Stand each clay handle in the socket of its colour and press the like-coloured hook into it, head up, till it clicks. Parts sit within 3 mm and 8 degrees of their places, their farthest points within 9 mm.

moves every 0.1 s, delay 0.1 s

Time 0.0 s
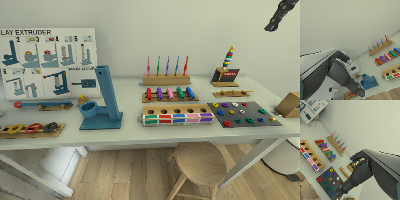C539 R576507318500600500474500597096t515488623i521606624m504606625e620517275 L479476311500600500526500403096t515512623i521394624m504394625e452481252

hold
B502503494
B508510479
B515519461
B520525448
B522527444
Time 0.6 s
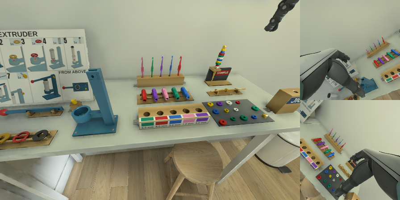C539 R576507318500600500474500597096t515488623i521606624m504606625e620517275 L479476311500600500526500403096t515512623i521394624m504394625e452481252

B520525449
B515519462
B507510480
hold
hold
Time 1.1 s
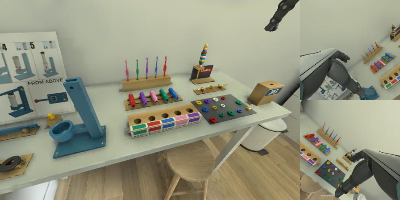C539 R576507318500600500474500597096t515488623i521606624m504606625e620517275 L479476311500600500526500403096t515512623i521394624m504394625e452481252

hold
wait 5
Ri501500500m501500500
Ri502500500m502500500
hold
hold
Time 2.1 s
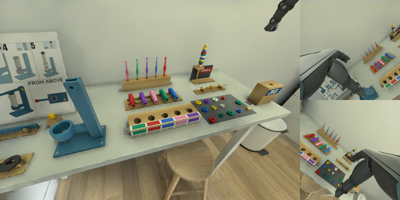C539 R576507318500600500474500597096t515488623i523606624m506606625e620517275 L479476311500600500526500403096t515512623i521394624m504394625e452481252

hold
Ri501500500
hold
R498502501t500503501i500493501m500496500
R490508505500498500500t500509501i500488501m500491500
R482515509501494499500t500511501i500486501m500488500
R476520512502488499500t500511500i500488500m500488500
R474521512503483499500t500511500i500489500m501488500
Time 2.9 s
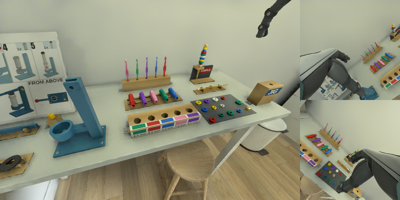C539 R570513321501600501466499594078t515499624i524590626m506594625e620519276 L479476311500600500526500403096t515512623i521394624m504394625e452481252

R474521512503481499500t500512500i500489500m501488500
R475520512503481499500t500513500i500489500m500488500
R476520511503481499500t500512500i500488500m500488500
R476520511503480498500t500511500i500489500m500488500
R476520511504480498500t500510500i500494500m500489500
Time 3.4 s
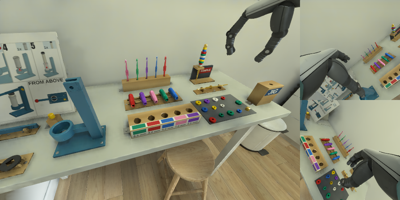C539 R557523327503600507436496576042t515517624i524573626m507576625e619523280 L479476311500600500526500403096t515512623i521394624m504394625e452481252

R476520512504481499500t500508500i500496500m500495500
R476520511503481499500t500503500m500497500
R476520511503480499500t500499500e493502509
R476520512503480498500t500506499i500496499m500495499
R477520512503481498500t500501500i500499500m500499500
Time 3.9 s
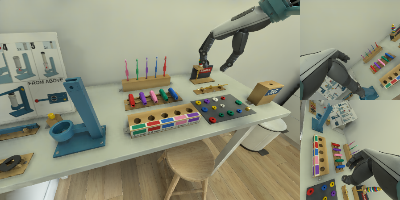C539 R544534334502599514413495549030t515523624i524568625m507569625e616525285 L479476311500600500526500403096t515512623i521394624m504394625e452481252

R476520511503481499500t500502500i500501500
R477520511503481499500
R477519511504481499500
R476520512504481498500
R476520512503481498500
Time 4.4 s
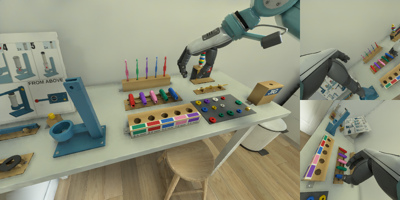C539 R532544340499598520401496515029t515525624i524569625m507568625e609528293 L479476311500600500526500403096t515512623i521394624m504394625e452481252

R477520512503480498500
R478520511503480499500
R478523511503481499500e480506515
R479529513503483498500e480508514
R482532513503486498500e481511513
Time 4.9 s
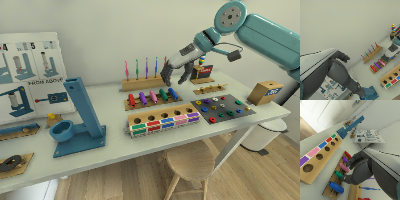C539 R521555346494597523401498484029t515525624i524569625m507568625e600531300 L479476311500600500526500403096t515512623i521394624m504394625e452481252

R488531511502492499500e489513508
R494524508e495510504
R498513504e499505501
hold
hold
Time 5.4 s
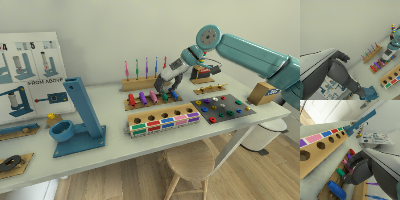C539 R516566350493597525403500474029t515525624i524569625m507568625e595536304 L479476311500600500526500403096t515512623i521394624m504394625e452481252

hold
R500509503
R499518506500499500500
R498522506
R499518505
R500510502
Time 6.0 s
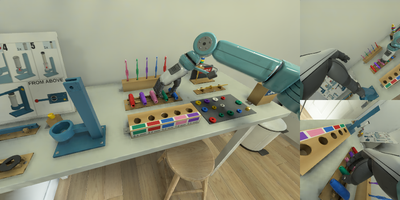C539 R516573352493597525404500473029t515525624i524569625m507568625e594539304 L479476311500600500526500403096t515512623i521394624m504394625e452481252

R500503501
hold
hold
Rt500505500i500495500m500495500
hold
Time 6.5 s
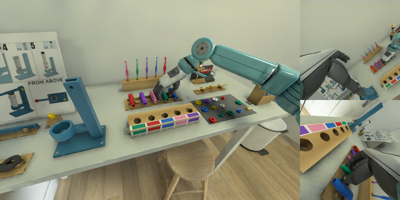C539 R516575352493597525404500473028t515525624i524569625m507568625e594540304 L479476311500600500526500403096t515512623i521394624m504394625e452481252

Ri500495500m500495500
Rt500504500i500494500m500495500
Rt500504500i500495500m500500499
Rt500499500
Rt500503499i500498499m500497499
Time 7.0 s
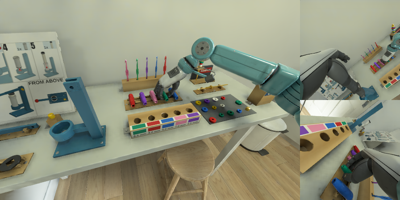C539 R516574352493597525404500473018t515530625i524562626m507564625e594540304 L479476311500600500526500403096t515512623i521394624m504394625e452481252

Rt501507498i499497499m500494499
Rt501511497i499496498m499493499
hold
R500495500t501511497i499495498
R500484500
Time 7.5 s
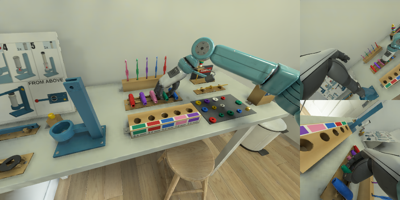C539 R516574352493597525404500473016t515531624i524561625m506563626e594540304 L479476311500600500526500403096t515512623i521394624m504394625e452481252

R500474500497502501500m500494498
R499469501491504502500
R498471500487506503500e488486505
R497475499484507503500
R496480498483508503500
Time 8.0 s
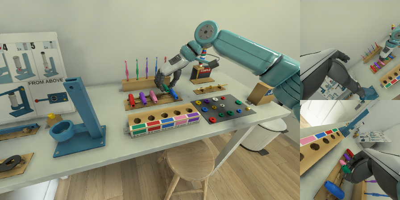C539 R515563352492599515403495478016t515531624i523561625m506562626e591535306 L479476311500600500526500403096t515512623i521394624m504394625e452481252

R493483496483508504500
R491485494484508504500
R490488492484508503500
R489490491483508503500
R488493490483508504500
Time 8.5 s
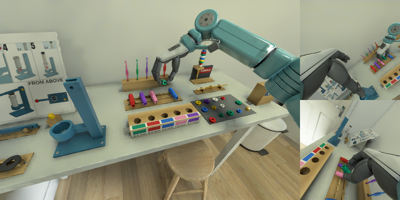C539 R511553348485597483401485497016t515531624i523561625m506562626e584533308 L479476311500600500526500403096t515512623i521394624m504394625e452481252

R488495489483508504500
R487496489483508504500e499503501
R487497489483508504500e500503501
R487498488483507504500e502505500
R487499488483507503500
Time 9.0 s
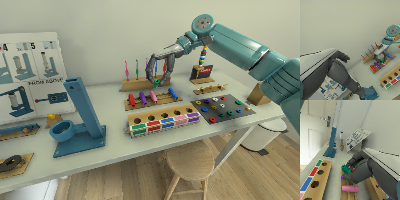C539 R505551342476588460403480515016t515531624i523561625m506562626e584534308 L479476311500600500526500403096t515512623i521394624m504394625e452481252

R487498488483508503500
R487497488483508504500
R488498488483508504500m500494497
R488499488483508504500
R488500487483508504500
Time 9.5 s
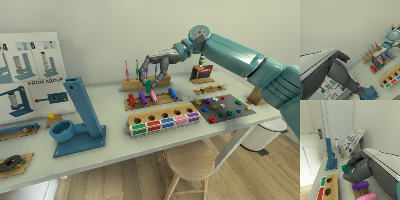C539 R497548334462568438408483536016t515531624i523561625m506562625e587539308 L479476311500600500526500403096t515512623i521394624m504394625e452481252

R488500486484508504500
R489502485483508504500
R491504484483508503500e510516495
R493506484483508503500e512519493
R495510482483507504500e514522491
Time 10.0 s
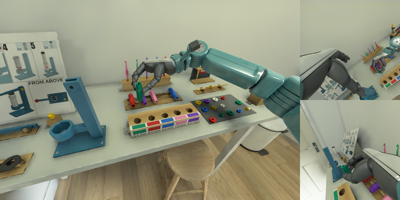C539 R491548326450547427415490552016t515531624i523561625m506562625e591545306 L479476311500600500526500403096t515512623i521394624m504394625e452481252

R497514480484507504500e516522489
R500516480487506503500
R502517481493504502500
R502513486497501501500
R501507493499500500500
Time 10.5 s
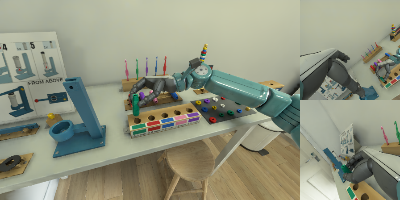C539 R490555316440526425422499562016t515531624i523561625m506562625e599555300 L479476311500600500526500403096t515512623i521394624m504394625e452481251

hold
hold
hold
R500505500503500497500
R500512501506500495500
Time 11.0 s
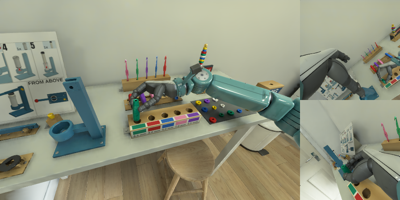C539 R490556315440526425422500562016t515531624i523561625m506562625e600555300 L479476311500600500526500403096t515512623i521394624m504394625e452481251

R500517501505500496500t500510497i500496499m500494497
R500519500
R500518500
R500514500
R500507500
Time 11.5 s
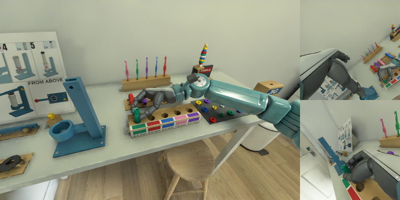C539 R490566315441533426422500562016t515531624i524561625m507562625e599557299 L479476311500600500526500403096t515512623i521394624m504394625e452481251

hold
hold
R501499501t500508498i499497499m499495498
R501497502t500503500i500499500m500498500
R503492504t500499500i500501500m500501500
R505486507t500499500i500502500m500501500
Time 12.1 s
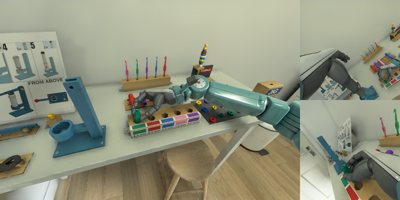C539 R490566315441533426422500562017t515530625i524561625m507562625e599557299 L479476311500600500526500403096t515512623i521394624m504394625e452481251

R508480511t500498500i500502500m500502500e502488501
R510477512t500498500i500503500m500503500
R507484508t500496500i500505500m500505500
Ri500505500
Rm500503500
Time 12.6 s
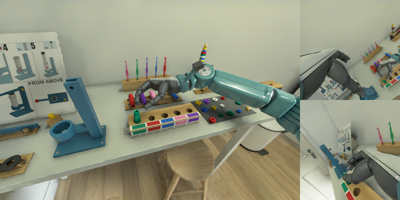C539 R494557320441533426422500563025t515526624i524566625m507566625e600553300 L479476311500600500526500403096t515512623i521394624m504394625e452481252

hold
hold
R497492503504498500500
R495486507507496499500
R494484508511494497500
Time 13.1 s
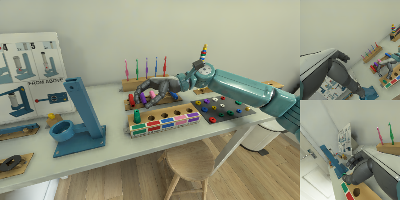C539 R493556320442534426421499562028t515525624i524568625m507568625e599553300 L479476311500600500526500403096t515512623i521394624m504394625e452481252

R494487508515493497500
R494489507517492497500
R494490507517492496500
R494491507517492496500
R494492507517492497500
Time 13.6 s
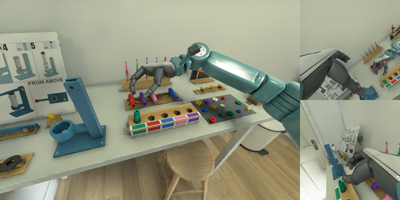C539 R490550325455558432413488548028t515525624i524568625m507568625e589545307 L479476311500600500526500403096t515512623i521394624m504394625e452481252

R493493507517492497500e484484507
R493495507516492496500
R493497508516492496500
R493500508517491496500
R493502507517491497500
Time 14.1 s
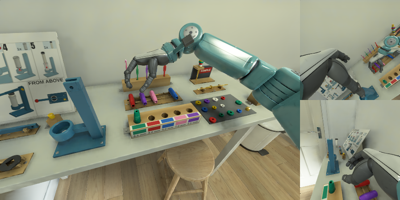C539 R487548329468578447406482530028t515525624i524568625m507568625e579538310 L479476311500600500526500403096t515512623i521394624m504394625e452481252

R494503507517492497500
R494505506517492497500
R494506505517492496500
R495507505516492496500
R496507504516492496500
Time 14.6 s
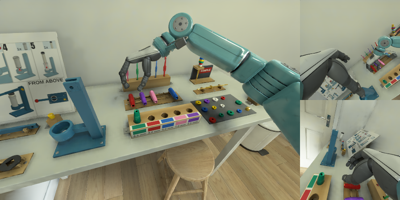C539 R485551333479592467402482511028t515525624i524568625m507568625e574536311 L479476311500600500526500403096t515512623i521394624m504394625e452481252

R496508504517492497500
R495509503517492497500e497494500
R496509503517492497500
R497509503517492496500
R497510503516492496500
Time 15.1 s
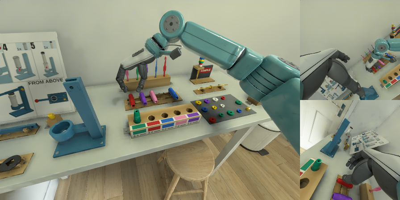C539 R483556337489599497401488490028t515525624i524568625m507568625e571533311 L479476311500600500526500403096t515512623i521394624m504394625e452481252

R497511502516492497500
R497512502516491497500
R498515503515492497500
R497518505510495498500
R498520505505498499500
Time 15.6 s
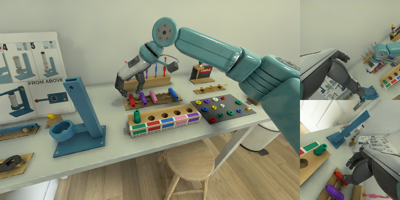C539 R482562339493597523403499474028t515525624i524569625m507568625e571534312 L479476311500600500526500403096t515512623i521394624m504394625e452481252

R499513503
R500505501
hold
hold
hold
R499509503499501500500e499501500
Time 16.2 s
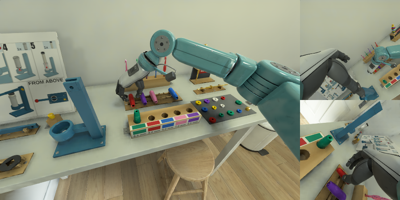C539 R481567340493597525404500473028t515525624i524568625m507568625e571536312 L479476311500600500526500403096t515512623i521394624m504394625e452481252

R498518506e499505500
R498520506
R499517504
R499510502
hold
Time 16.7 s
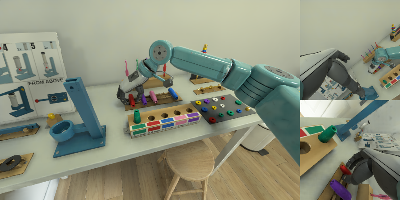C539 R481575343493597524403500474028t515525624i524568625m507568625e570539312 L479476311500600500526500403096t515512623i521394624m504394625e452481252

hold
hold
Rt500506500i500495500m500495500
hold
Ri500495500m500495500
Rt500505500i500495500m500495500
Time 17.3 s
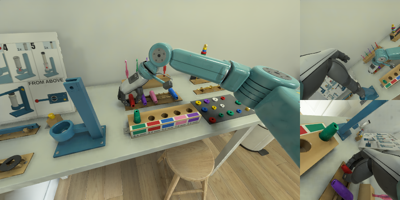C539 R480575343493597524403500474020t515529625i524564625m507564625e570539312 L479476311500600500526500403096t515512623i521394624m504394625e452481252

Rt500499500i500495500m499500500
Rt500502500i500499500m500499500
Rt501506498i499499499m500498499
Rt501512497i499498499m500495498
Rt501512497i499496499
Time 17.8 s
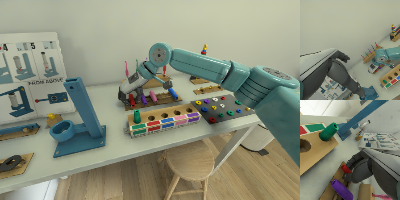C539 R480575343493597525403500474017t515531624i524563625m507563625e570539312 L479476311500600500526500403096t515512623i521394624m504394625e452481252

Rt501510497i499495498m499495498
R500494500t501510497i499494498m499494498
R500482500
R500474501496502501500m500494498
R500473501489505502500
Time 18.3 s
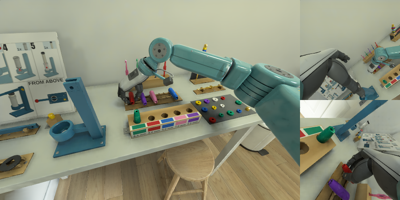C539 R480569343493597523403499475016t515531624i524562625m506563625e569537312 L479476311500600500526500403096t515512623i521394624m504394625e452481252

R501477502484507503500
R502481502483508504500
R503484501482508504500
R504485500482508504500
R506487499482509503500
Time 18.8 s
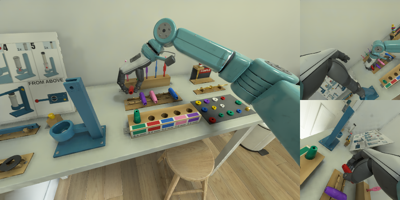C539 R481559342488599493401487490016t515531624i524562625m506563625e567535312 L479476311500600500526500403096t515512623i521394624m504394625e452481252

R507487497482509503500e505498499
R508488496482508504500e508499499
R509489496483508504500
R510492495482508504500
R511492494482508504500
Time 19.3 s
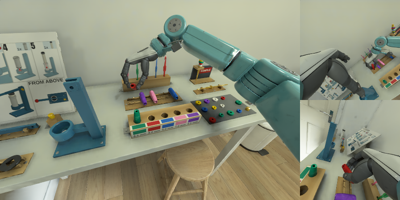C539 R485553339480592468402482509016t515531624i524562625m506563625e569535312 L479476311500600500526500403096t515512623i521394624m504394625e452481252

R512493492482508504500
R512495492482509503500
R512497492482509503500
R512498492482508504500t500510497
R512499491482508504500
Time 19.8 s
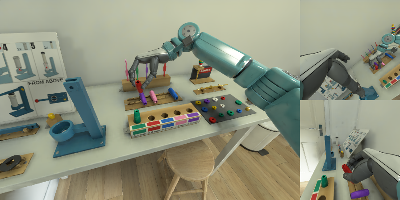C539 R491549334466574442407482532016t515531624i524562625m506563625e580542310 L479476311500600500526500403096t515512623i521394624m504394625e452481252

R512500490482508504500
R512501489482508504500e525511490
R512504488482508504500e525511489
R511506488482508504500e524512488
R510506488482508504500
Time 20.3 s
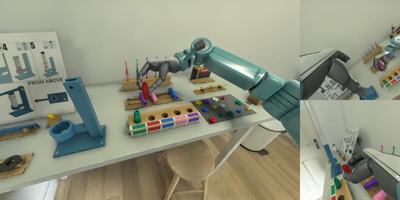C539 R497550327452550428414489550016t515531624i524562625m506563625e593548305 L479476311500600500526500403096t515512623i521394624m504394625e452481252

R509508488482508504500
R508511486482508504500
R508514485485507503500e520519483
R507515483490504502500
R505513486495502501500
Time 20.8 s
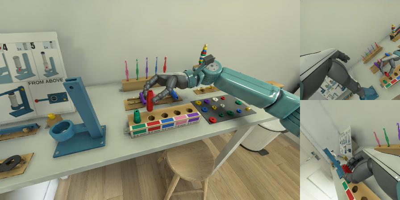C539 R501555320440526424422500562016t515531624i524562625m506563625e604556296 L479476311500600500526500403096t515512623i521394624m504394625e452481252

hold
hold
hold
R500505499505499499500
R500511499509499498500
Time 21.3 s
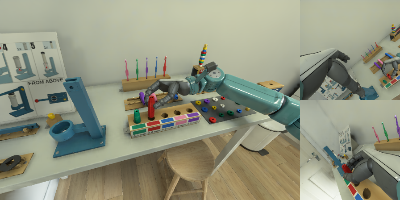C539 R501557318440527425422499562016t515531624i524562625m506563625e605557295 L479476311500600500526500403096t515512623i521394624m504394625e452481252

R500517499507500498500
R500520499
R500518500
R500514500
R500508500
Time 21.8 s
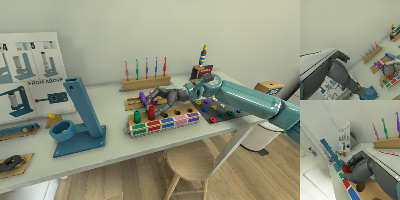C539 R501566318440532427422497562016t515531624i524562625m506563625e605560294 L479476311500600500526500403096t515512623i521394624m504394625e452481252

hold
hold
hold
R500498501t500505499i500498500m500497499
R501497502t499500500i500499500m500499500
R504492504t500499500i500501500m500501500
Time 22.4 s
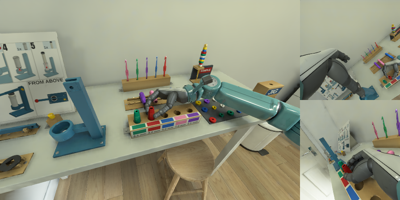C539 R501566318440532427422497562017t515530624i524562625m506563626e605560294 L479476311500600500526500403096t515512623i521394624m504394625e452481252

R506486507t500499500i500502500m500502500
R508480510t500498500i500503500m500503500
R509477511t500497500i500503500m500504500e501488503
R507484508t501496500i500504500m500504500
hold
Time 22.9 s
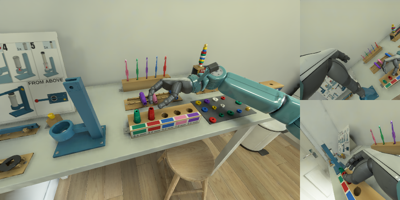C539 R505558322440533427422497562023t514528624i524566625m506567626e605557295 L479476311500600500526500403096t515512623i521394624m504394625e452481252

hold
R500500500t500499500i500501500
Ri500501500
R502497502501500500500
R505490507504498499500
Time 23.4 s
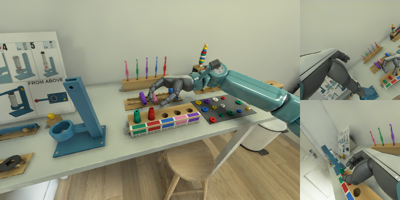C539 R505557323440533427422497562028t515525624i524568625m506569626e605555295 L479476311500600500526500403096t515512623i521394624m504394625e452481251

R508486511508496498500
R508486512512494498500
R508488511515493497500
R508490510517492496500
R508490510517492496500
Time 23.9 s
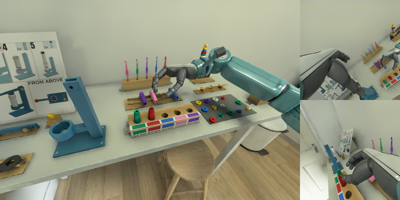C539 R510551329450551430415488552028t515525624i524569625m506569626e601551299 L479476311500600500526500403096t515512623i521394624m504394625e452481251

R507491510517492496500
R507492510517492496500
R508494510517492496500
R508495510517491496500e491486506
R509497511517491496500
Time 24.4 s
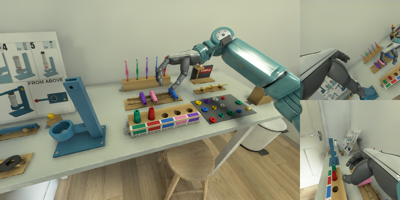C539 R514548334462572442409481536028t515525624i524569625m506569626e596546303 L479476311500600500526500403096t515512623i521394624m504394625e452481251

R508498511517492496500
R508500510517492496500
R508501510517492496500
R508503509517492496500
R509504509516492496500
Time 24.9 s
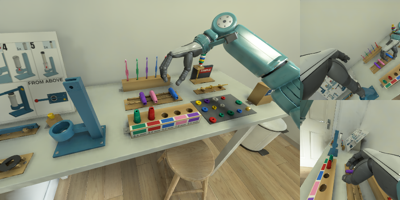C539 R519549340475589462403480515028t515525624i524569625m506569626e593541305 L479476311500600500526500403096t515512623i521394624m504394625e452481251

R508505509516492496500
R507507508517492496500
R507508508517492497500
R507509508517492497500
R507510508517492496500e505499497
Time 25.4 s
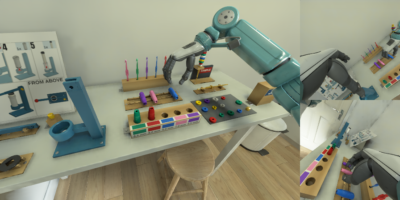C539 R524552345485598488401484495028t515525624i524569625m506569626e592539305 L479476311500600500526500403096t515512623i521394624m504394625e452481251

R506510506517492496500e507498496
R505511506517492496500
R504514506516492496500
R504517507516492496500
R503519507513494497500
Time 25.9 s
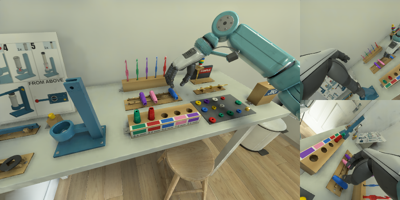C539 R527560351492598519403497476028t515525624i524569625m506569626e596541303 L479477311500600500526500403096t515512623i521394624m504394625e452481252

R502521507507497498500
R501519506
R500511504501499500500
hold
R500499500500500500500
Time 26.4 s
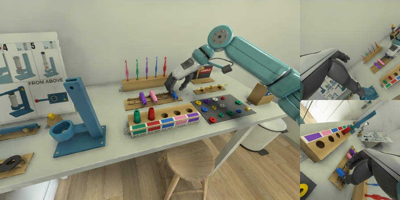C539 R527567354493596526404500473028t515525624i524569625m506569626e597544302 L479476311500600500526500403096t515512623i521394624m504394625e452481252

hold
R500501500
R499508501
R499517503499501500500
R499520504
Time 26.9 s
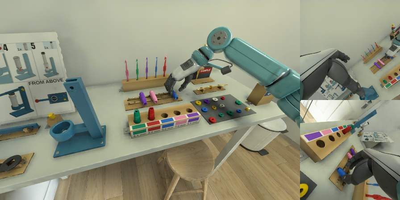C539 R527570354493597525404500473028t515525624i524569625m506569626e597546303 L479476311500600500526500403096t515512623i521394624m504394625e452481252

R499517505
R499510503
R500504501
hold
hold
hold
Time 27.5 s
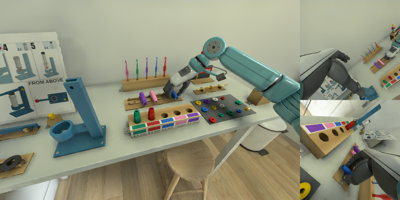C539 R527575355493597524403500474028t515525624i524569625m506569626e597548302 L479476311500600500526500403096t515512623i521394624m504394625e452481252

Rt500505500i500495500m500494500
hold
Rt500505500i500495500m500494500
Rt500504500i500495500m500494499
Rt500499500i500495500m500499499
Ri500494500
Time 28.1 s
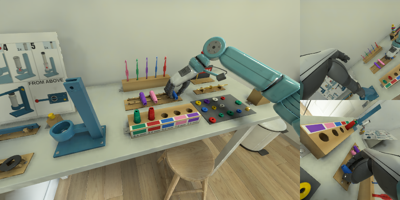C539 R527575355493597524403500474018t515529625i524562626m507562626e597548302 L479476311500600500526500403096t515512623i521394624m504394625e452481252

Rt500505499i500499499m500497499
Rt501511498i499499499m500495499
hold
Ri499497499
R500495500
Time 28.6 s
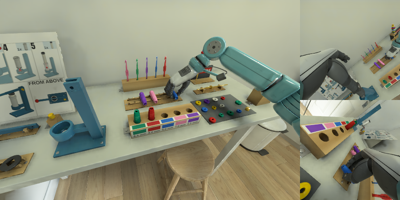C539 R527575355493597524403500474017t515530625i524562626m507562626e597548302 L479476311500600500526500403096t515512623i521394624m504394625e452481252

R500485500m499495498
R500476500497501501500e496487504
R500472501492504502500e492485506
R499474502487506503500e487488507
R498478501484507503500e486490506
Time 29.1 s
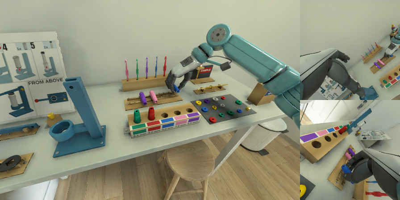C539 R527564355492599515402495479016t515530625i524562625m506562626e593542305 L479476311500600500526500403096t515512623i521394624m504394625e452481251

R498482499483507503500t500509497m500494498
R498485498483508503500i500496499
R496486497484508504500
R495487495484508504500
R494488493483508503500t500510498
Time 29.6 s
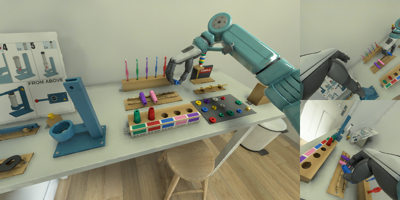C539 R525556353485598486401485496016t515530624i524561625m506562626e588539307 L479476311500600500526500403096t515512623i521394624m504394625e452481252

R494490492483508503500
R493491491483508504500t500511497m500494497
R492493490483508504500i499496499
R492495489484507503500
R492497489484507503500
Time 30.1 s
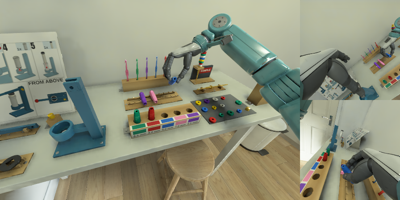C539 R521551347476589460403481515016t515530624i524562625m507562625e587541308 L479476311500600500526500403096t515512623i521394624m504394625e452481252

R492497489483508504500e507507497
R492497488483508504500e509506496
R493498488483508504500
R492498488483508504500
R493499488483508504500
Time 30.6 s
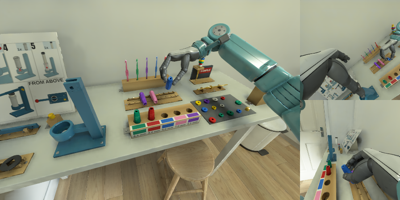C539 R516549340464571440408482534016t515530624i524562625m507562625e591545306 L479476311500600500526500403096t515512623i521394624m504394625e452481252

R493500487483508504500
R494502486483507504500
R495503485483507503500
R496505485483508503500
R497506485483508504500
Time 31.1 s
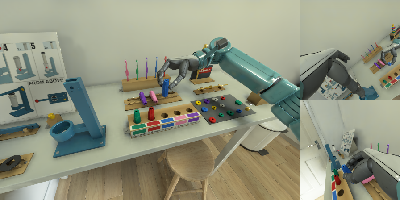C539 R513549333452550428414489549016t515530624i524562625m507562625e597550302 L479476311500600500526500403096t515512623i521394624m504394625e452481252

R499509485484508504500
R500512483484508503500e521508483
R501514482486506503500e521506483
R503516482491504502500
R503514486
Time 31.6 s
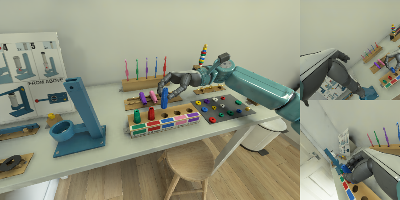C539 R512554323440526425422500562016t515530624i524562625m507562625e609555292 L479476311500600500526500403096t515512623i521394624m504394625e452481251

R502507493499500500500
hold
hold
hold
R500506500504500500500
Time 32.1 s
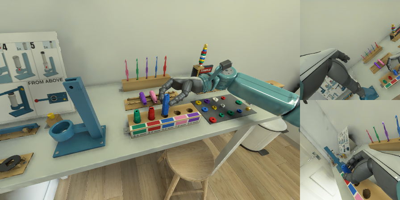C539 R513556321440525424422501562016t515530624i524562625m507562625e610556291 L479476311500600500526500403096t515512623i521394624m504394625e452481251

R500512500507500499500
R500517500
R500519500502500499500
R500518500
R500513500
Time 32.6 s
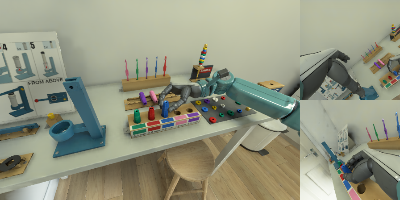C539 R513564321440531426422497562016t515530624i524562625m507562625e610558290 L479476311500600500526500403096t515512623i521394624m504394625e452481251

R500507500
hold
hold
R500499501t500508498i499497499m500495498
R501497502t500503499i500499499m500498499
R503492504t500499500i500501500m500501500
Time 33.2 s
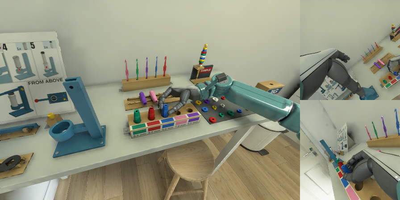C539 R513566322440531426422497562017t515530624i524562625m507562625e610559290 L479476311500600500526500403096t515512623i521394624m504394625e452481251

R506486506t500499500i500502500
R509480510t500498500i500502500m500502500
R510477512t500498500i500503500m500503500
R506484508t500496500i500506500m500506500
R502494503i500505500
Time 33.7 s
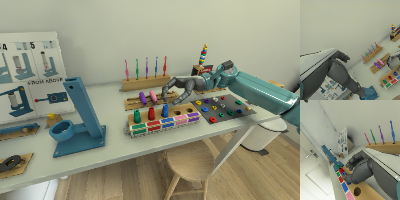C539 R517557326440531426422497562024t515527624i524566625m507566625e609556292 L479476311500600500526500403096t515512623i521394624m504394625e452481251

hold
hold
R500500500
R499496502502499500500
R497489505505498499500
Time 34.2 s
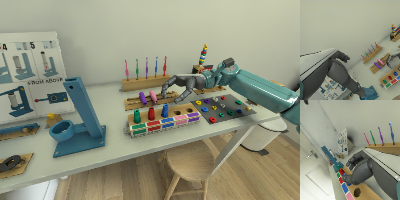C539 R517557326440531426422497562029t515525624i524569625m507569625e609556292 L479476311500600500526500403096t515512623i521394624m504394625e452481251

R495485508509496498500e488491512
R494486508513494497500e486488514
R494488507516493497500
R494490507517492496500
R494490507517492496500
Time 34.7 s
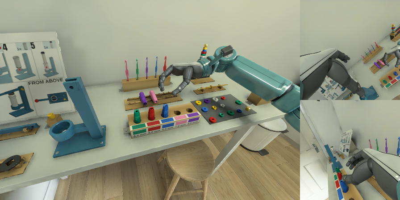C539 R514551330449549429416489553029t515525624i524569625m507569625e603552297 L479476311500600500526500403096t515512623i521394624m504394625e452481252

R494491507517492496500
R494492507517492496500
R494494508517492496500
R493496508517492496500
R493498508517492496500
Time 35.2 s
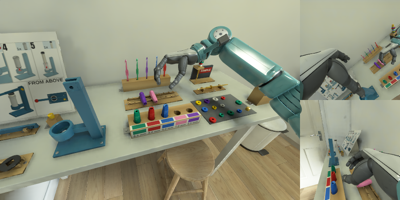C539 R512548334463572441408481535029t515525624i524569625m507569625e594546304 L479476311500600500526500403096t515512623i521394624m504394625e452481252

R493501507517492497500
R493503507517492497500
R494504507517492496500e490490504
R494505506517492496500
R495506505517492496500
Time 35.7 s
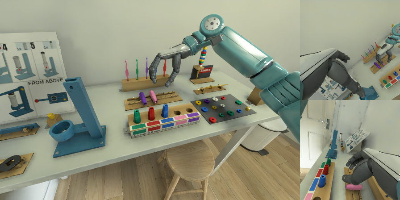C539 R509550339476590464403480513029t515525624i524569625m507569625e586541308 L479476311500600500526500403096t515512623i521394624m504394625e452481252

R495508504516492496500
R496508504516492496500
R496508504517492496500
R496509503517492497500
R496509503517492497500
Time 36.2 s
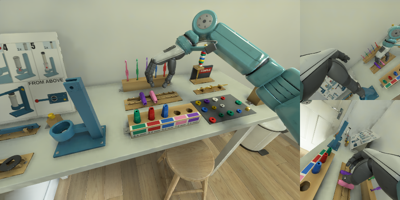C539 R507555343486599490401485493029t515525624i524569625m507569625e584540309 L479476311500600500526500403096t515512623i521394624m504394625e452481252

R497510503517492496500
R497510502517492496500
R497511502516492496500e505499498
R497514503516493496500
R498516504513494497500
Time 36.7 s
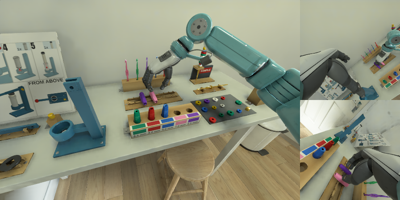C539 R505559345492598516403496478029t515525624i524569625m507569625e585540308 L479476311500600500526500403096t515512623i521394624m504394625e452481252

R498519505507497499500
R499517505502499500500
R499509503
hold
hold
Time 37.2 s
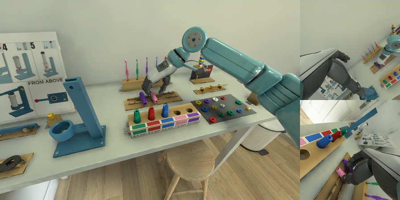C539 R505566347493597525404500473029t515525624i524569625m507569625e586543308 L479476311500600500526500403096t515512623i521394624m504394625e452481252

hold
R499510502
R498519505501501500500
R498521506
R499517504
R499510502
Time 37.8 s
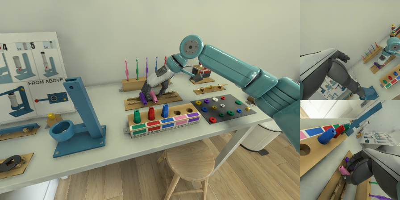C539 R504573349493596525403500474029t515525624i524569625m507569625e586547308 L479476311500600500526500403096t515512623i521394624m504394625e452481252

hold
hold
Rt500504500i500498500m500498500
Rt500506500i500496500m500495500
Ri500496500
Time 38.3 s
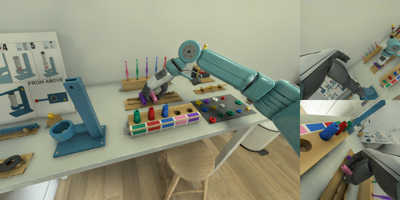C539 R504575349493596526403500474027t515525624i524569625m507567625e586547308 L479476311500600500526500403096t515512623i521394624m504394625e452481252

Rt500505500i500496500m500495500
Rt500499500i500495500m499500500
Rt500499500
Ri500495500m500501500
Rt500503500i500499500m500499500
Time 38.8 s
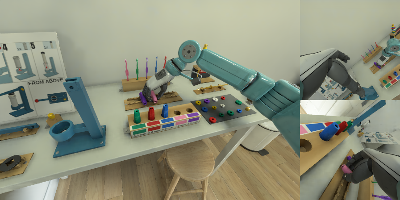C539 R504575349493596526403500474019t515529625i524562625m506564625e586547308 L479476311500600500526500403096t515512623i521394624m504394625e452481252

Rt501507498i500499499m500497499
Rt501511497i499498498m500495498
R500498500t501512496i499496498m500495498
R500489500t501510497
R500479500498500500500i499495499
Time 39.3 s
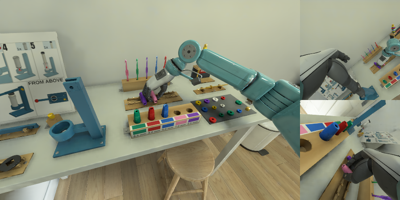C539 R504574349493596526403500474016t515531624i524562625m506563625e586547308 L479476311500600500526500403096t515512623i521394624m504394625e452481252

R500474501493503501500
R501475502488506503500
R501480502485508504500
R502483501484508504500e495491502
R503486500484508504500
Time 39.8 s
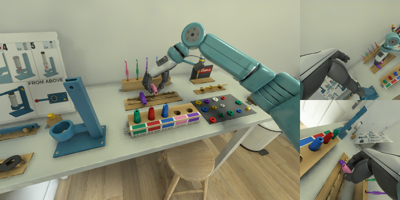C539 R504562349490599509402492483016t515531624i524562625m506563625e582542309 L479476311500600500526500403096t515512623i521394624m504394625e452481252

R504486500484508504500
R505487499483509504500
R507488497483509504500
R508489496483508504500
R509490496484508504500
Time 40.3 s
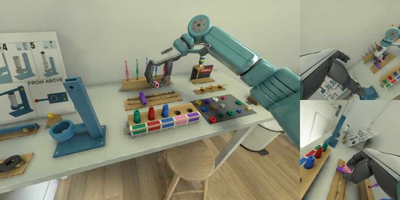C539 R506555347482597481402482502016t515531624i524562625m506563625e582541309 L479476311500600500526500403096t515512623i521394624m504394625e452481251

R509491495484508504500
R510493494483509504500
R511494494483509505500
R511495493483508505500
R511496492484508504500
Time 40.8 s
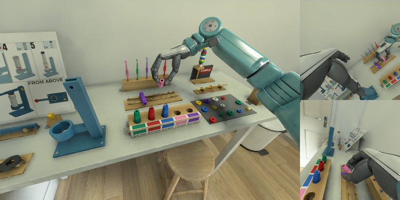C539 R511551343470585457405479523016t515531624i524562625m506563625e588544307 L479476311500600500526500403096t515512623i521394624m504394625e452481251

R511497492484508504500
R512498492483508504500t500509498m500495498e519506490
R512500491483508504500
R511501490483508504500
R511502490483508505500
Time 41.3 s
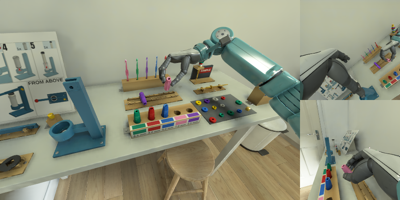C539 R516549339458569441411481541016t515531624i524562625m506563625e595547303 L479476311500600500526500403096t515512623i521394624m504394625e452481251

R511503490483508505500
R510504489483509504500
R509506489483509504500
R509508488484508504500
R508510487484508505500
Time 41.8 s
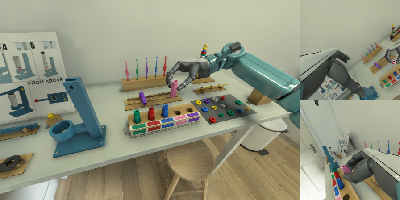C539 R521550332442543430421491560016t515531624i523562625m506563625e608553293 L479476311500600500526500403096t515512623i521394624m504394625e452481252

R508511486484508504500
R507514485489505503500
R506515485494502502500
R503510490
hold
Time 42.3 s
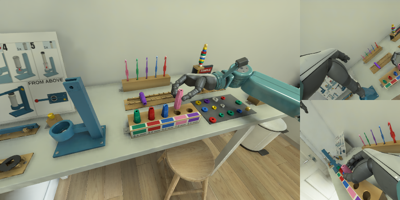C539 R524556325434525429427500568016t515531624i523562625m506563625e616555285 L479476311500600500526500403096t515512623i521394624m504394625e452481252

hold
hold
R500507500501500498500
R500514500501500496500
R500518500e501499499
R500519500
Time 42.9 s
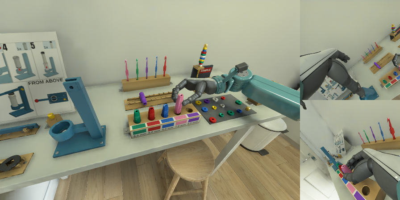C539 R524560324435528430427502568016t515531624i523562625m506563625e616555284 L479476311500600500526500403096t515512623i521394624m504394625e452481252

R500516500
R500513500
hold
R500502500
hold
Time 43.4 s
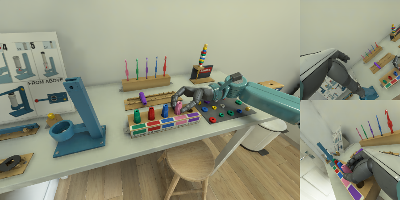C539 R524566324435528430427502568016t515531624i523562625m506563625e616557284 L479476311500600500526500403096t515512623i521394624m504394625e452481251

hold
R500499501t500505499i500498499m500498499
R501497501t501500500i500499500m500499500
R504492504t500499500i500501500m500501500
R506486507t500499500i500502500m500502500
R509480510t500498500i500503500m500503500
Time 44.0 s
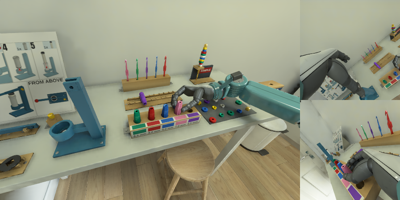C539 R525564325435528430427502568018t515529625i524562625m506564625e616556285 L479476311500600500526500403096t515512623i521394624m504394625e452481252

R510477511t500496500i500505500m500505500
R507484507t500496500i500505500m500503500
Rt500497500m500502500
R500499500
hold
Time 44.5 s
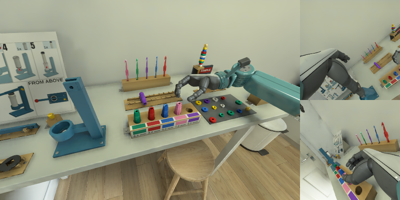C539 R529557329435528430427502568028t515525624i524568625m507568625e615554286 L479476311500600500526500403096t515512623i521394624m504394625e452481252

R500500500
R497497501501500499500
R491490504504498499500
R486485505509496498500
R484486505513493497500
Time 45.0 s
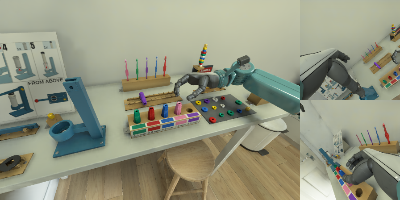C539 R526554330436532430426500567028t515525625i524568625m507568625e612554289 L479476311500600500526500403096t515512623i521394624m504394625e452481252

R485489505516492496500
R485490505517491496500
R486490504517491496500
R486491504517491496500
R485493504517491495500e482487514
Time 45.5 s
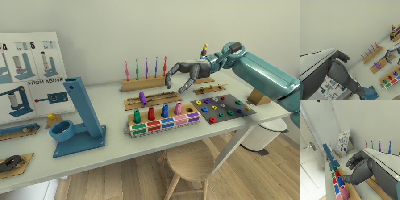C539 R519550332450556434416488553028t515525625i524568625m507568625e602550299 L479476311500600500526500403096t515512623i521394624m504394625e452481251

R485494504518491495500
R485495504518491496500
R484497504517491496500
R484498504517491496500
R484499503517491496500
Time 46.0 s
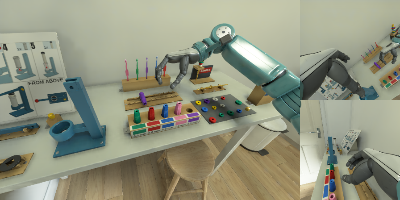C539 R512548335465578448408481533028t515525625i524568625m507568625e592545305 L479476311500600500526500403096t515512623i521394624m504394625e452481252

R485501503517491496500
R485503503517491496500
R485505503517491496500
R486505503517491496500
R487506503518491496500
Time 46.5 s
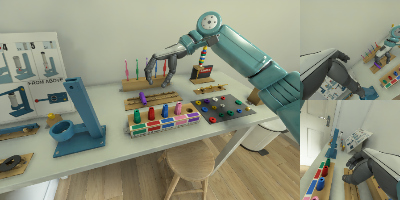C539 R504550338479593470402481511028t515525625i524568625m507568625e584541309 L479476311500600500526500403096t515512623i521394624m504394625e452481252

R487508502518491496500e492493503
R488509502517491496500
R489509502517491496500
R489510502517491496500
R490511502517492496500
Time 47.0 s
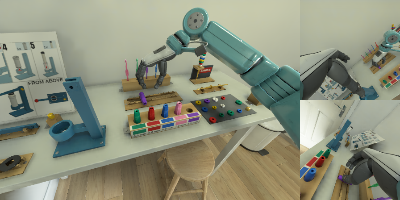C539 R498554340488599498401488490028t515525625i524568625m507568625e580539310 L479476311500600500526500403096t515512623i521394624m504394625e452481251

R490513502517491496500
R491516503517491496500
R492519504514493497500
R494522505508496498500
R496520505
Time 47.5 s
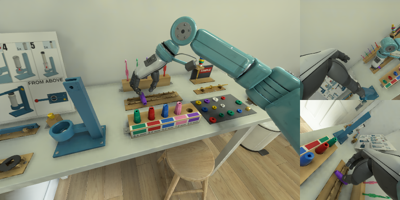C539 R494563343493597524403500474028t515525625i524568625m507568625e578542310 L479476311500600500526500403096t515512623i521394624m504394625e452481251

hold
R500503501
hold
hold
R499509503
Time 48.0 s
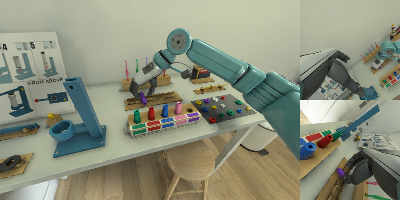C539 R493567344494597525404500474028t515525625i524568625m507568625e578543310 L479476311500600500526500403096t515512623i521394624m504394625e452481251

R498517505500499500500
R498520506
R499517505e501505499
R499510503
hold
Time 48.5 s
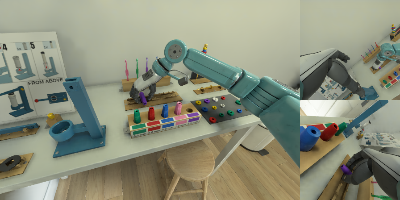C539 R492575346493597525404500473028t515525625i524568625m507568625e578546310 L479476311500600500526500403096t515512623i521394624m504394625e452481252

hold
hold
Rt500506500i500496500m500495500
hold
Rt500506500i500496500m500495500
Rt500505500i500496500m500495500
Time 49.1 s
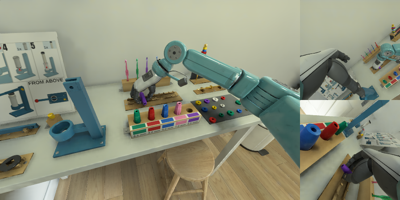C539 R492575346493597525404500473019t515530625i524565625m507564625e577546310 L479476311500600500526500403096t515512623i521394624m504394625e452481252

Rt501500500i500496500m499500500
Ri500496500
Rt501505499i500500499m500498499
Rt501511497i499499499m500495498
Rt501514496i499497499m500494498
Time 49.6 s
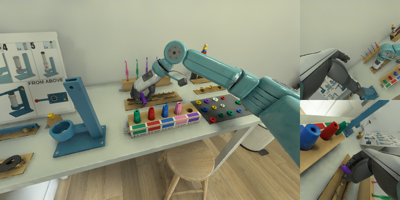C539 R492575346493597525404500473017t515531625i524563625m506564625e577546310 L479476311500600500526500403096t515512623i521394624m504394625e452481252

Rt500512497
R500494500t500510497i499495499m500494498
R500483500
R500473500497502502500
R501469501491505503500
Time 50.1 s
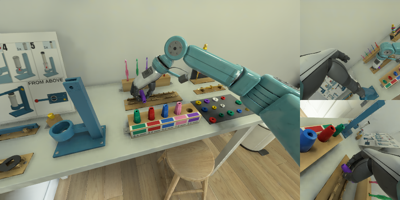C539 R492569346493597523404499474016t515532624i523563625m506564625e577544311 L479476311500600500526500403096t515512623i521394624m504394625e452481252

R504471502487507504500
R506476502484509504500
R508480501483509505500
R510483500483509505500
R513486499484509505500
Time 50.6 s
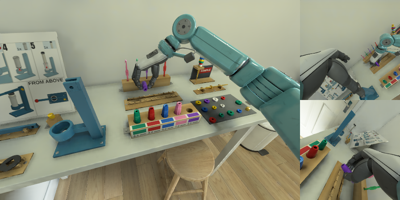C539 R495556346486599498401486490016t515532624i523563625m506564625e576540311 L479476311500600500526500403096t515512623i521394624m504394625e452481252

R516488499484509505500
R518491499483510505500
R519493498483509505500e517502495
R520495498483509504500
R521496498483509504500
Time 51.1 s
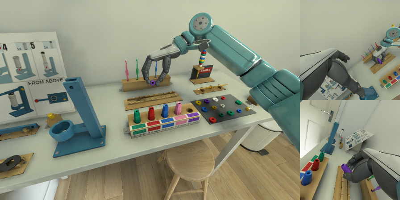C539 R503552344476594474403478510016t515532624i523563625m506564625e581541310 L479476311500600500526500403096t515512623i521394624m504394625e452481252

R521497497483509505500
R521498497484509505500
R520498497484509505500
R520498497483509505500
R521498497483509505500
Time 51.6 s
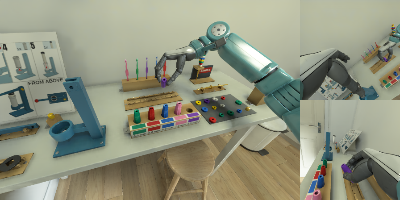C539 R513550342463580453408477533016t515532624i523563625m506564625e591545306 L479476311500600500526500403096t515512623i521394624m504394625e452481252

R521498497483509505500
R521499496483509505500
R521499496483509505500
R520500495484509504500
R520502494484509505500
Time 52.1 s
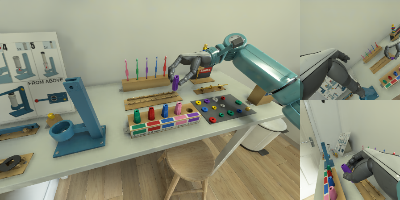C539 R525548339446557438419483556016t515532624i523563625m506564625e604550298 L479476311500600500526500403096t515512623i521394624m504394625e452481252

R519504492483509505500
R518507490483509505500e525502477
R517509488483509505500
R516513485483509505500
R513516483487507504500
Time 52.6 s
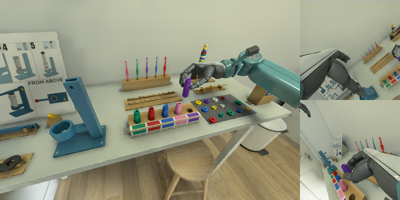C539 R533551333431532435430496572016t515532624i523563625m506564625e617552285 L479476311500600500526500403096t515512623i521394624m504394625e452481252

R510518482493504502500
R506514486497501501500
R502507493499500500500
Rt499509498i500495499
hold
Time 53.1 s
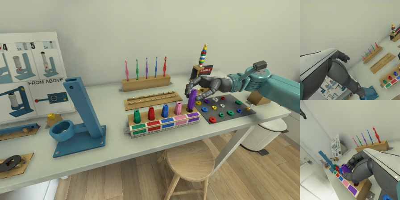C539 R536556327428526435433500574016t515532624i523563625m506564625e622552278 L479476311500600500526500403096t515512623i521394624m504394625e452481252

hold
R501508500501500501500
R502516499502500502500t501511497i500497499
R501520499
R500519500501500501500
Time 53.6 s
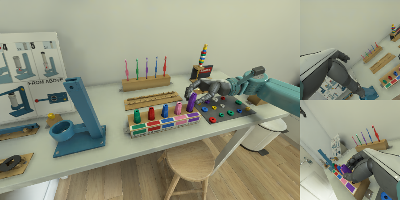C539 R536562327428526436433498574016t514532625i524563625m506563625e622553278 L479476311500600500526500403096t515512623i521394624m504394625e452481252

R500517500
R500513500
R500507500
hold
hold
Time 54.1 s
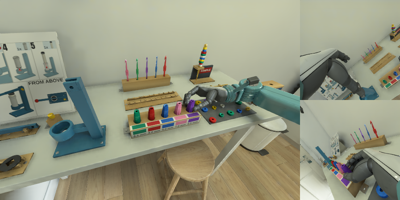C539 R536567327428526436433497574016t514532625i524563625m506563625e622555278 L479476311500600500526500403096t515512623i521394624m504394625e452481252

R500499500t501508498i499497499m500495498e499505500
R501497501t500503500i500499500m500498500e499506499
R504492504t500499500i500501500m500501500e499503500
R507486506t500499500i500502500e499499502
R510480509t500498500i500502500m500502500
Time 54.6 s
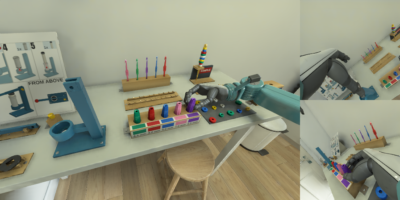C539 R538564329428526436433497574018t514530625i524564625m507564626e621556278 L479476311500600500526500403096t515512623i521394624m504394625e452481252

R511477510t500496500i500503500m500504500
R508484507t500494500i500504500m500505500
Rm500503500
R500499500
hold
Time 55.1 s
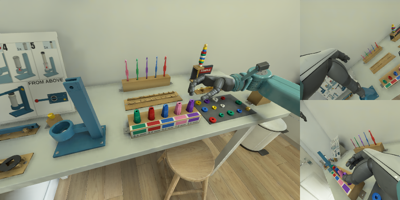C539 R541558331428526436433497574029t514525625i524568625m507569626e620555279 L479476311500600500526500403096t515512623i521394624m504394625e452481252

hold
R496490503500500499500
R492480507501501497500
R487471511504503493500
R484468513507505488500
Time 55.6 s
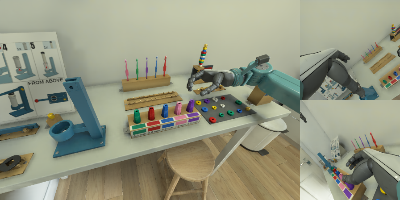C539 R538551334428531438434499575029t514524625i524568625m507569626e618554282 L479476311500600500526500403096t515512623i521394624m504394625e452481252

R482467514508505485500
R482469514508506484500
R481471514508506484500
R479474515509506484500
R477478517509506484500
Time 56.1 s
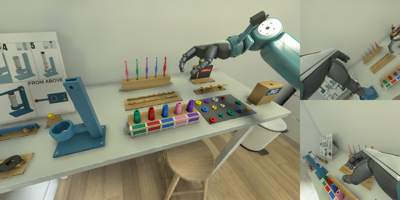C539 R530537341434556450442504581029t514524625i524568625m507569626e612546291 L479476311500600500526500403096t515512623i521394624m504394625e452481252

R475482519509506484500e473473521
R474487520509506484500
R473492520509506484500
R472496521509506484500
R471498521509506484500
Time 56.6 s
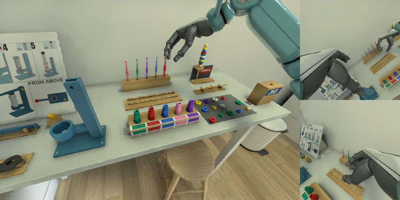C539 R517531352450580466452507588029t514524625i524568625m507569626e597534303 L479476311500600500526500403096t515512623i521394624m504394625e452481252

R471498521509506484500
R471499521509506483500
R471499522509506483500
R471500522509506484500
R471501521509506484500
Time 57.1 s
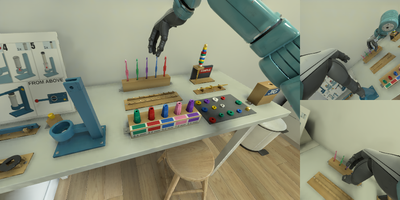C539 R501531365476596486465505593029t514524625i524568625m507569626e571520309 L479476311500600500526500403096t515512623i521394624m504394625e452481252

R471504521509505484500
R470508523508505485500
R469512524508505487500
R474513521505503492500
R481512516503501496500
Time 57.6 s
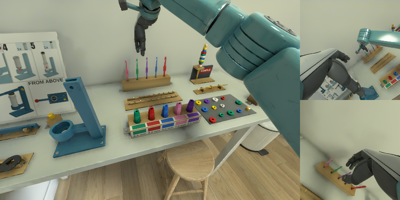C539 R488534376498600499473501596029t514524625i524568625m507569626e547514307 L479476311500600500526500403096t515512623i521394624m504394625e452481252

R490508509501500499500
hold
hold
hold
R500501501
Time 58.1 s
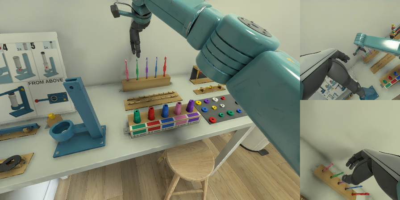C539 R485537379500600500473500596029t514524625i524568625m507569626e536515304 L479476311500600500526500403096t515512623i521394624m504394625e452481252

hold
hold
R499513500500500502500t501507500i500495500m500494500
R498526499501500503500e527516514
R499537500500500503500i500495500e528519513
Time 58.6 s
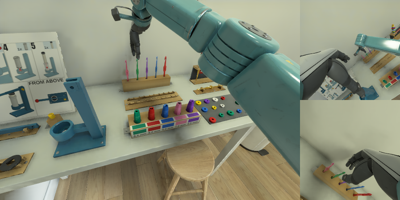C538 R484541379499600501473499596024t515527625i524566625m507566626e538516306 L479476311500600500526500403096t515512623i521394624m504394625e452481252

R499539500500500502500t501509497i499497499m500496498
R499534500t500500499i500499500m500499500
R499525500500500501500
R499513500
hold
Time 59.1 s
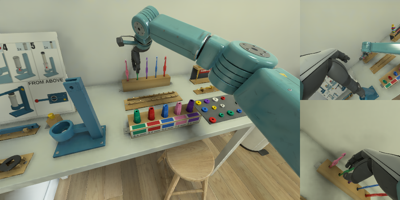C539 R484557379496600501473498596016t515531624i524563625m507562626e548526311 L479476311500600500526500403096t515512623i521394624m504394625e452481252

hold
Rt500501501i500497500m500496500
Rt500503501i500495500m500494500
Rt500504500i500495500
Rt500506500i500495500m500494500
Rt500506500i500494500m500494500
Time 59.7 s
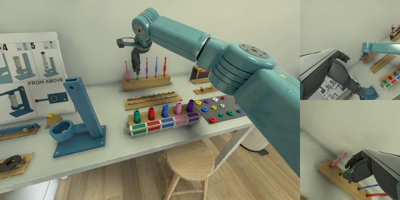C539 R484557379496600501473498596009t515534625i524558626m507557626e548526311 L479476311500600500526500403096t515512623i521394624m504394625e452481252

Ri500494500m500494500
Rt500505500i499494500
Rt500503499i499499499m500498499
R500499500
R501490500
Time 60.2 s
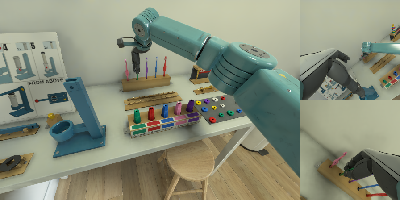C539 R484557379496600501473498596000t515538625i524552626m507552626e548526311 L479476311500600500526500403096t515512623i521394624m504394625e452481252

R501478500
R501464499
R502456497
R503453489
R503457479
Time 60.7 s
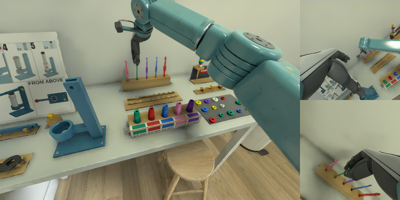C539 R484541378496600501473498596000t516538625i524554625m507552626e544517307 L479476311500600500526500403096t515512623i521394624m504394625e452481252

R503472465501500499500e525484498
R503487454e536491501
R504498447500500499500e535496502
R503501446e529496500
R503502446500500499500
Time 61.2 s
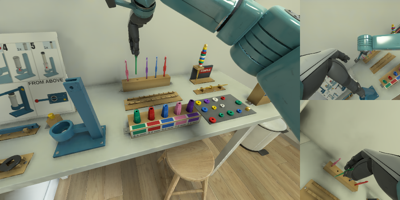C539 R486531360497600503473496596000t516538625i524554625m507552626e556512307 L479476311500600500526500403096t515512623i521394624m504394625e452481252

R503502446
R503502446499500499500
R503502446499500499500
R503501448500500499500e505490495
R503501451e504484492
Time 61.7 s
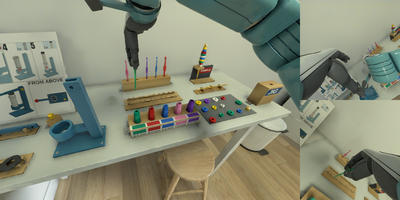C539 R488532329498600504473496596000t516538625i524554625m507552626e565509306 L479476311500600500526500403096t515512623i521394624m504394625e452481252

R502501460e503481490
R501501472e501487493
R500501486e500493496
R500501495e500498499
hold
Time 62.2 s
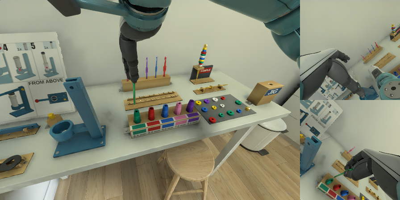C539 R489532314498600504473495596000t516538625i524554625m507552626e566503303 L479476311500600500526500403096t515512623i521394624m504394625e452481252

hold
hold
R499507499500500496500
R498512498500500494500e492494497
R498512498500500495500e495493496
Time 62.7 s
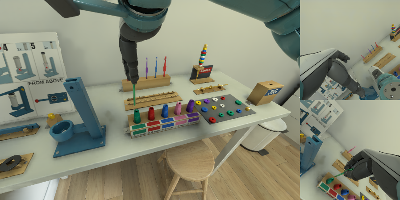C539 R489534314502600504473497596000t516538625i524554625m507552626e564503302 L479476311500600500526500403096t515512623i521394624m504394625e452481252

R500509499e500495497
R500508500
R500508500
R500510500
R500510501
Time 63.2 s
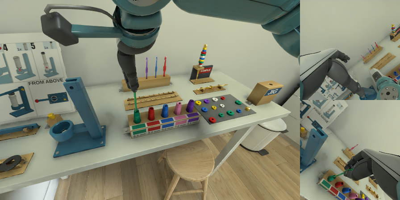C539 R489539314505600504473497596000t516538625i524554625m507552626e564502302 L479476311500600500526500403096t515512623i521394624m504394625e452481252

R500506500
hold
hold
hold
R500512500
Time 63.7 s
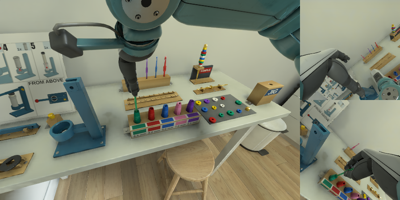C539 R489541314505600504473497596000t516538625i524554625m507552626e564503303 L479476311500600500526500403096t515512623i521394624m504394625e452481252

R500523500
R500528501
R500524501
R500514500
R500505500
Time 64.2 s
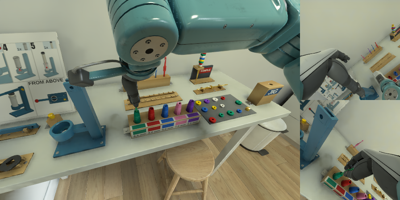C539 R489552314505600504473497596000t516538625i524554625m507552626e564508305 L479476311500600500526500403096t515512623i521394624m504394625e452481252

hold
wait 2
R500502500t499501499m500499499
R500504500500500501500t500499500i500500501m500499500
R501506500499500501500i500501500m500501500
R501508500499500501500t500498500i500502500m500502500
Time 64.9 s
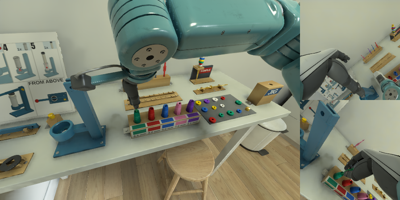C539 R489553314504600504473497596001t515537624i524554626m507552626e565509306 L479476311500600500526500403096t515512623i521394624m504394625e452481252

R501508499499500502500t500498500i500503499m500503500e505501500
R501508499499500502500t500497500i500504500m500504500e504501500
R501507500498500502500t500492500i500509500m500511500e505505502
R501509501498500502500t500490500i500511501m500513500
R500512500t500492500i500509500
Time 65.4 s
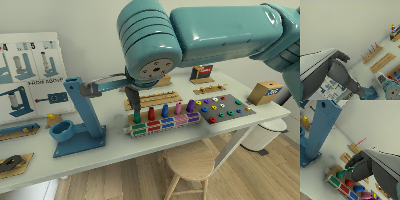C539 R489557314501600502473499596010t515533624i524559625m507558626e566511306 L479476311500600500526500403096t515512623i521394624m504394625e452481252

R500514500t500496500
R500514500
R500516500
R500518500499500500500
R501520500
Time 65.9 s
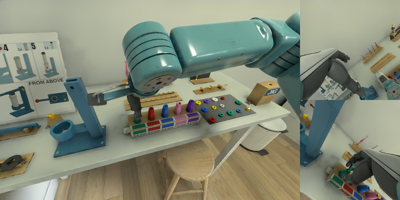C538 R489562314499600502473498596027t515526624i524568625m507568626e567514308 L479476311500600500526500403096t515512623i521394624m504394625e452481252

R502520500
hold
R500501502500500500500
hold
hold
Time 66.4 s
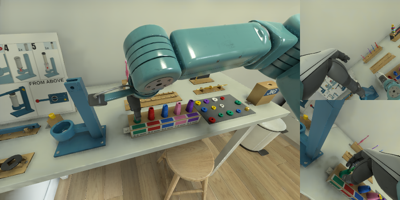C538 R488561314498600501473498596027t515526624i524568625m507568626e567515308 L479477311500600500526500403096t515512623i521394624m504394625e452481252

L501499499
hold
hold
R500502500
R500501500
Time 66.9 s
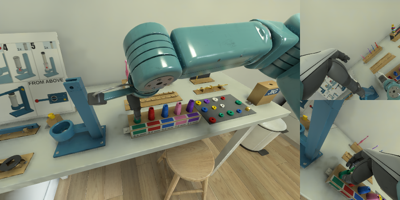C538 R488561314498600502473498596027t515526624i524568625m507568626e567515308 L479476311500600500526500403096t515512623i521394624m504394625e452481252

R500500500
R500495500
R500484500
R500469500
R500456500
R500448500e499476489
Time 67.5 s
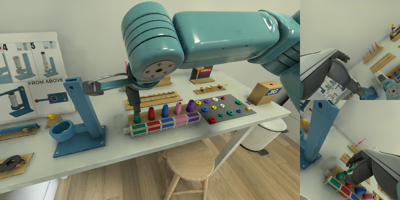C539 R488552314498600502474498596027t515526624i524568625m507568626e567510306 L479476311500600500526500403096t515512623i521394624m504394625e452481252

R500445501e499474487
R502448508e499478488
R507455520e502487492
R513468533e507495496
R518486544
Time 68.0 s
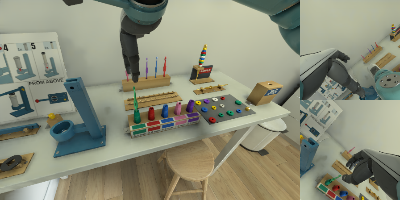C539 R490527320498600501473498596027t515526624i524568625m507568626e568501301 L479477311500600500526500403096t515512623i521394624m504394625e452481252

R520500550500500499500
R521507553
R521508552
R521507552500500500500
R520507552e502509504
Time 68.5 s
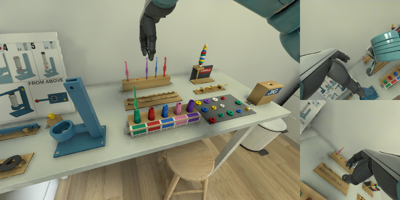C539 R500527343499600501473499596027t515526624i524568625m507568626e573507303 L479477311500600500526500403096t515512623i521394624m504394625e452481252

R520507552
R520507551
R520508551500500499500
R519510551
R518514548
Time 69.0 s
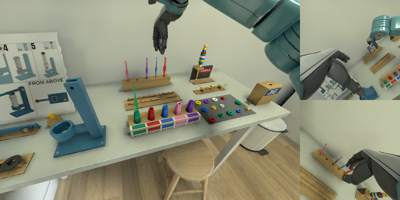C539 R510530370500600499473501596027t515526624i524568625m507568626e570512306 L479477311500600500526500403096t515512623i521394624m504394625e451481252

R516516541
R512515530
R506510518
R502504508
hold
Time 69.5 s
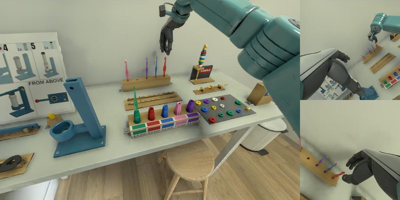C539 R518538389500600499473501596027t515526624i524568625m507568626e559516309 L479477311500600500526500403096t515512623i521394624m504394625e451481252

hold
hold
hold
R499512500501500500500t500505500i500496500m499495500
R499525499
R500537499501501500500i500496500e523517504
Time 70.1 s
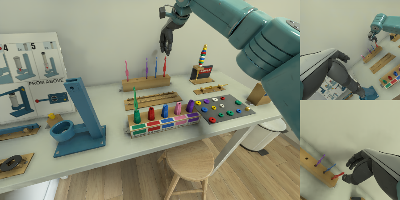C538 R517539389500600500473500596026t515526624i524567625m507567626e561517309 L479477311500600500526500403096t515512623i521394624m504394625e451481252

R500539500t500504499i500499500m500498499e519516503
R500533500t501511497i499496499m500495498
R500524500t499500500i500499500m501500500
R500513500t500498501
Rm500502501
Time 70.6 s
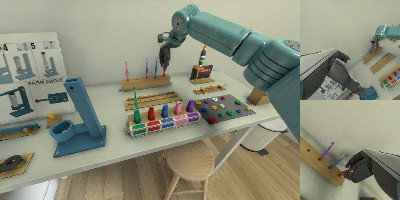C539 R517556389500600501474499596010t516536623i523562625m506561625e569525311 L479477311500600500526500403096t515512623i521394624m504394625e451481252

R500500500
Rt500499500
hold
Rt500506500i500496500m500495500
Rt500505500
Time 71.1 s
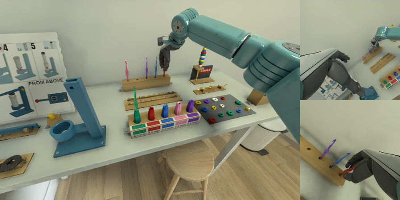C539 R517557389500600501474499596016t515531624i524563625m506563625e570525311 L479477311500600500526500403096t515512623i521394624m504394625e451481252

Rt500505500i500496500m500494500
Rt500505500i500495500m500494500
Rm500494500
Rt500505500i500495500m500494500
Rt499500500i500495500m500499499
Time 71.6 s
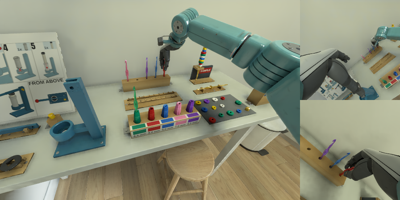C539 R517557389500600501474499596002t516538625i524556625m506554626e570525311 L479477311500600500526500403096t515512623i521394624m504394625e451481252

Rt500503499i500499500m500498499
Rt500506498m500497498
hold
R500494500
R500483500t500505499i499499499
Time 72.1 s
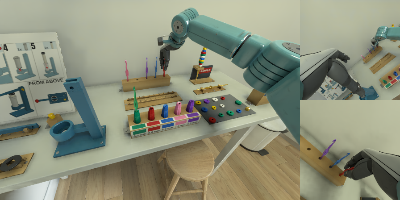C539 R517557389500600501474499596001t516538625i524555626m507554626e569525311 L479477311500600500526500403096t515512623i521394624m504394625e451481252

R500467499
R500454499
R497450491
R494455477
R491467463e518481491
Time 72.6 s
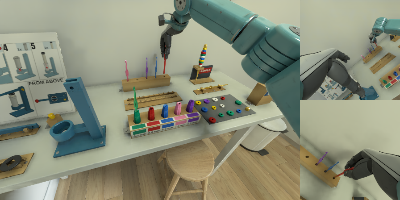C539 R517538386500600501474499596001t516538625i523556625m507554626e565515308 L479477311500600500526500403096t515512623i521394624m504394625e452481252

R489484452501500500500e530489493
R487497446e532495492
R487503444e526497493
R486502443e519496493
R486502443e515495493
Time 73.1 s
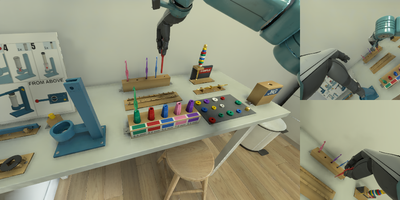C539 R511531361500600503474497596001t516538625i523556625m507554626e578511304 L479477311500600500526500403096t515512623i521394624m504394625e452481252

R486502443500500501500
R486502443
R486502444
R486502445
R488501452500500500500e493488496
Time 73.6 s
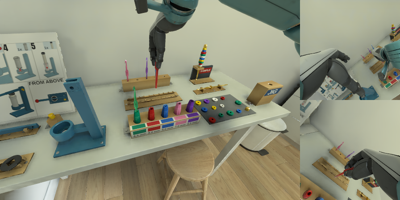C539 R504532331499600504474496596001t516538625i523556625m507554626e580507302 L479477311500600500526500403096t515512623i521394624m504394625e451481252

R491501463e493487495
R494501477e495492497
R497501490
hold
hold
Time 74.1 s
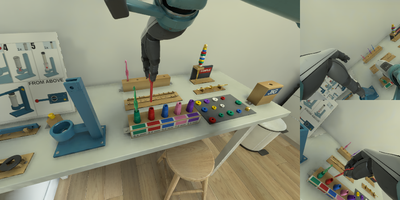C539 R500532318499600505474495596001t516538625i523556625m507554626e578504300 L479477311500600500526500403096t515512623i521394624m504394625e452481252

hold
R499505498498499499500
R499510496497500499500
R500511497497500499500
R500509499
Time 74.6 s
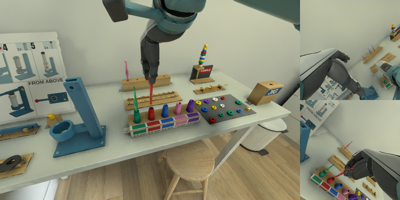C539 R500535317500600502474498596001t516538625i523556625m507554626e577505301 L479476311500600500526500403096t515512623i521394624m504394625e452481252

R500508500
R500508500
R500509500
R500510500
R500507500
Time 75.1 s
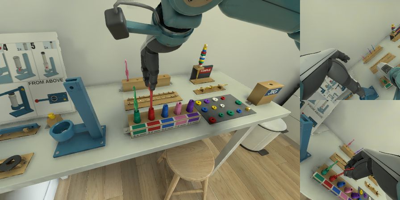C539 R500539316501600501473499596001t516538625i523556625m507554626e578507302 L479476311500600500526500403096t515512623i521394624m504394625e452481252

hold
hold
hold
R500511500
R500523500
R500528500
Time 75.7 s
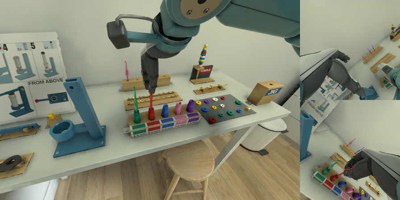C539 R500544316501600501473499596001t516538625i523556625m507554626e578509303 L479476311500600500526500403096t515512623i521394624m504394625e452481252

R500524500
R500514500
R500505500
hold
hold
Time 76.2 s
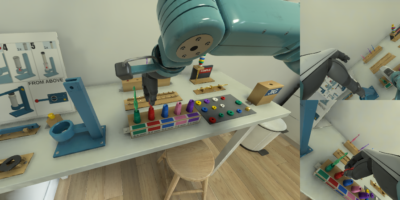C539 R500552317501600501474499596001t516538625i523556625m507554626e579513305 L479476311500600500526500403096t515512623i521394624m504394625e452481252

hold
R500502500t500502499i500499500m500498499
R500504500t499500500i500499500m500499500
R501506500t500499500i500501500m500501500
R501508500t500498500i500502500m500502500
R501509500t500498500i500503500m500503500
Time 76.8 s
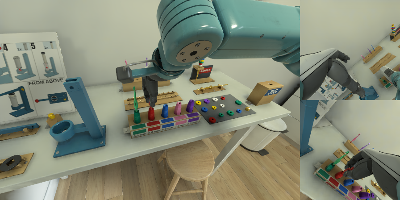C539 R500553317501600501473499596003t515537625i524556626m507554626e579513305 L479476311500600500526500403096t515512623i521394624m504394625e452481252

R500509500t500497500i500504500m500504500e502502500
R500509500t500492500i500508500m500509500e502503501
R500510500500500501500t500490499i500511500m500512499e502504501
R501512500i500508500m500509499e502505501
R500513501i500503500
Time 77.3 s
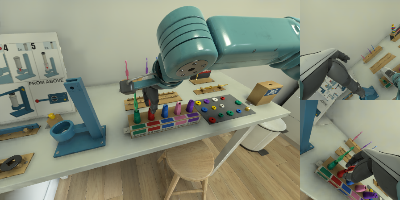C539 R500559317500600501474499596025t515527625i524568625m507567625e580516306 L479477311500600500526500403096t515512623i521394624m504394625e451481252

R500514500
R500516500
R501519500499500499500
R501521500
R502521499
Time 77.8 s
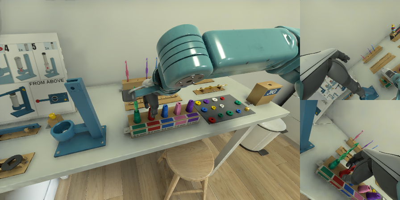C538 R500562318499600502474497596027t515526624i524568625m507568625e579518307 L479477311500600500526500403096t515512623i521394624m504394625e451482253

hold
hold
R502509499
R502497499
R501478500
R501458500e500478491
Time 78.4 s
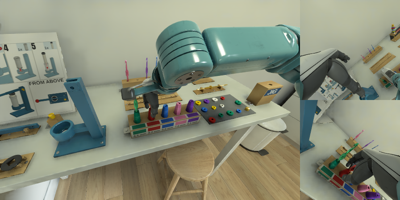C539 R500560317500600500474500596027t515526624i524568625m507568625e579516306 L479477311500600500526500403096t515512623i521394624m504394625e451481252

R500445499e499471488
R500444500
R500446503
R501449509
R502461524
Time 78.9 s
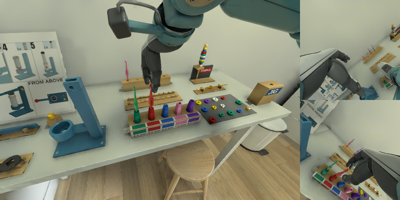C539 R501533317500600501473499596027t515526624i524568625m507568625e577503300 L479476311500600500526500403096t515512623i521394624m504394625e452481252

R504477540
R505493551e499506504
R506503554e499510506
R506507554e496511507
R506508555e492512508
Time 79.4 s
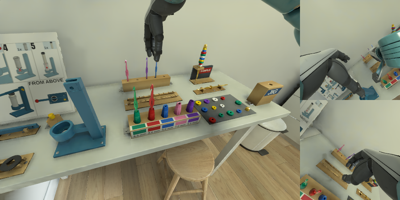C538 R503525340500600500473500596027t515526624i524568625m507568625e575506303 L479477311500600500526500403096t515512623i521394624m504394625e451481252

R505508555e489510507
R505508554e485509507
R505509554e480509507
R505511554e475508507
R505514552
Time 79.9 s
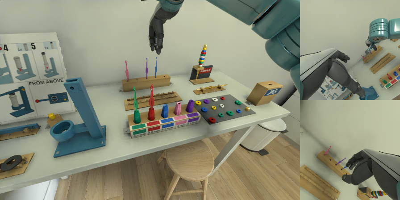C538 R505529365500600499473501596027t515526624i524568625m507568625e568510306 L479477311500600500526500403096t515512623i521394624m504394625e451481252

R504515548
R503515538
R501513526
R500508514
hold
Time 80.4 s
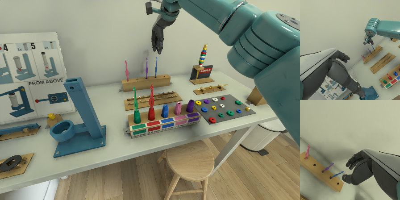C539 R508537387500600499473501596027t515526624i524568625m507568625e551514308 L479477311500600500526500403096t515512623i521394624m504394625e451481252

hold
hold
R499509499500500501500t500505500i500495500m500496500
R499518498499500501500
R499527499497500502500m500496500
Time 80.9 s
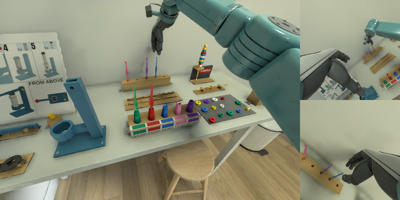C538 R507539388499600500473500596023t515528624i524565626m507566625e554517309 L479477311500600500526500403096t515512623i521394624m504394625e451481252

R499530499497500502500t500508498i500496499m499496499
R498531498498500502500t500501500i500499500m500499500
R499529499t500505499i500497499m500497499
R500523499t501512496i499493498m500494498e510509503
R500517499t500498501i500501500m500500501e507505502
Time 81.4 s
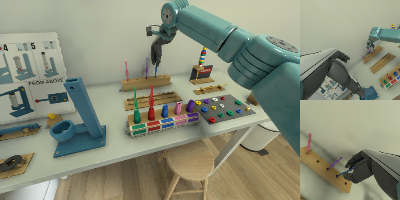C539 R506554387497600497473502596012t516534623i524561625m507562624e560524311 L479477311500600500526500403096t515512623i521394624m504394625e451481252

R500509500
hold
hold
Rm500501500
hold
Rt500505500i500496500m500494500
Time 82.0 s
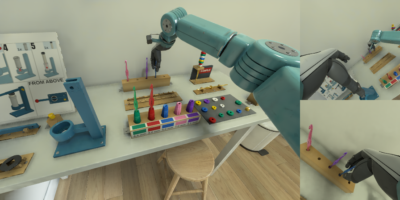C539 R507557387497600497473502596016t515531625i524562625m507563625e561525311 L479477311500600500526500403096t515512623i521394624m504394625e451481252

Rm500495500
Rt500506500i500496500m500494500
Rt500505500i500496500m500494500
Rt500505500i500496500m500494500
Rt500505500i500496500m500494500
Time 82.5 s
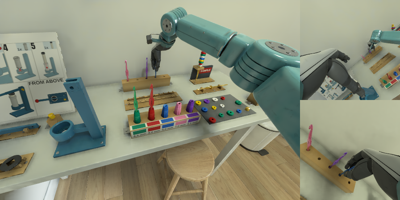C539 R507557387497600497473502596003t515538625i524557625m507555626e561525311 L479477311500600500526500403096t515512623i521394624m504394625e451481252

R500494500t500505499i500495500
R500484500t500501499i500495500m500499499
R501470501t500504499i500499500m499498499
R502457501i499501499
R502453495
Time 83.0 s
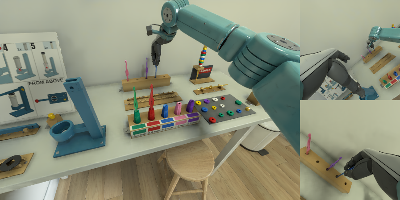C539 R507546387497600497473502596000t516540625i524554626m506552626e556520310 L479477311500600500526500403096t515512623i521394624m504394625e451481252

R502454484501500499500
R503465472 L500500500
R504481462501500500500t499502499i500498499e540489496
R504495456501500500500e546495495
R504501450501500500500e544498493
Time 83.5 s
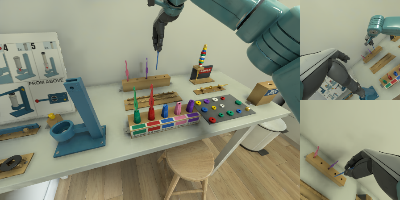C539 R508531372497600499473500596000t516541625i524555625m506551626e568512307 L479477311500600500526500403096t515512623i521394624m504394625e451481252

R503503447501500500500e538499492
R503503445501500499500
R504503444501500499500
R504502445501500500500
R504502445501500500500
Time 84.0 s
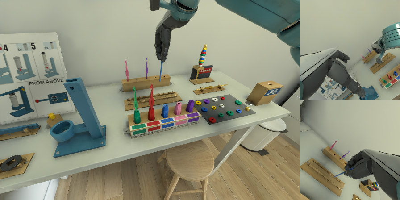C539 R510532347498600503473497596000t515541625i524555625m506551626e582512303 L479477311500600500526500403096t515512623i521394624m504394625e451481252

R503502446e513493491
R502502450500500499500e511491491
R502502461
R502502473
R501501486
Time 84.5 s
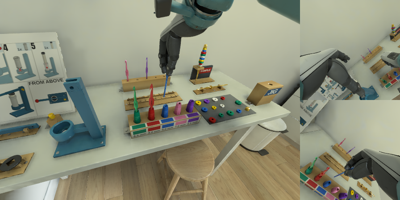C539 R512532323499600505474495596000t515541625i524555625m506551626e589508299 L479477311500600500526500403096t515512623i521394624m504394625e451481252

hold
hold
hold
R499506497501500497500
R498510495503500495500
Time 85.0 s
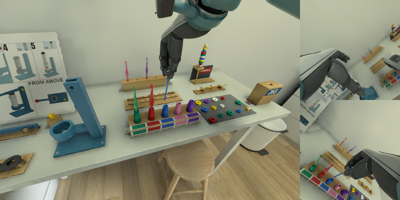C539 R512533321500600505474495596000t515541625i524555625m506551626e589508299 L479477311500600500526500403096t515512623i521394624m504394625e451481252

R498511496503500496500
R500509498501500498500
R500508500
R500508500
R500509500
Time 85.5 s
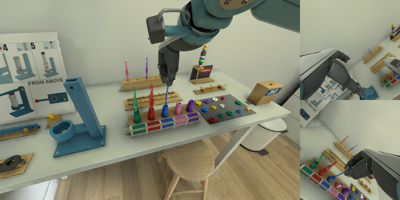C539 R512538320504600507473494596000t515541625i524555625m506551626e588509300 L479477311500600500526500403096t515512623i521394624m504394625e451481252

R500510500
R500507500
hold
hold
hold
R500512500
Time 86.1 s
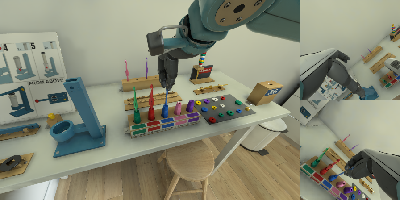C539 R512541320504600507473494596000t515541625i524555625m506551626e588510300 L479477311500600500526500403096t515512623i521394624m504394625e451481252

R500523500
R500527501e503510503
R500523500e503507502
R500514500
R500506500
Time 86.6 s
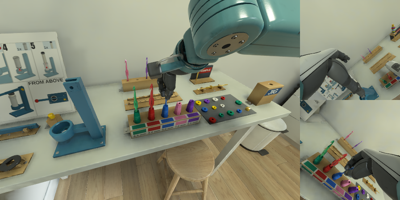C539 R512552320504600507473494596000t515541625i524555625m506551626e589514301 L479477311500600500526500403096t515512623i521394624m504394625e451481252

hold
hold
hold
R500501500t500501499i500501500m500500499
R500504500499500501500t500495500i500506501m501507500
R501506501498500501500t500488500i501511501m501514500
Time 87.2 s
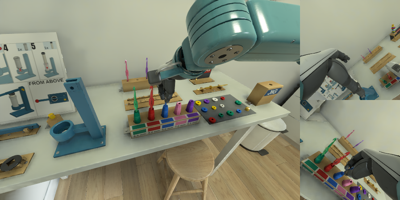C539 R512553320504600507473494596000t516541624i524555625m506552625e589515302 L479477311500600500526500403096t515512623i521394624m504394625e451481252

R501507501498500501500t500486500i501511500m500515500
R501508501498500501500i500508500
R501508501497500502500
R501509501497500502500m500502500
R501509501497500502500
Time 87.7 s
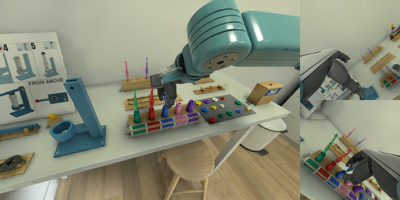C539 R512557320501600503474498596025t515527624i524568625m506567625e591518302 L479477311500600500526500403096t515512623i521394624m504394625e451481252

R500511500
R500513500
R500515500
R500516500
R500518500499500500500
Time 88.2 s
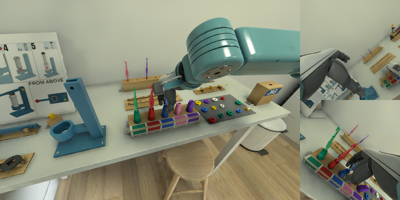C538 R512562321500600502474498596026t516526624i524568625m506568625e592521303 L479477311500600500526500403096t515512623i521394624m504394625e451481252

R501520499
R502520499
hold
hold
R502507499
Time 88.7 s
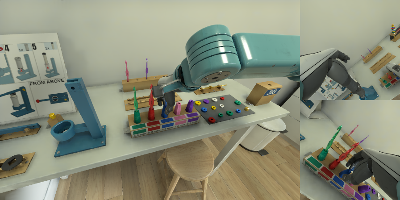C538 R511562321498600502474497596026t516526624i524568625m506568625e592522303 L479477312500600500526500403096t515512623i521394624m504394625e451482253

R502494499e499492498
R501473500
R500452500
R500441499
R499441501
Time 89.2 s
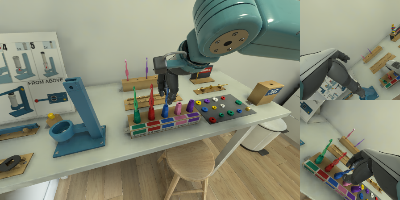C538 R512548320500600500473499596026t516526624i524568625m506568625e591516301 L479476311500600500526500403096t515512623i521394624m504394625e452481252

R496444507e487473493
R490450514
R480468527
R471488540
R467502548
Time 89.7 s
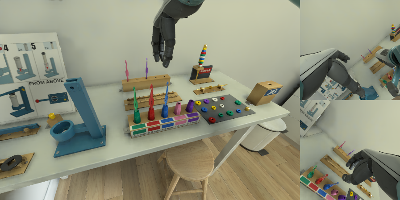C539 R504525331500600500473500596026t516526624i524568625m506568625e579505301 L479477311500600500526500403096t515512623i521394624m504394625e451481252

R466507549e462502510
R467508548
R467509548
R466511549
R467511548
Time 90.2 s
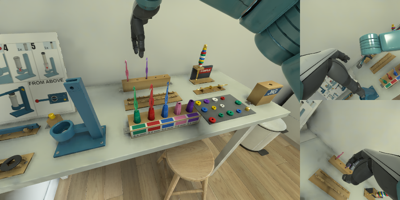C539 R487529355500600499473501596026t516526624i524568625m506568625e556507305 L479477311500600500526500403096t515512623i521394624m504394625e451481252

R471512542
R475513536502500500500
R478514531
R483512524
R489510516e450507478
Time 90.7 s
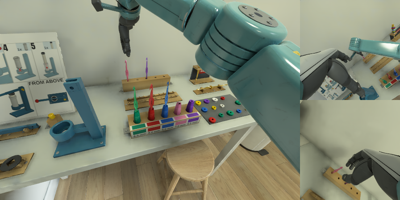C539 R475535373500600499473501596026t516526624i524568625m506568625e528512300 L479477311500600500526500403096t515512623i521394624m504394625e451481252

R495506508e465504482
Re484502491
hold
hold
hold
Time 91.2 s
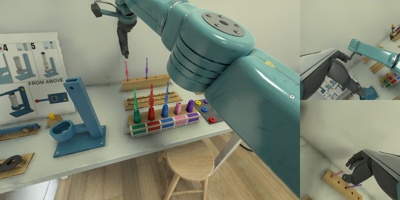C539 R473537375500600500473500596026t516526624i524568625m506568625e519513296 L479477311500600500526500403096t515512623i521394624m504394625e451481252

R498506501t500504500i500495500m500495500e520503513
R497514502501500501500t500505499i500497499m500497499
R498523503t501519494i499490497m500491496
R497528502501500502500t499502500i500498500m500498500
R497531500501500502500t501509498i499495499m500495499
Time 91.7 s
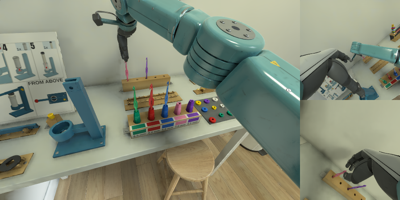C539 R472543375499600502473498596009t516537622i524561624m506562623e528515301 L479477311500600500526500403096t515512623i521394624m504394625e452481252

R500533501t499491503i500503501m500502502
R500528501t500503500i500498500m500498500
R499521500t499493502i501503501m500502501
R499512500t500496501
R500506500m500502501
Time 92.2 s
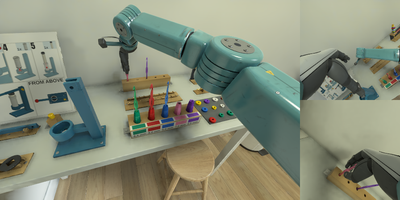C539 R472557376498600502473497596014t515533624i524562625m506562625e537523307 L479476311500600500526500403096t515512623i521394624m504394625e452481252

hold
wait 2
Rt500505500i500496500m500495500
hold
Ri500496500m500495500
Rt500504500i500496500m500495500
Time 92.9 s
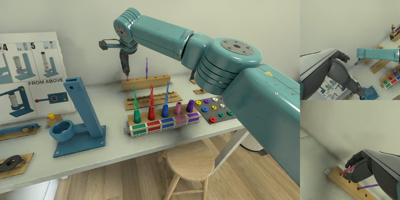C539 R472557376498600502473497596009t515535624i524560625m506558625e537523308 L479477311500600500526500403096t515512623i521394624m504394625e452481252

Rt500504500i500496500m500495500
Ri500495500m500494500
Rt500504500i500495500
Rt500499500i499495500m500499499
Rt500502499i499500500m500499499
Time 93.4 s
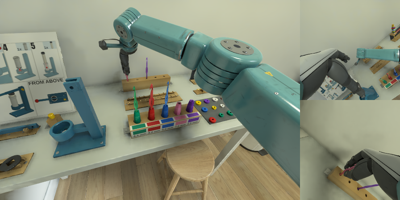C539 R472557376498600502473497596001t515538625i525554626m506553626e537523308 L479476311500600500526500403096t515512623i521394624m504394625e452481252

hold
R500494500
R501483500
R501467499
R502454499
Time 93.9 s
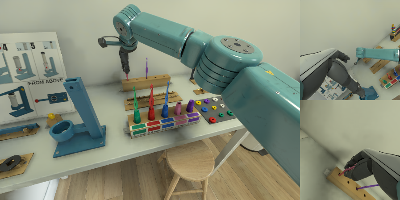C539 R472552376498600502474497596001t515538624i524555626m506553626e535520306 L479477311500600500526500403096t515512623i521394624m504394625e452481252

R507450493
R516455483
R525468475e544480507
R531484470e558488509
R534497466e561495507
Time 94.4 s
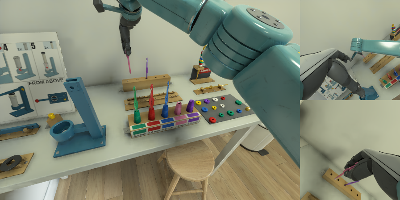C539 R479531368498600503473497596001t515538624i524555626m506553625e547510305 L479477311500600500526500403096t515512623i521394624m504394625e451481252

R537502462500500499500e560499503
R540502460e558500498
R541502459e553501495
R541502459e548502492
R541502458e547503489
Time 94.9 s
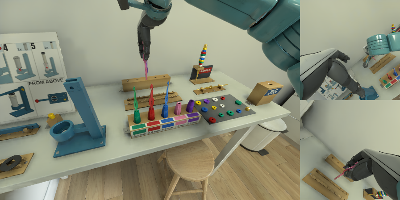C539 R499531348498600504473495596001t515538624i524555626m506553625e576510304 L479477311500600500526500403096t515512623i521394624m504394625e451481252

R541502459499500499500e545503486
R540502459
R537502462
R529502470
R520502479
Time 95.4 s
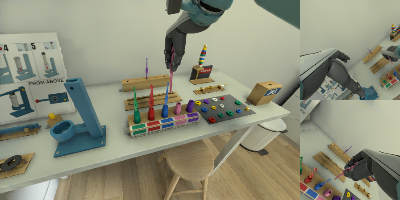C539 R518532330499600505473495596001t515538624i524555626m506553625e593512298 L479477311500600500526500403096t515512623i521394624m504394625e451481252

R511501489
R504500496
hold
hold
R501507498503500503500
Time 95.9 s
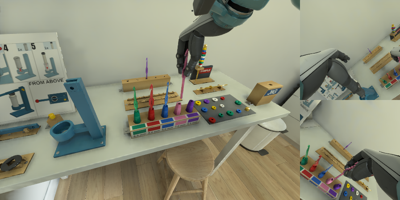C539 R524532324499600504473496596001t515538624i524555626m506553625e599513296 L479477311500600500526500403096t515512623i521394624m504394625e451481252

R502512497505500505500
R502513497504500505500
R501510499501500502500
R500508500
R500508500
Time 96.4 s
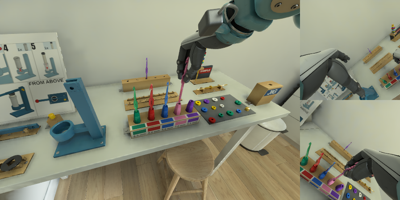C539 R524537323494599509474490596001t515538624i524555626m506553625e603517294 L479477311500600500526500403096t515512623i521394624m504394625e451481252

R500509500
R500510500
R500507500
hold
R500500500
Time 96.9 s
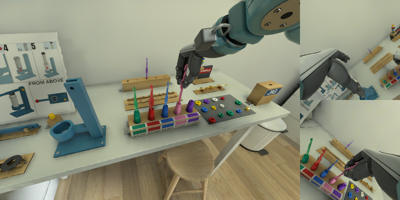C539 R524541323494599509474490596001t515538624i524556626m506553625e603519295 L479477311500600500526500403096t515512623i521394624m504394625e451481252

hold
hold
R500512500
R500523500e504508499
R500527500e506509499
R500523500
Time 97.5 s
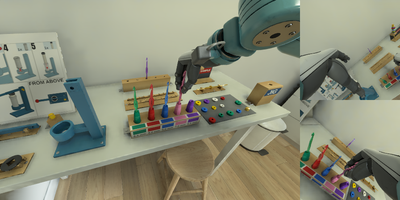C539 R524547323494599509474490596001t515538624i524556626m506553625e604520294 L479477311500600500526500403096t515512623i521394624m504394625e451481252

R500514500
R500506500
hold
hold
R500502500t500501500
R500504500499500499500
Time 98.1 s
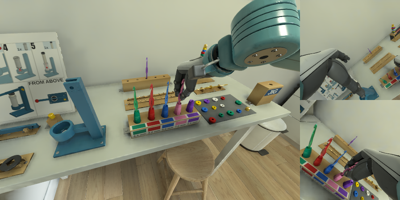C539 R524552323494599509474490596001t515538624i524555626m506553625e605523294 L479477311500600500526500403096t515512623i521394624m504394625e452481252

R500506500498500498500t500499500i500501500m500501500
R499508500497500498500t500499500i500502500m500502500
R499509500497500498500t500498500i500503500m500503500
R499508500497500498500t500497500i500503500m500503500
R499508500497500497500t500493500i500506500m500509500
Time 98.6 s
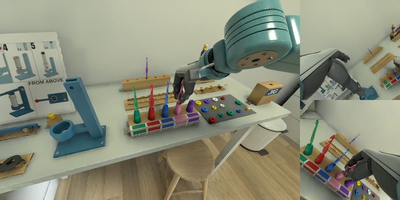C539 R524555323496600505474494596004t515537624i524557626m506554625e604524295 L479477311500600500526500403096t515512623i521394624m504394625e452481252

R499509501496500497500t500489500i500510500m500513500
R499511501t500492500
R500513500
R500515500
R500516500
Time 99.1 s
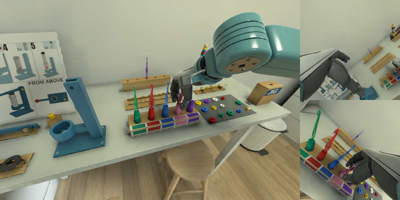C539 R523561323500600501474499596026t515526624i524568626m506568625e603525297 L479477311500600500526500403096t515512623i521394624m504394625e452481252

R501519500
R501521499
R502520499
hold
R502519499
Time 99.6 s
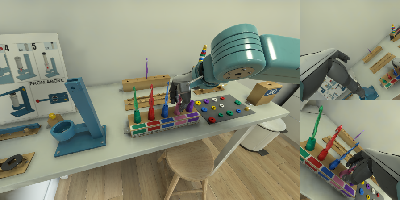C538 R523562324499600502474497596027t515526624i524568626m506568625e603527298 L479477311500600500526500403096t515512623i521394624m504394625e451481253

hold
hold
R502507499
R502494499e501492498
R501473500
R500452500
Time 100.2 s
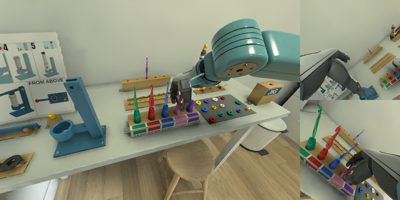C539 R524561323500600500474500596027t515526624i524568626m506568625e603525297 L479477311500600500526500403096t515512623i521394624m504394625e451481252

R500442499
R500442501
R497444507e486473498
R493449515
R486467530
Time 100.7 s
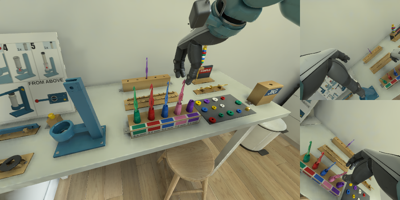C539 R523531325500600500473500596027t515526624i524568626m506568625e596510296 L479477311500600500526500403096t515512623i521394624m504394625e451481252

R480486544
R477501552
R476507554e469502514
R476510554e467503513
R476510554e464504512
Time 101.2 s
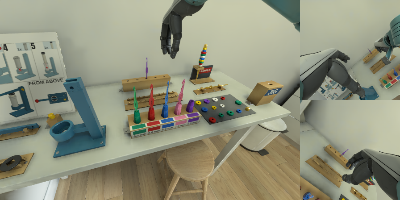C539 R512526348500600499473501596027t515526624i524568626m506568625e579509303 L479477311500600500526500403096t515512623i521394624m504394625e451481252

R476511554e459505511
R477511553e455505509
R477514551502500500500e450507507
R478518548e448510503
R483518539e451509500
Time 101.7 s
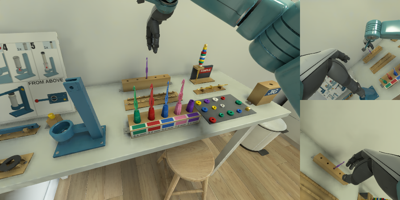C539 R501531372500600499473501596027t515526624i524568626m506568625e560511307 L479476311500600500526500403096t515512623i521394624m504394625e452481252

R488515528
R494509515
hold
hold
hold
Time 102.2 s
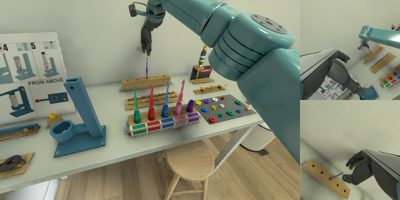C539 R496537384500600500473500596027t515526624i524568626m506568625e543514306 L479477311500600500526500403096t515512623i521394624m504394625e451481252

hold
R499509500t500505500i500495500m500495500
R499519499499500501500t501511497i499493498m500495498
R499528499497500502500t500502500i500497500m500498500
R499531499497500502500t500504499i500497499m500498499
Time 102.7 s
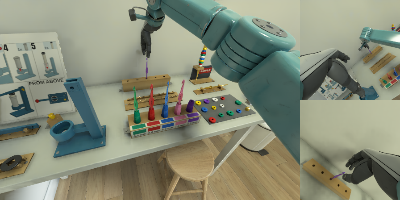C539 R495542384499600499473500596016t516533623i523563625m506564624e547518308 L479477311500600500526500403096t515512623i521394624m504394625e451481252

R499531499t501515495i499491497m499492497
R499529499t500499500i500499500m500499500
R500524499t501509498i499495499m500496499
R500517499t499490503i501505502m501504502
R500509499
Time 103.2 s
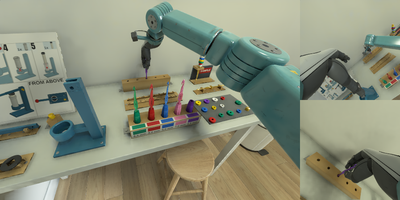C539 R495555384498600497473502596007t516537622i523559624m506561624e552524311 L479477311500600500526500403096t515512623i521394624m504394625e451481252

R500503500
Rm500501501
hold
hold
R500500500t500504500i500495500m500495500
hold
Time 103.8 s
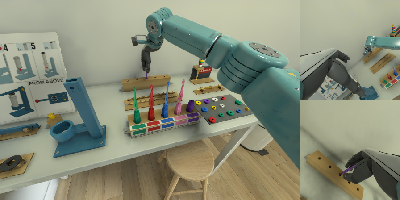C539 R495558384498600497473502596017t515531624i524562625m507563625e553526311 L479477311500600500526500403096t515512623i521394624m504394625e451481252

Ri500495500m500495500
Rt500503500i500495500m500495500
Rt500503500i500495500m500495500
Rt500503501i500494500m500494500
Rt500503501i500495500m500495500
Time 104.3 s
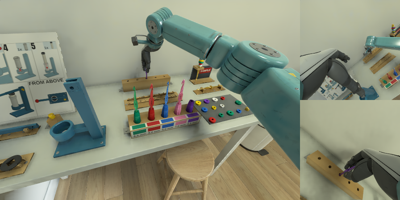C539 R495558384498600497473502596003t515536624i524554626m507555626e553526311 L479477311500600500526500403096t515512623i521394624m504394625e451481252

Rt500504500
R500494500t500503499
R500484501m499499499
R501470501
R501457501i499499499
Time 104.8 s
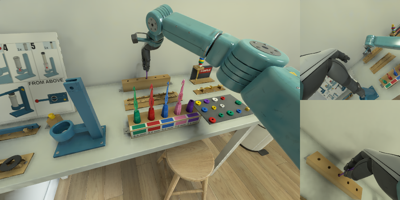C539 R495553384498600497473502596000t515537625i524551626m506552626e550522310 L479477311500600500526500403096t515512623i521394624m504394625e451481252

R505451495m500499499e487471489
R512454485
R519466476501501500500
R523483469
R525495464501500500500
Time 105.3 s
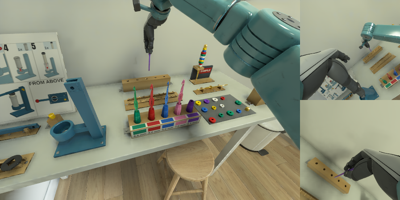C539 R501532377497600498474501597000t515538624i524552626m506552625e559513308 L479477311500600500526500403096t515512623i521394624m504394625e451481252

R528500459e558502495
R531501455501500499500e555502490
R532502453501500499500e551503487
R531502453501500500500e546503485
R531502453
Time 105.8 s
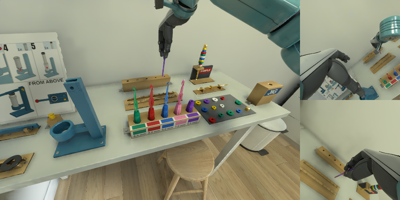C539 R514532357498600502474498596000t515538624i524552626m506552625e582513304 L479477311500600500526500403096t515512623i521394624m504394625e451481252

R532502454500500500500
R531502455501500499500
R529502457
R523501465
R517501475
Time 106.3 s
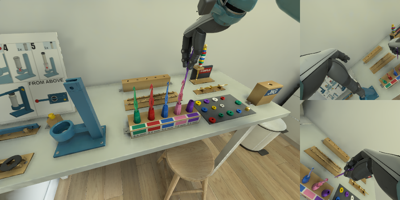C539 R532533332499600505474495596000t515538624i524552626m506552625e605517293 L479477311500600500526500403096t515512623i521394624m504394625e451481252

R508500487
R503500496e504497495
R500500500e501497498
hold
hold
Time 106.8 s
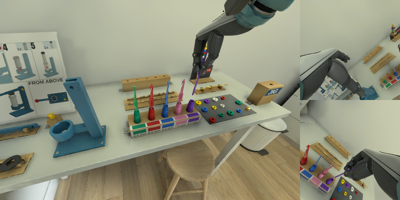C539 R535533327499600504474496596000t515538624i524552626m506552625e607517291 L479477311500600500526500403096t515512623i521394624m504394625e451481252

hold
R499506499500500498500
R498511497499500497500
R498511498
R499509500
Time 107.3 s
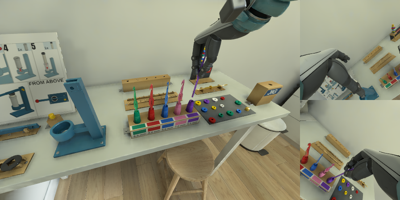C539 R535536327502600503474497596000t515538624i524552626m506552625e607518291 L479477311500600500526500403096t515512623i521394624m504394625e451481252

R500508500
R501508500
R500509500
R500510500
R500507500
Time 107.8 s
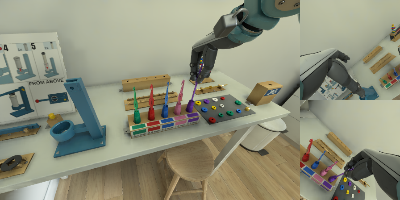C539 R535540327502600503474498597000t515538624i524552626m506552625e608519291 L479477311500600500526500403096t515512623i521394624m504394625e451481252

hold
hold
hold
R500512500
R500523500
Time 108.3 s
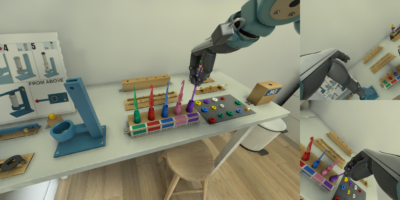C539 R535543327502600503474497597000t515538624i524552626m506552625e608521291 L479477311500600500526500403096t515512623i521394624m504394625e451481252

R500528500
R500524500
R500514500
R500505500
hold
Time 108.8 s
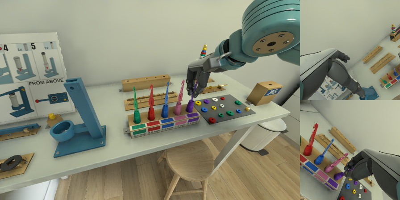C539 R534553327502600503474497596000t515538624i524552626m506552625e610525291 L479477311500600500526500403096t515512623i521394624m504394625e451481252

hold
R500502500i500499500
R501504500t500501500m500499500
R501506499t500499500i500501500m500501500
R501508499499499500500t500498500m500502500
R501509500t500498500i500503500m500503500
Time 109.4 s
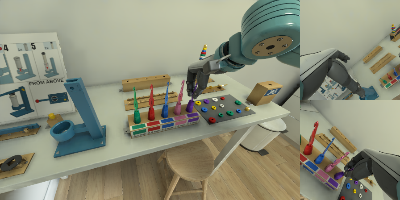C539 R535554327502600503474498596000t515537625i524552626m506552625e611526291 L479477311500600500526500403096t515512623i521394624m504394625e451481252

R501508500499500501500t500497500i500503500m500503500
R501508499499500501500t500495500i500508500m500507500
R500509499498500501500t500490500i500513500m500512500
R500512500i500512500m500512500e503502498
R500514500
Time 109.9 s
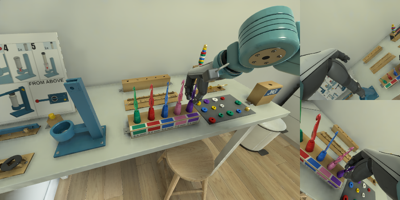C539 R535558326501600501473499596013t515531625i524560626m506560625e612528290 L479477311500600500526500403096t515512623i521394624m504394625e451481252

R500514500
R500516500
R500519500
R501520500
R502521499
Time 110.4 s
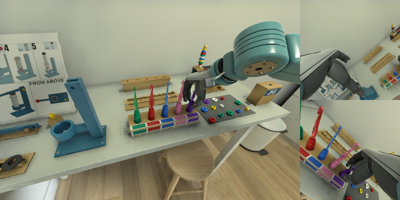C538 R535562327499600502473498596027t515526625i524567626m506568625e613530290 L479477311500600500526500403096t515512623i521394624m504394625e451481253

hold
hold
R502509499t500498500i500502500m500502500
R502496499t500493500i500508500m500507500
R501476500t500487500i500513500m500513500
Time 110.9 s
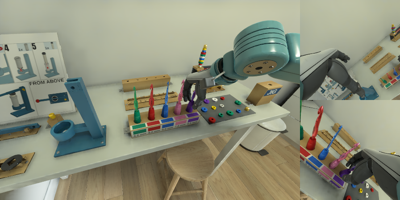C539 R535561326500600500473500596031t515524625i524570626m506570625e612529290 L479477311500600500526500403096t515512623i521394624m504394625e451481252

R500455500t500483500i500517500m500516500e495480502
R499443499m500512500e491474501
R500443500
R501444500
R503445497
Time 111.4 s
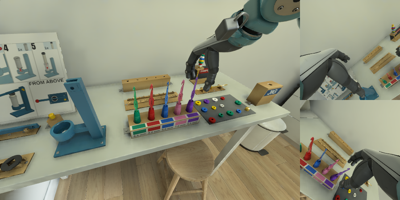C539 R535538326500600500473500596064t515507625i524587626m506586625e609520291 L479477311500600500526500403096t515512623i521394624m504394625e451481252

R512450489
R521459483
R523472483
R519483486e510496488
R511493492
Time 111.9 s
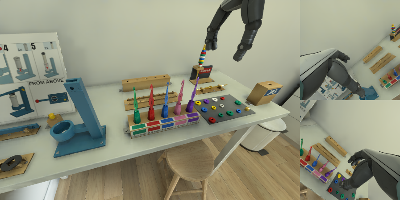C539 R544516319500600500473500596065t515507625i524587626m506586625e608511287 L479477311500600500526500403096t515512623i521394624m504394625e451481252

hold
hold
hold
hold
hold
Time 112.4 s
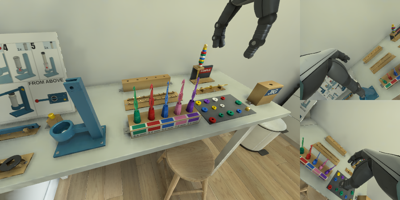C539 R545515318500600500473500596065t515507625i524587626m506586625e609511286 L479477311500600500526500403096t515512623i521394624m504394625e452481252

hold
hold
hold
hold
hold
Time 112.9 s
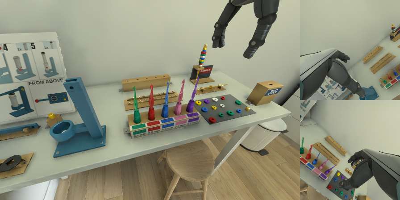C539 R545516318500600500473500596065t515507625i524587626m506586625e609511286 L479477311500600500526500403096t515512623i521394624m504394625e452481252

hold
hold
hold
hold
hold
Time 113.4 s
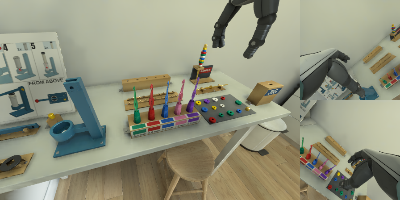C539 R545516318500600500473500596065t515507625i524587626m506586625e609511286 L479477311500600500526500403096t515512623i521394624m504394625e452481252

hold
hold
hold
hold
hold
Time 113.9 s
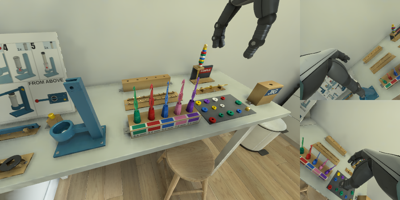C539 R545516318500600500473500596065t515507625i524587626m506586625e609511286 L479477311500600500526500403096t515512623i521394624m504394625e452481252

done
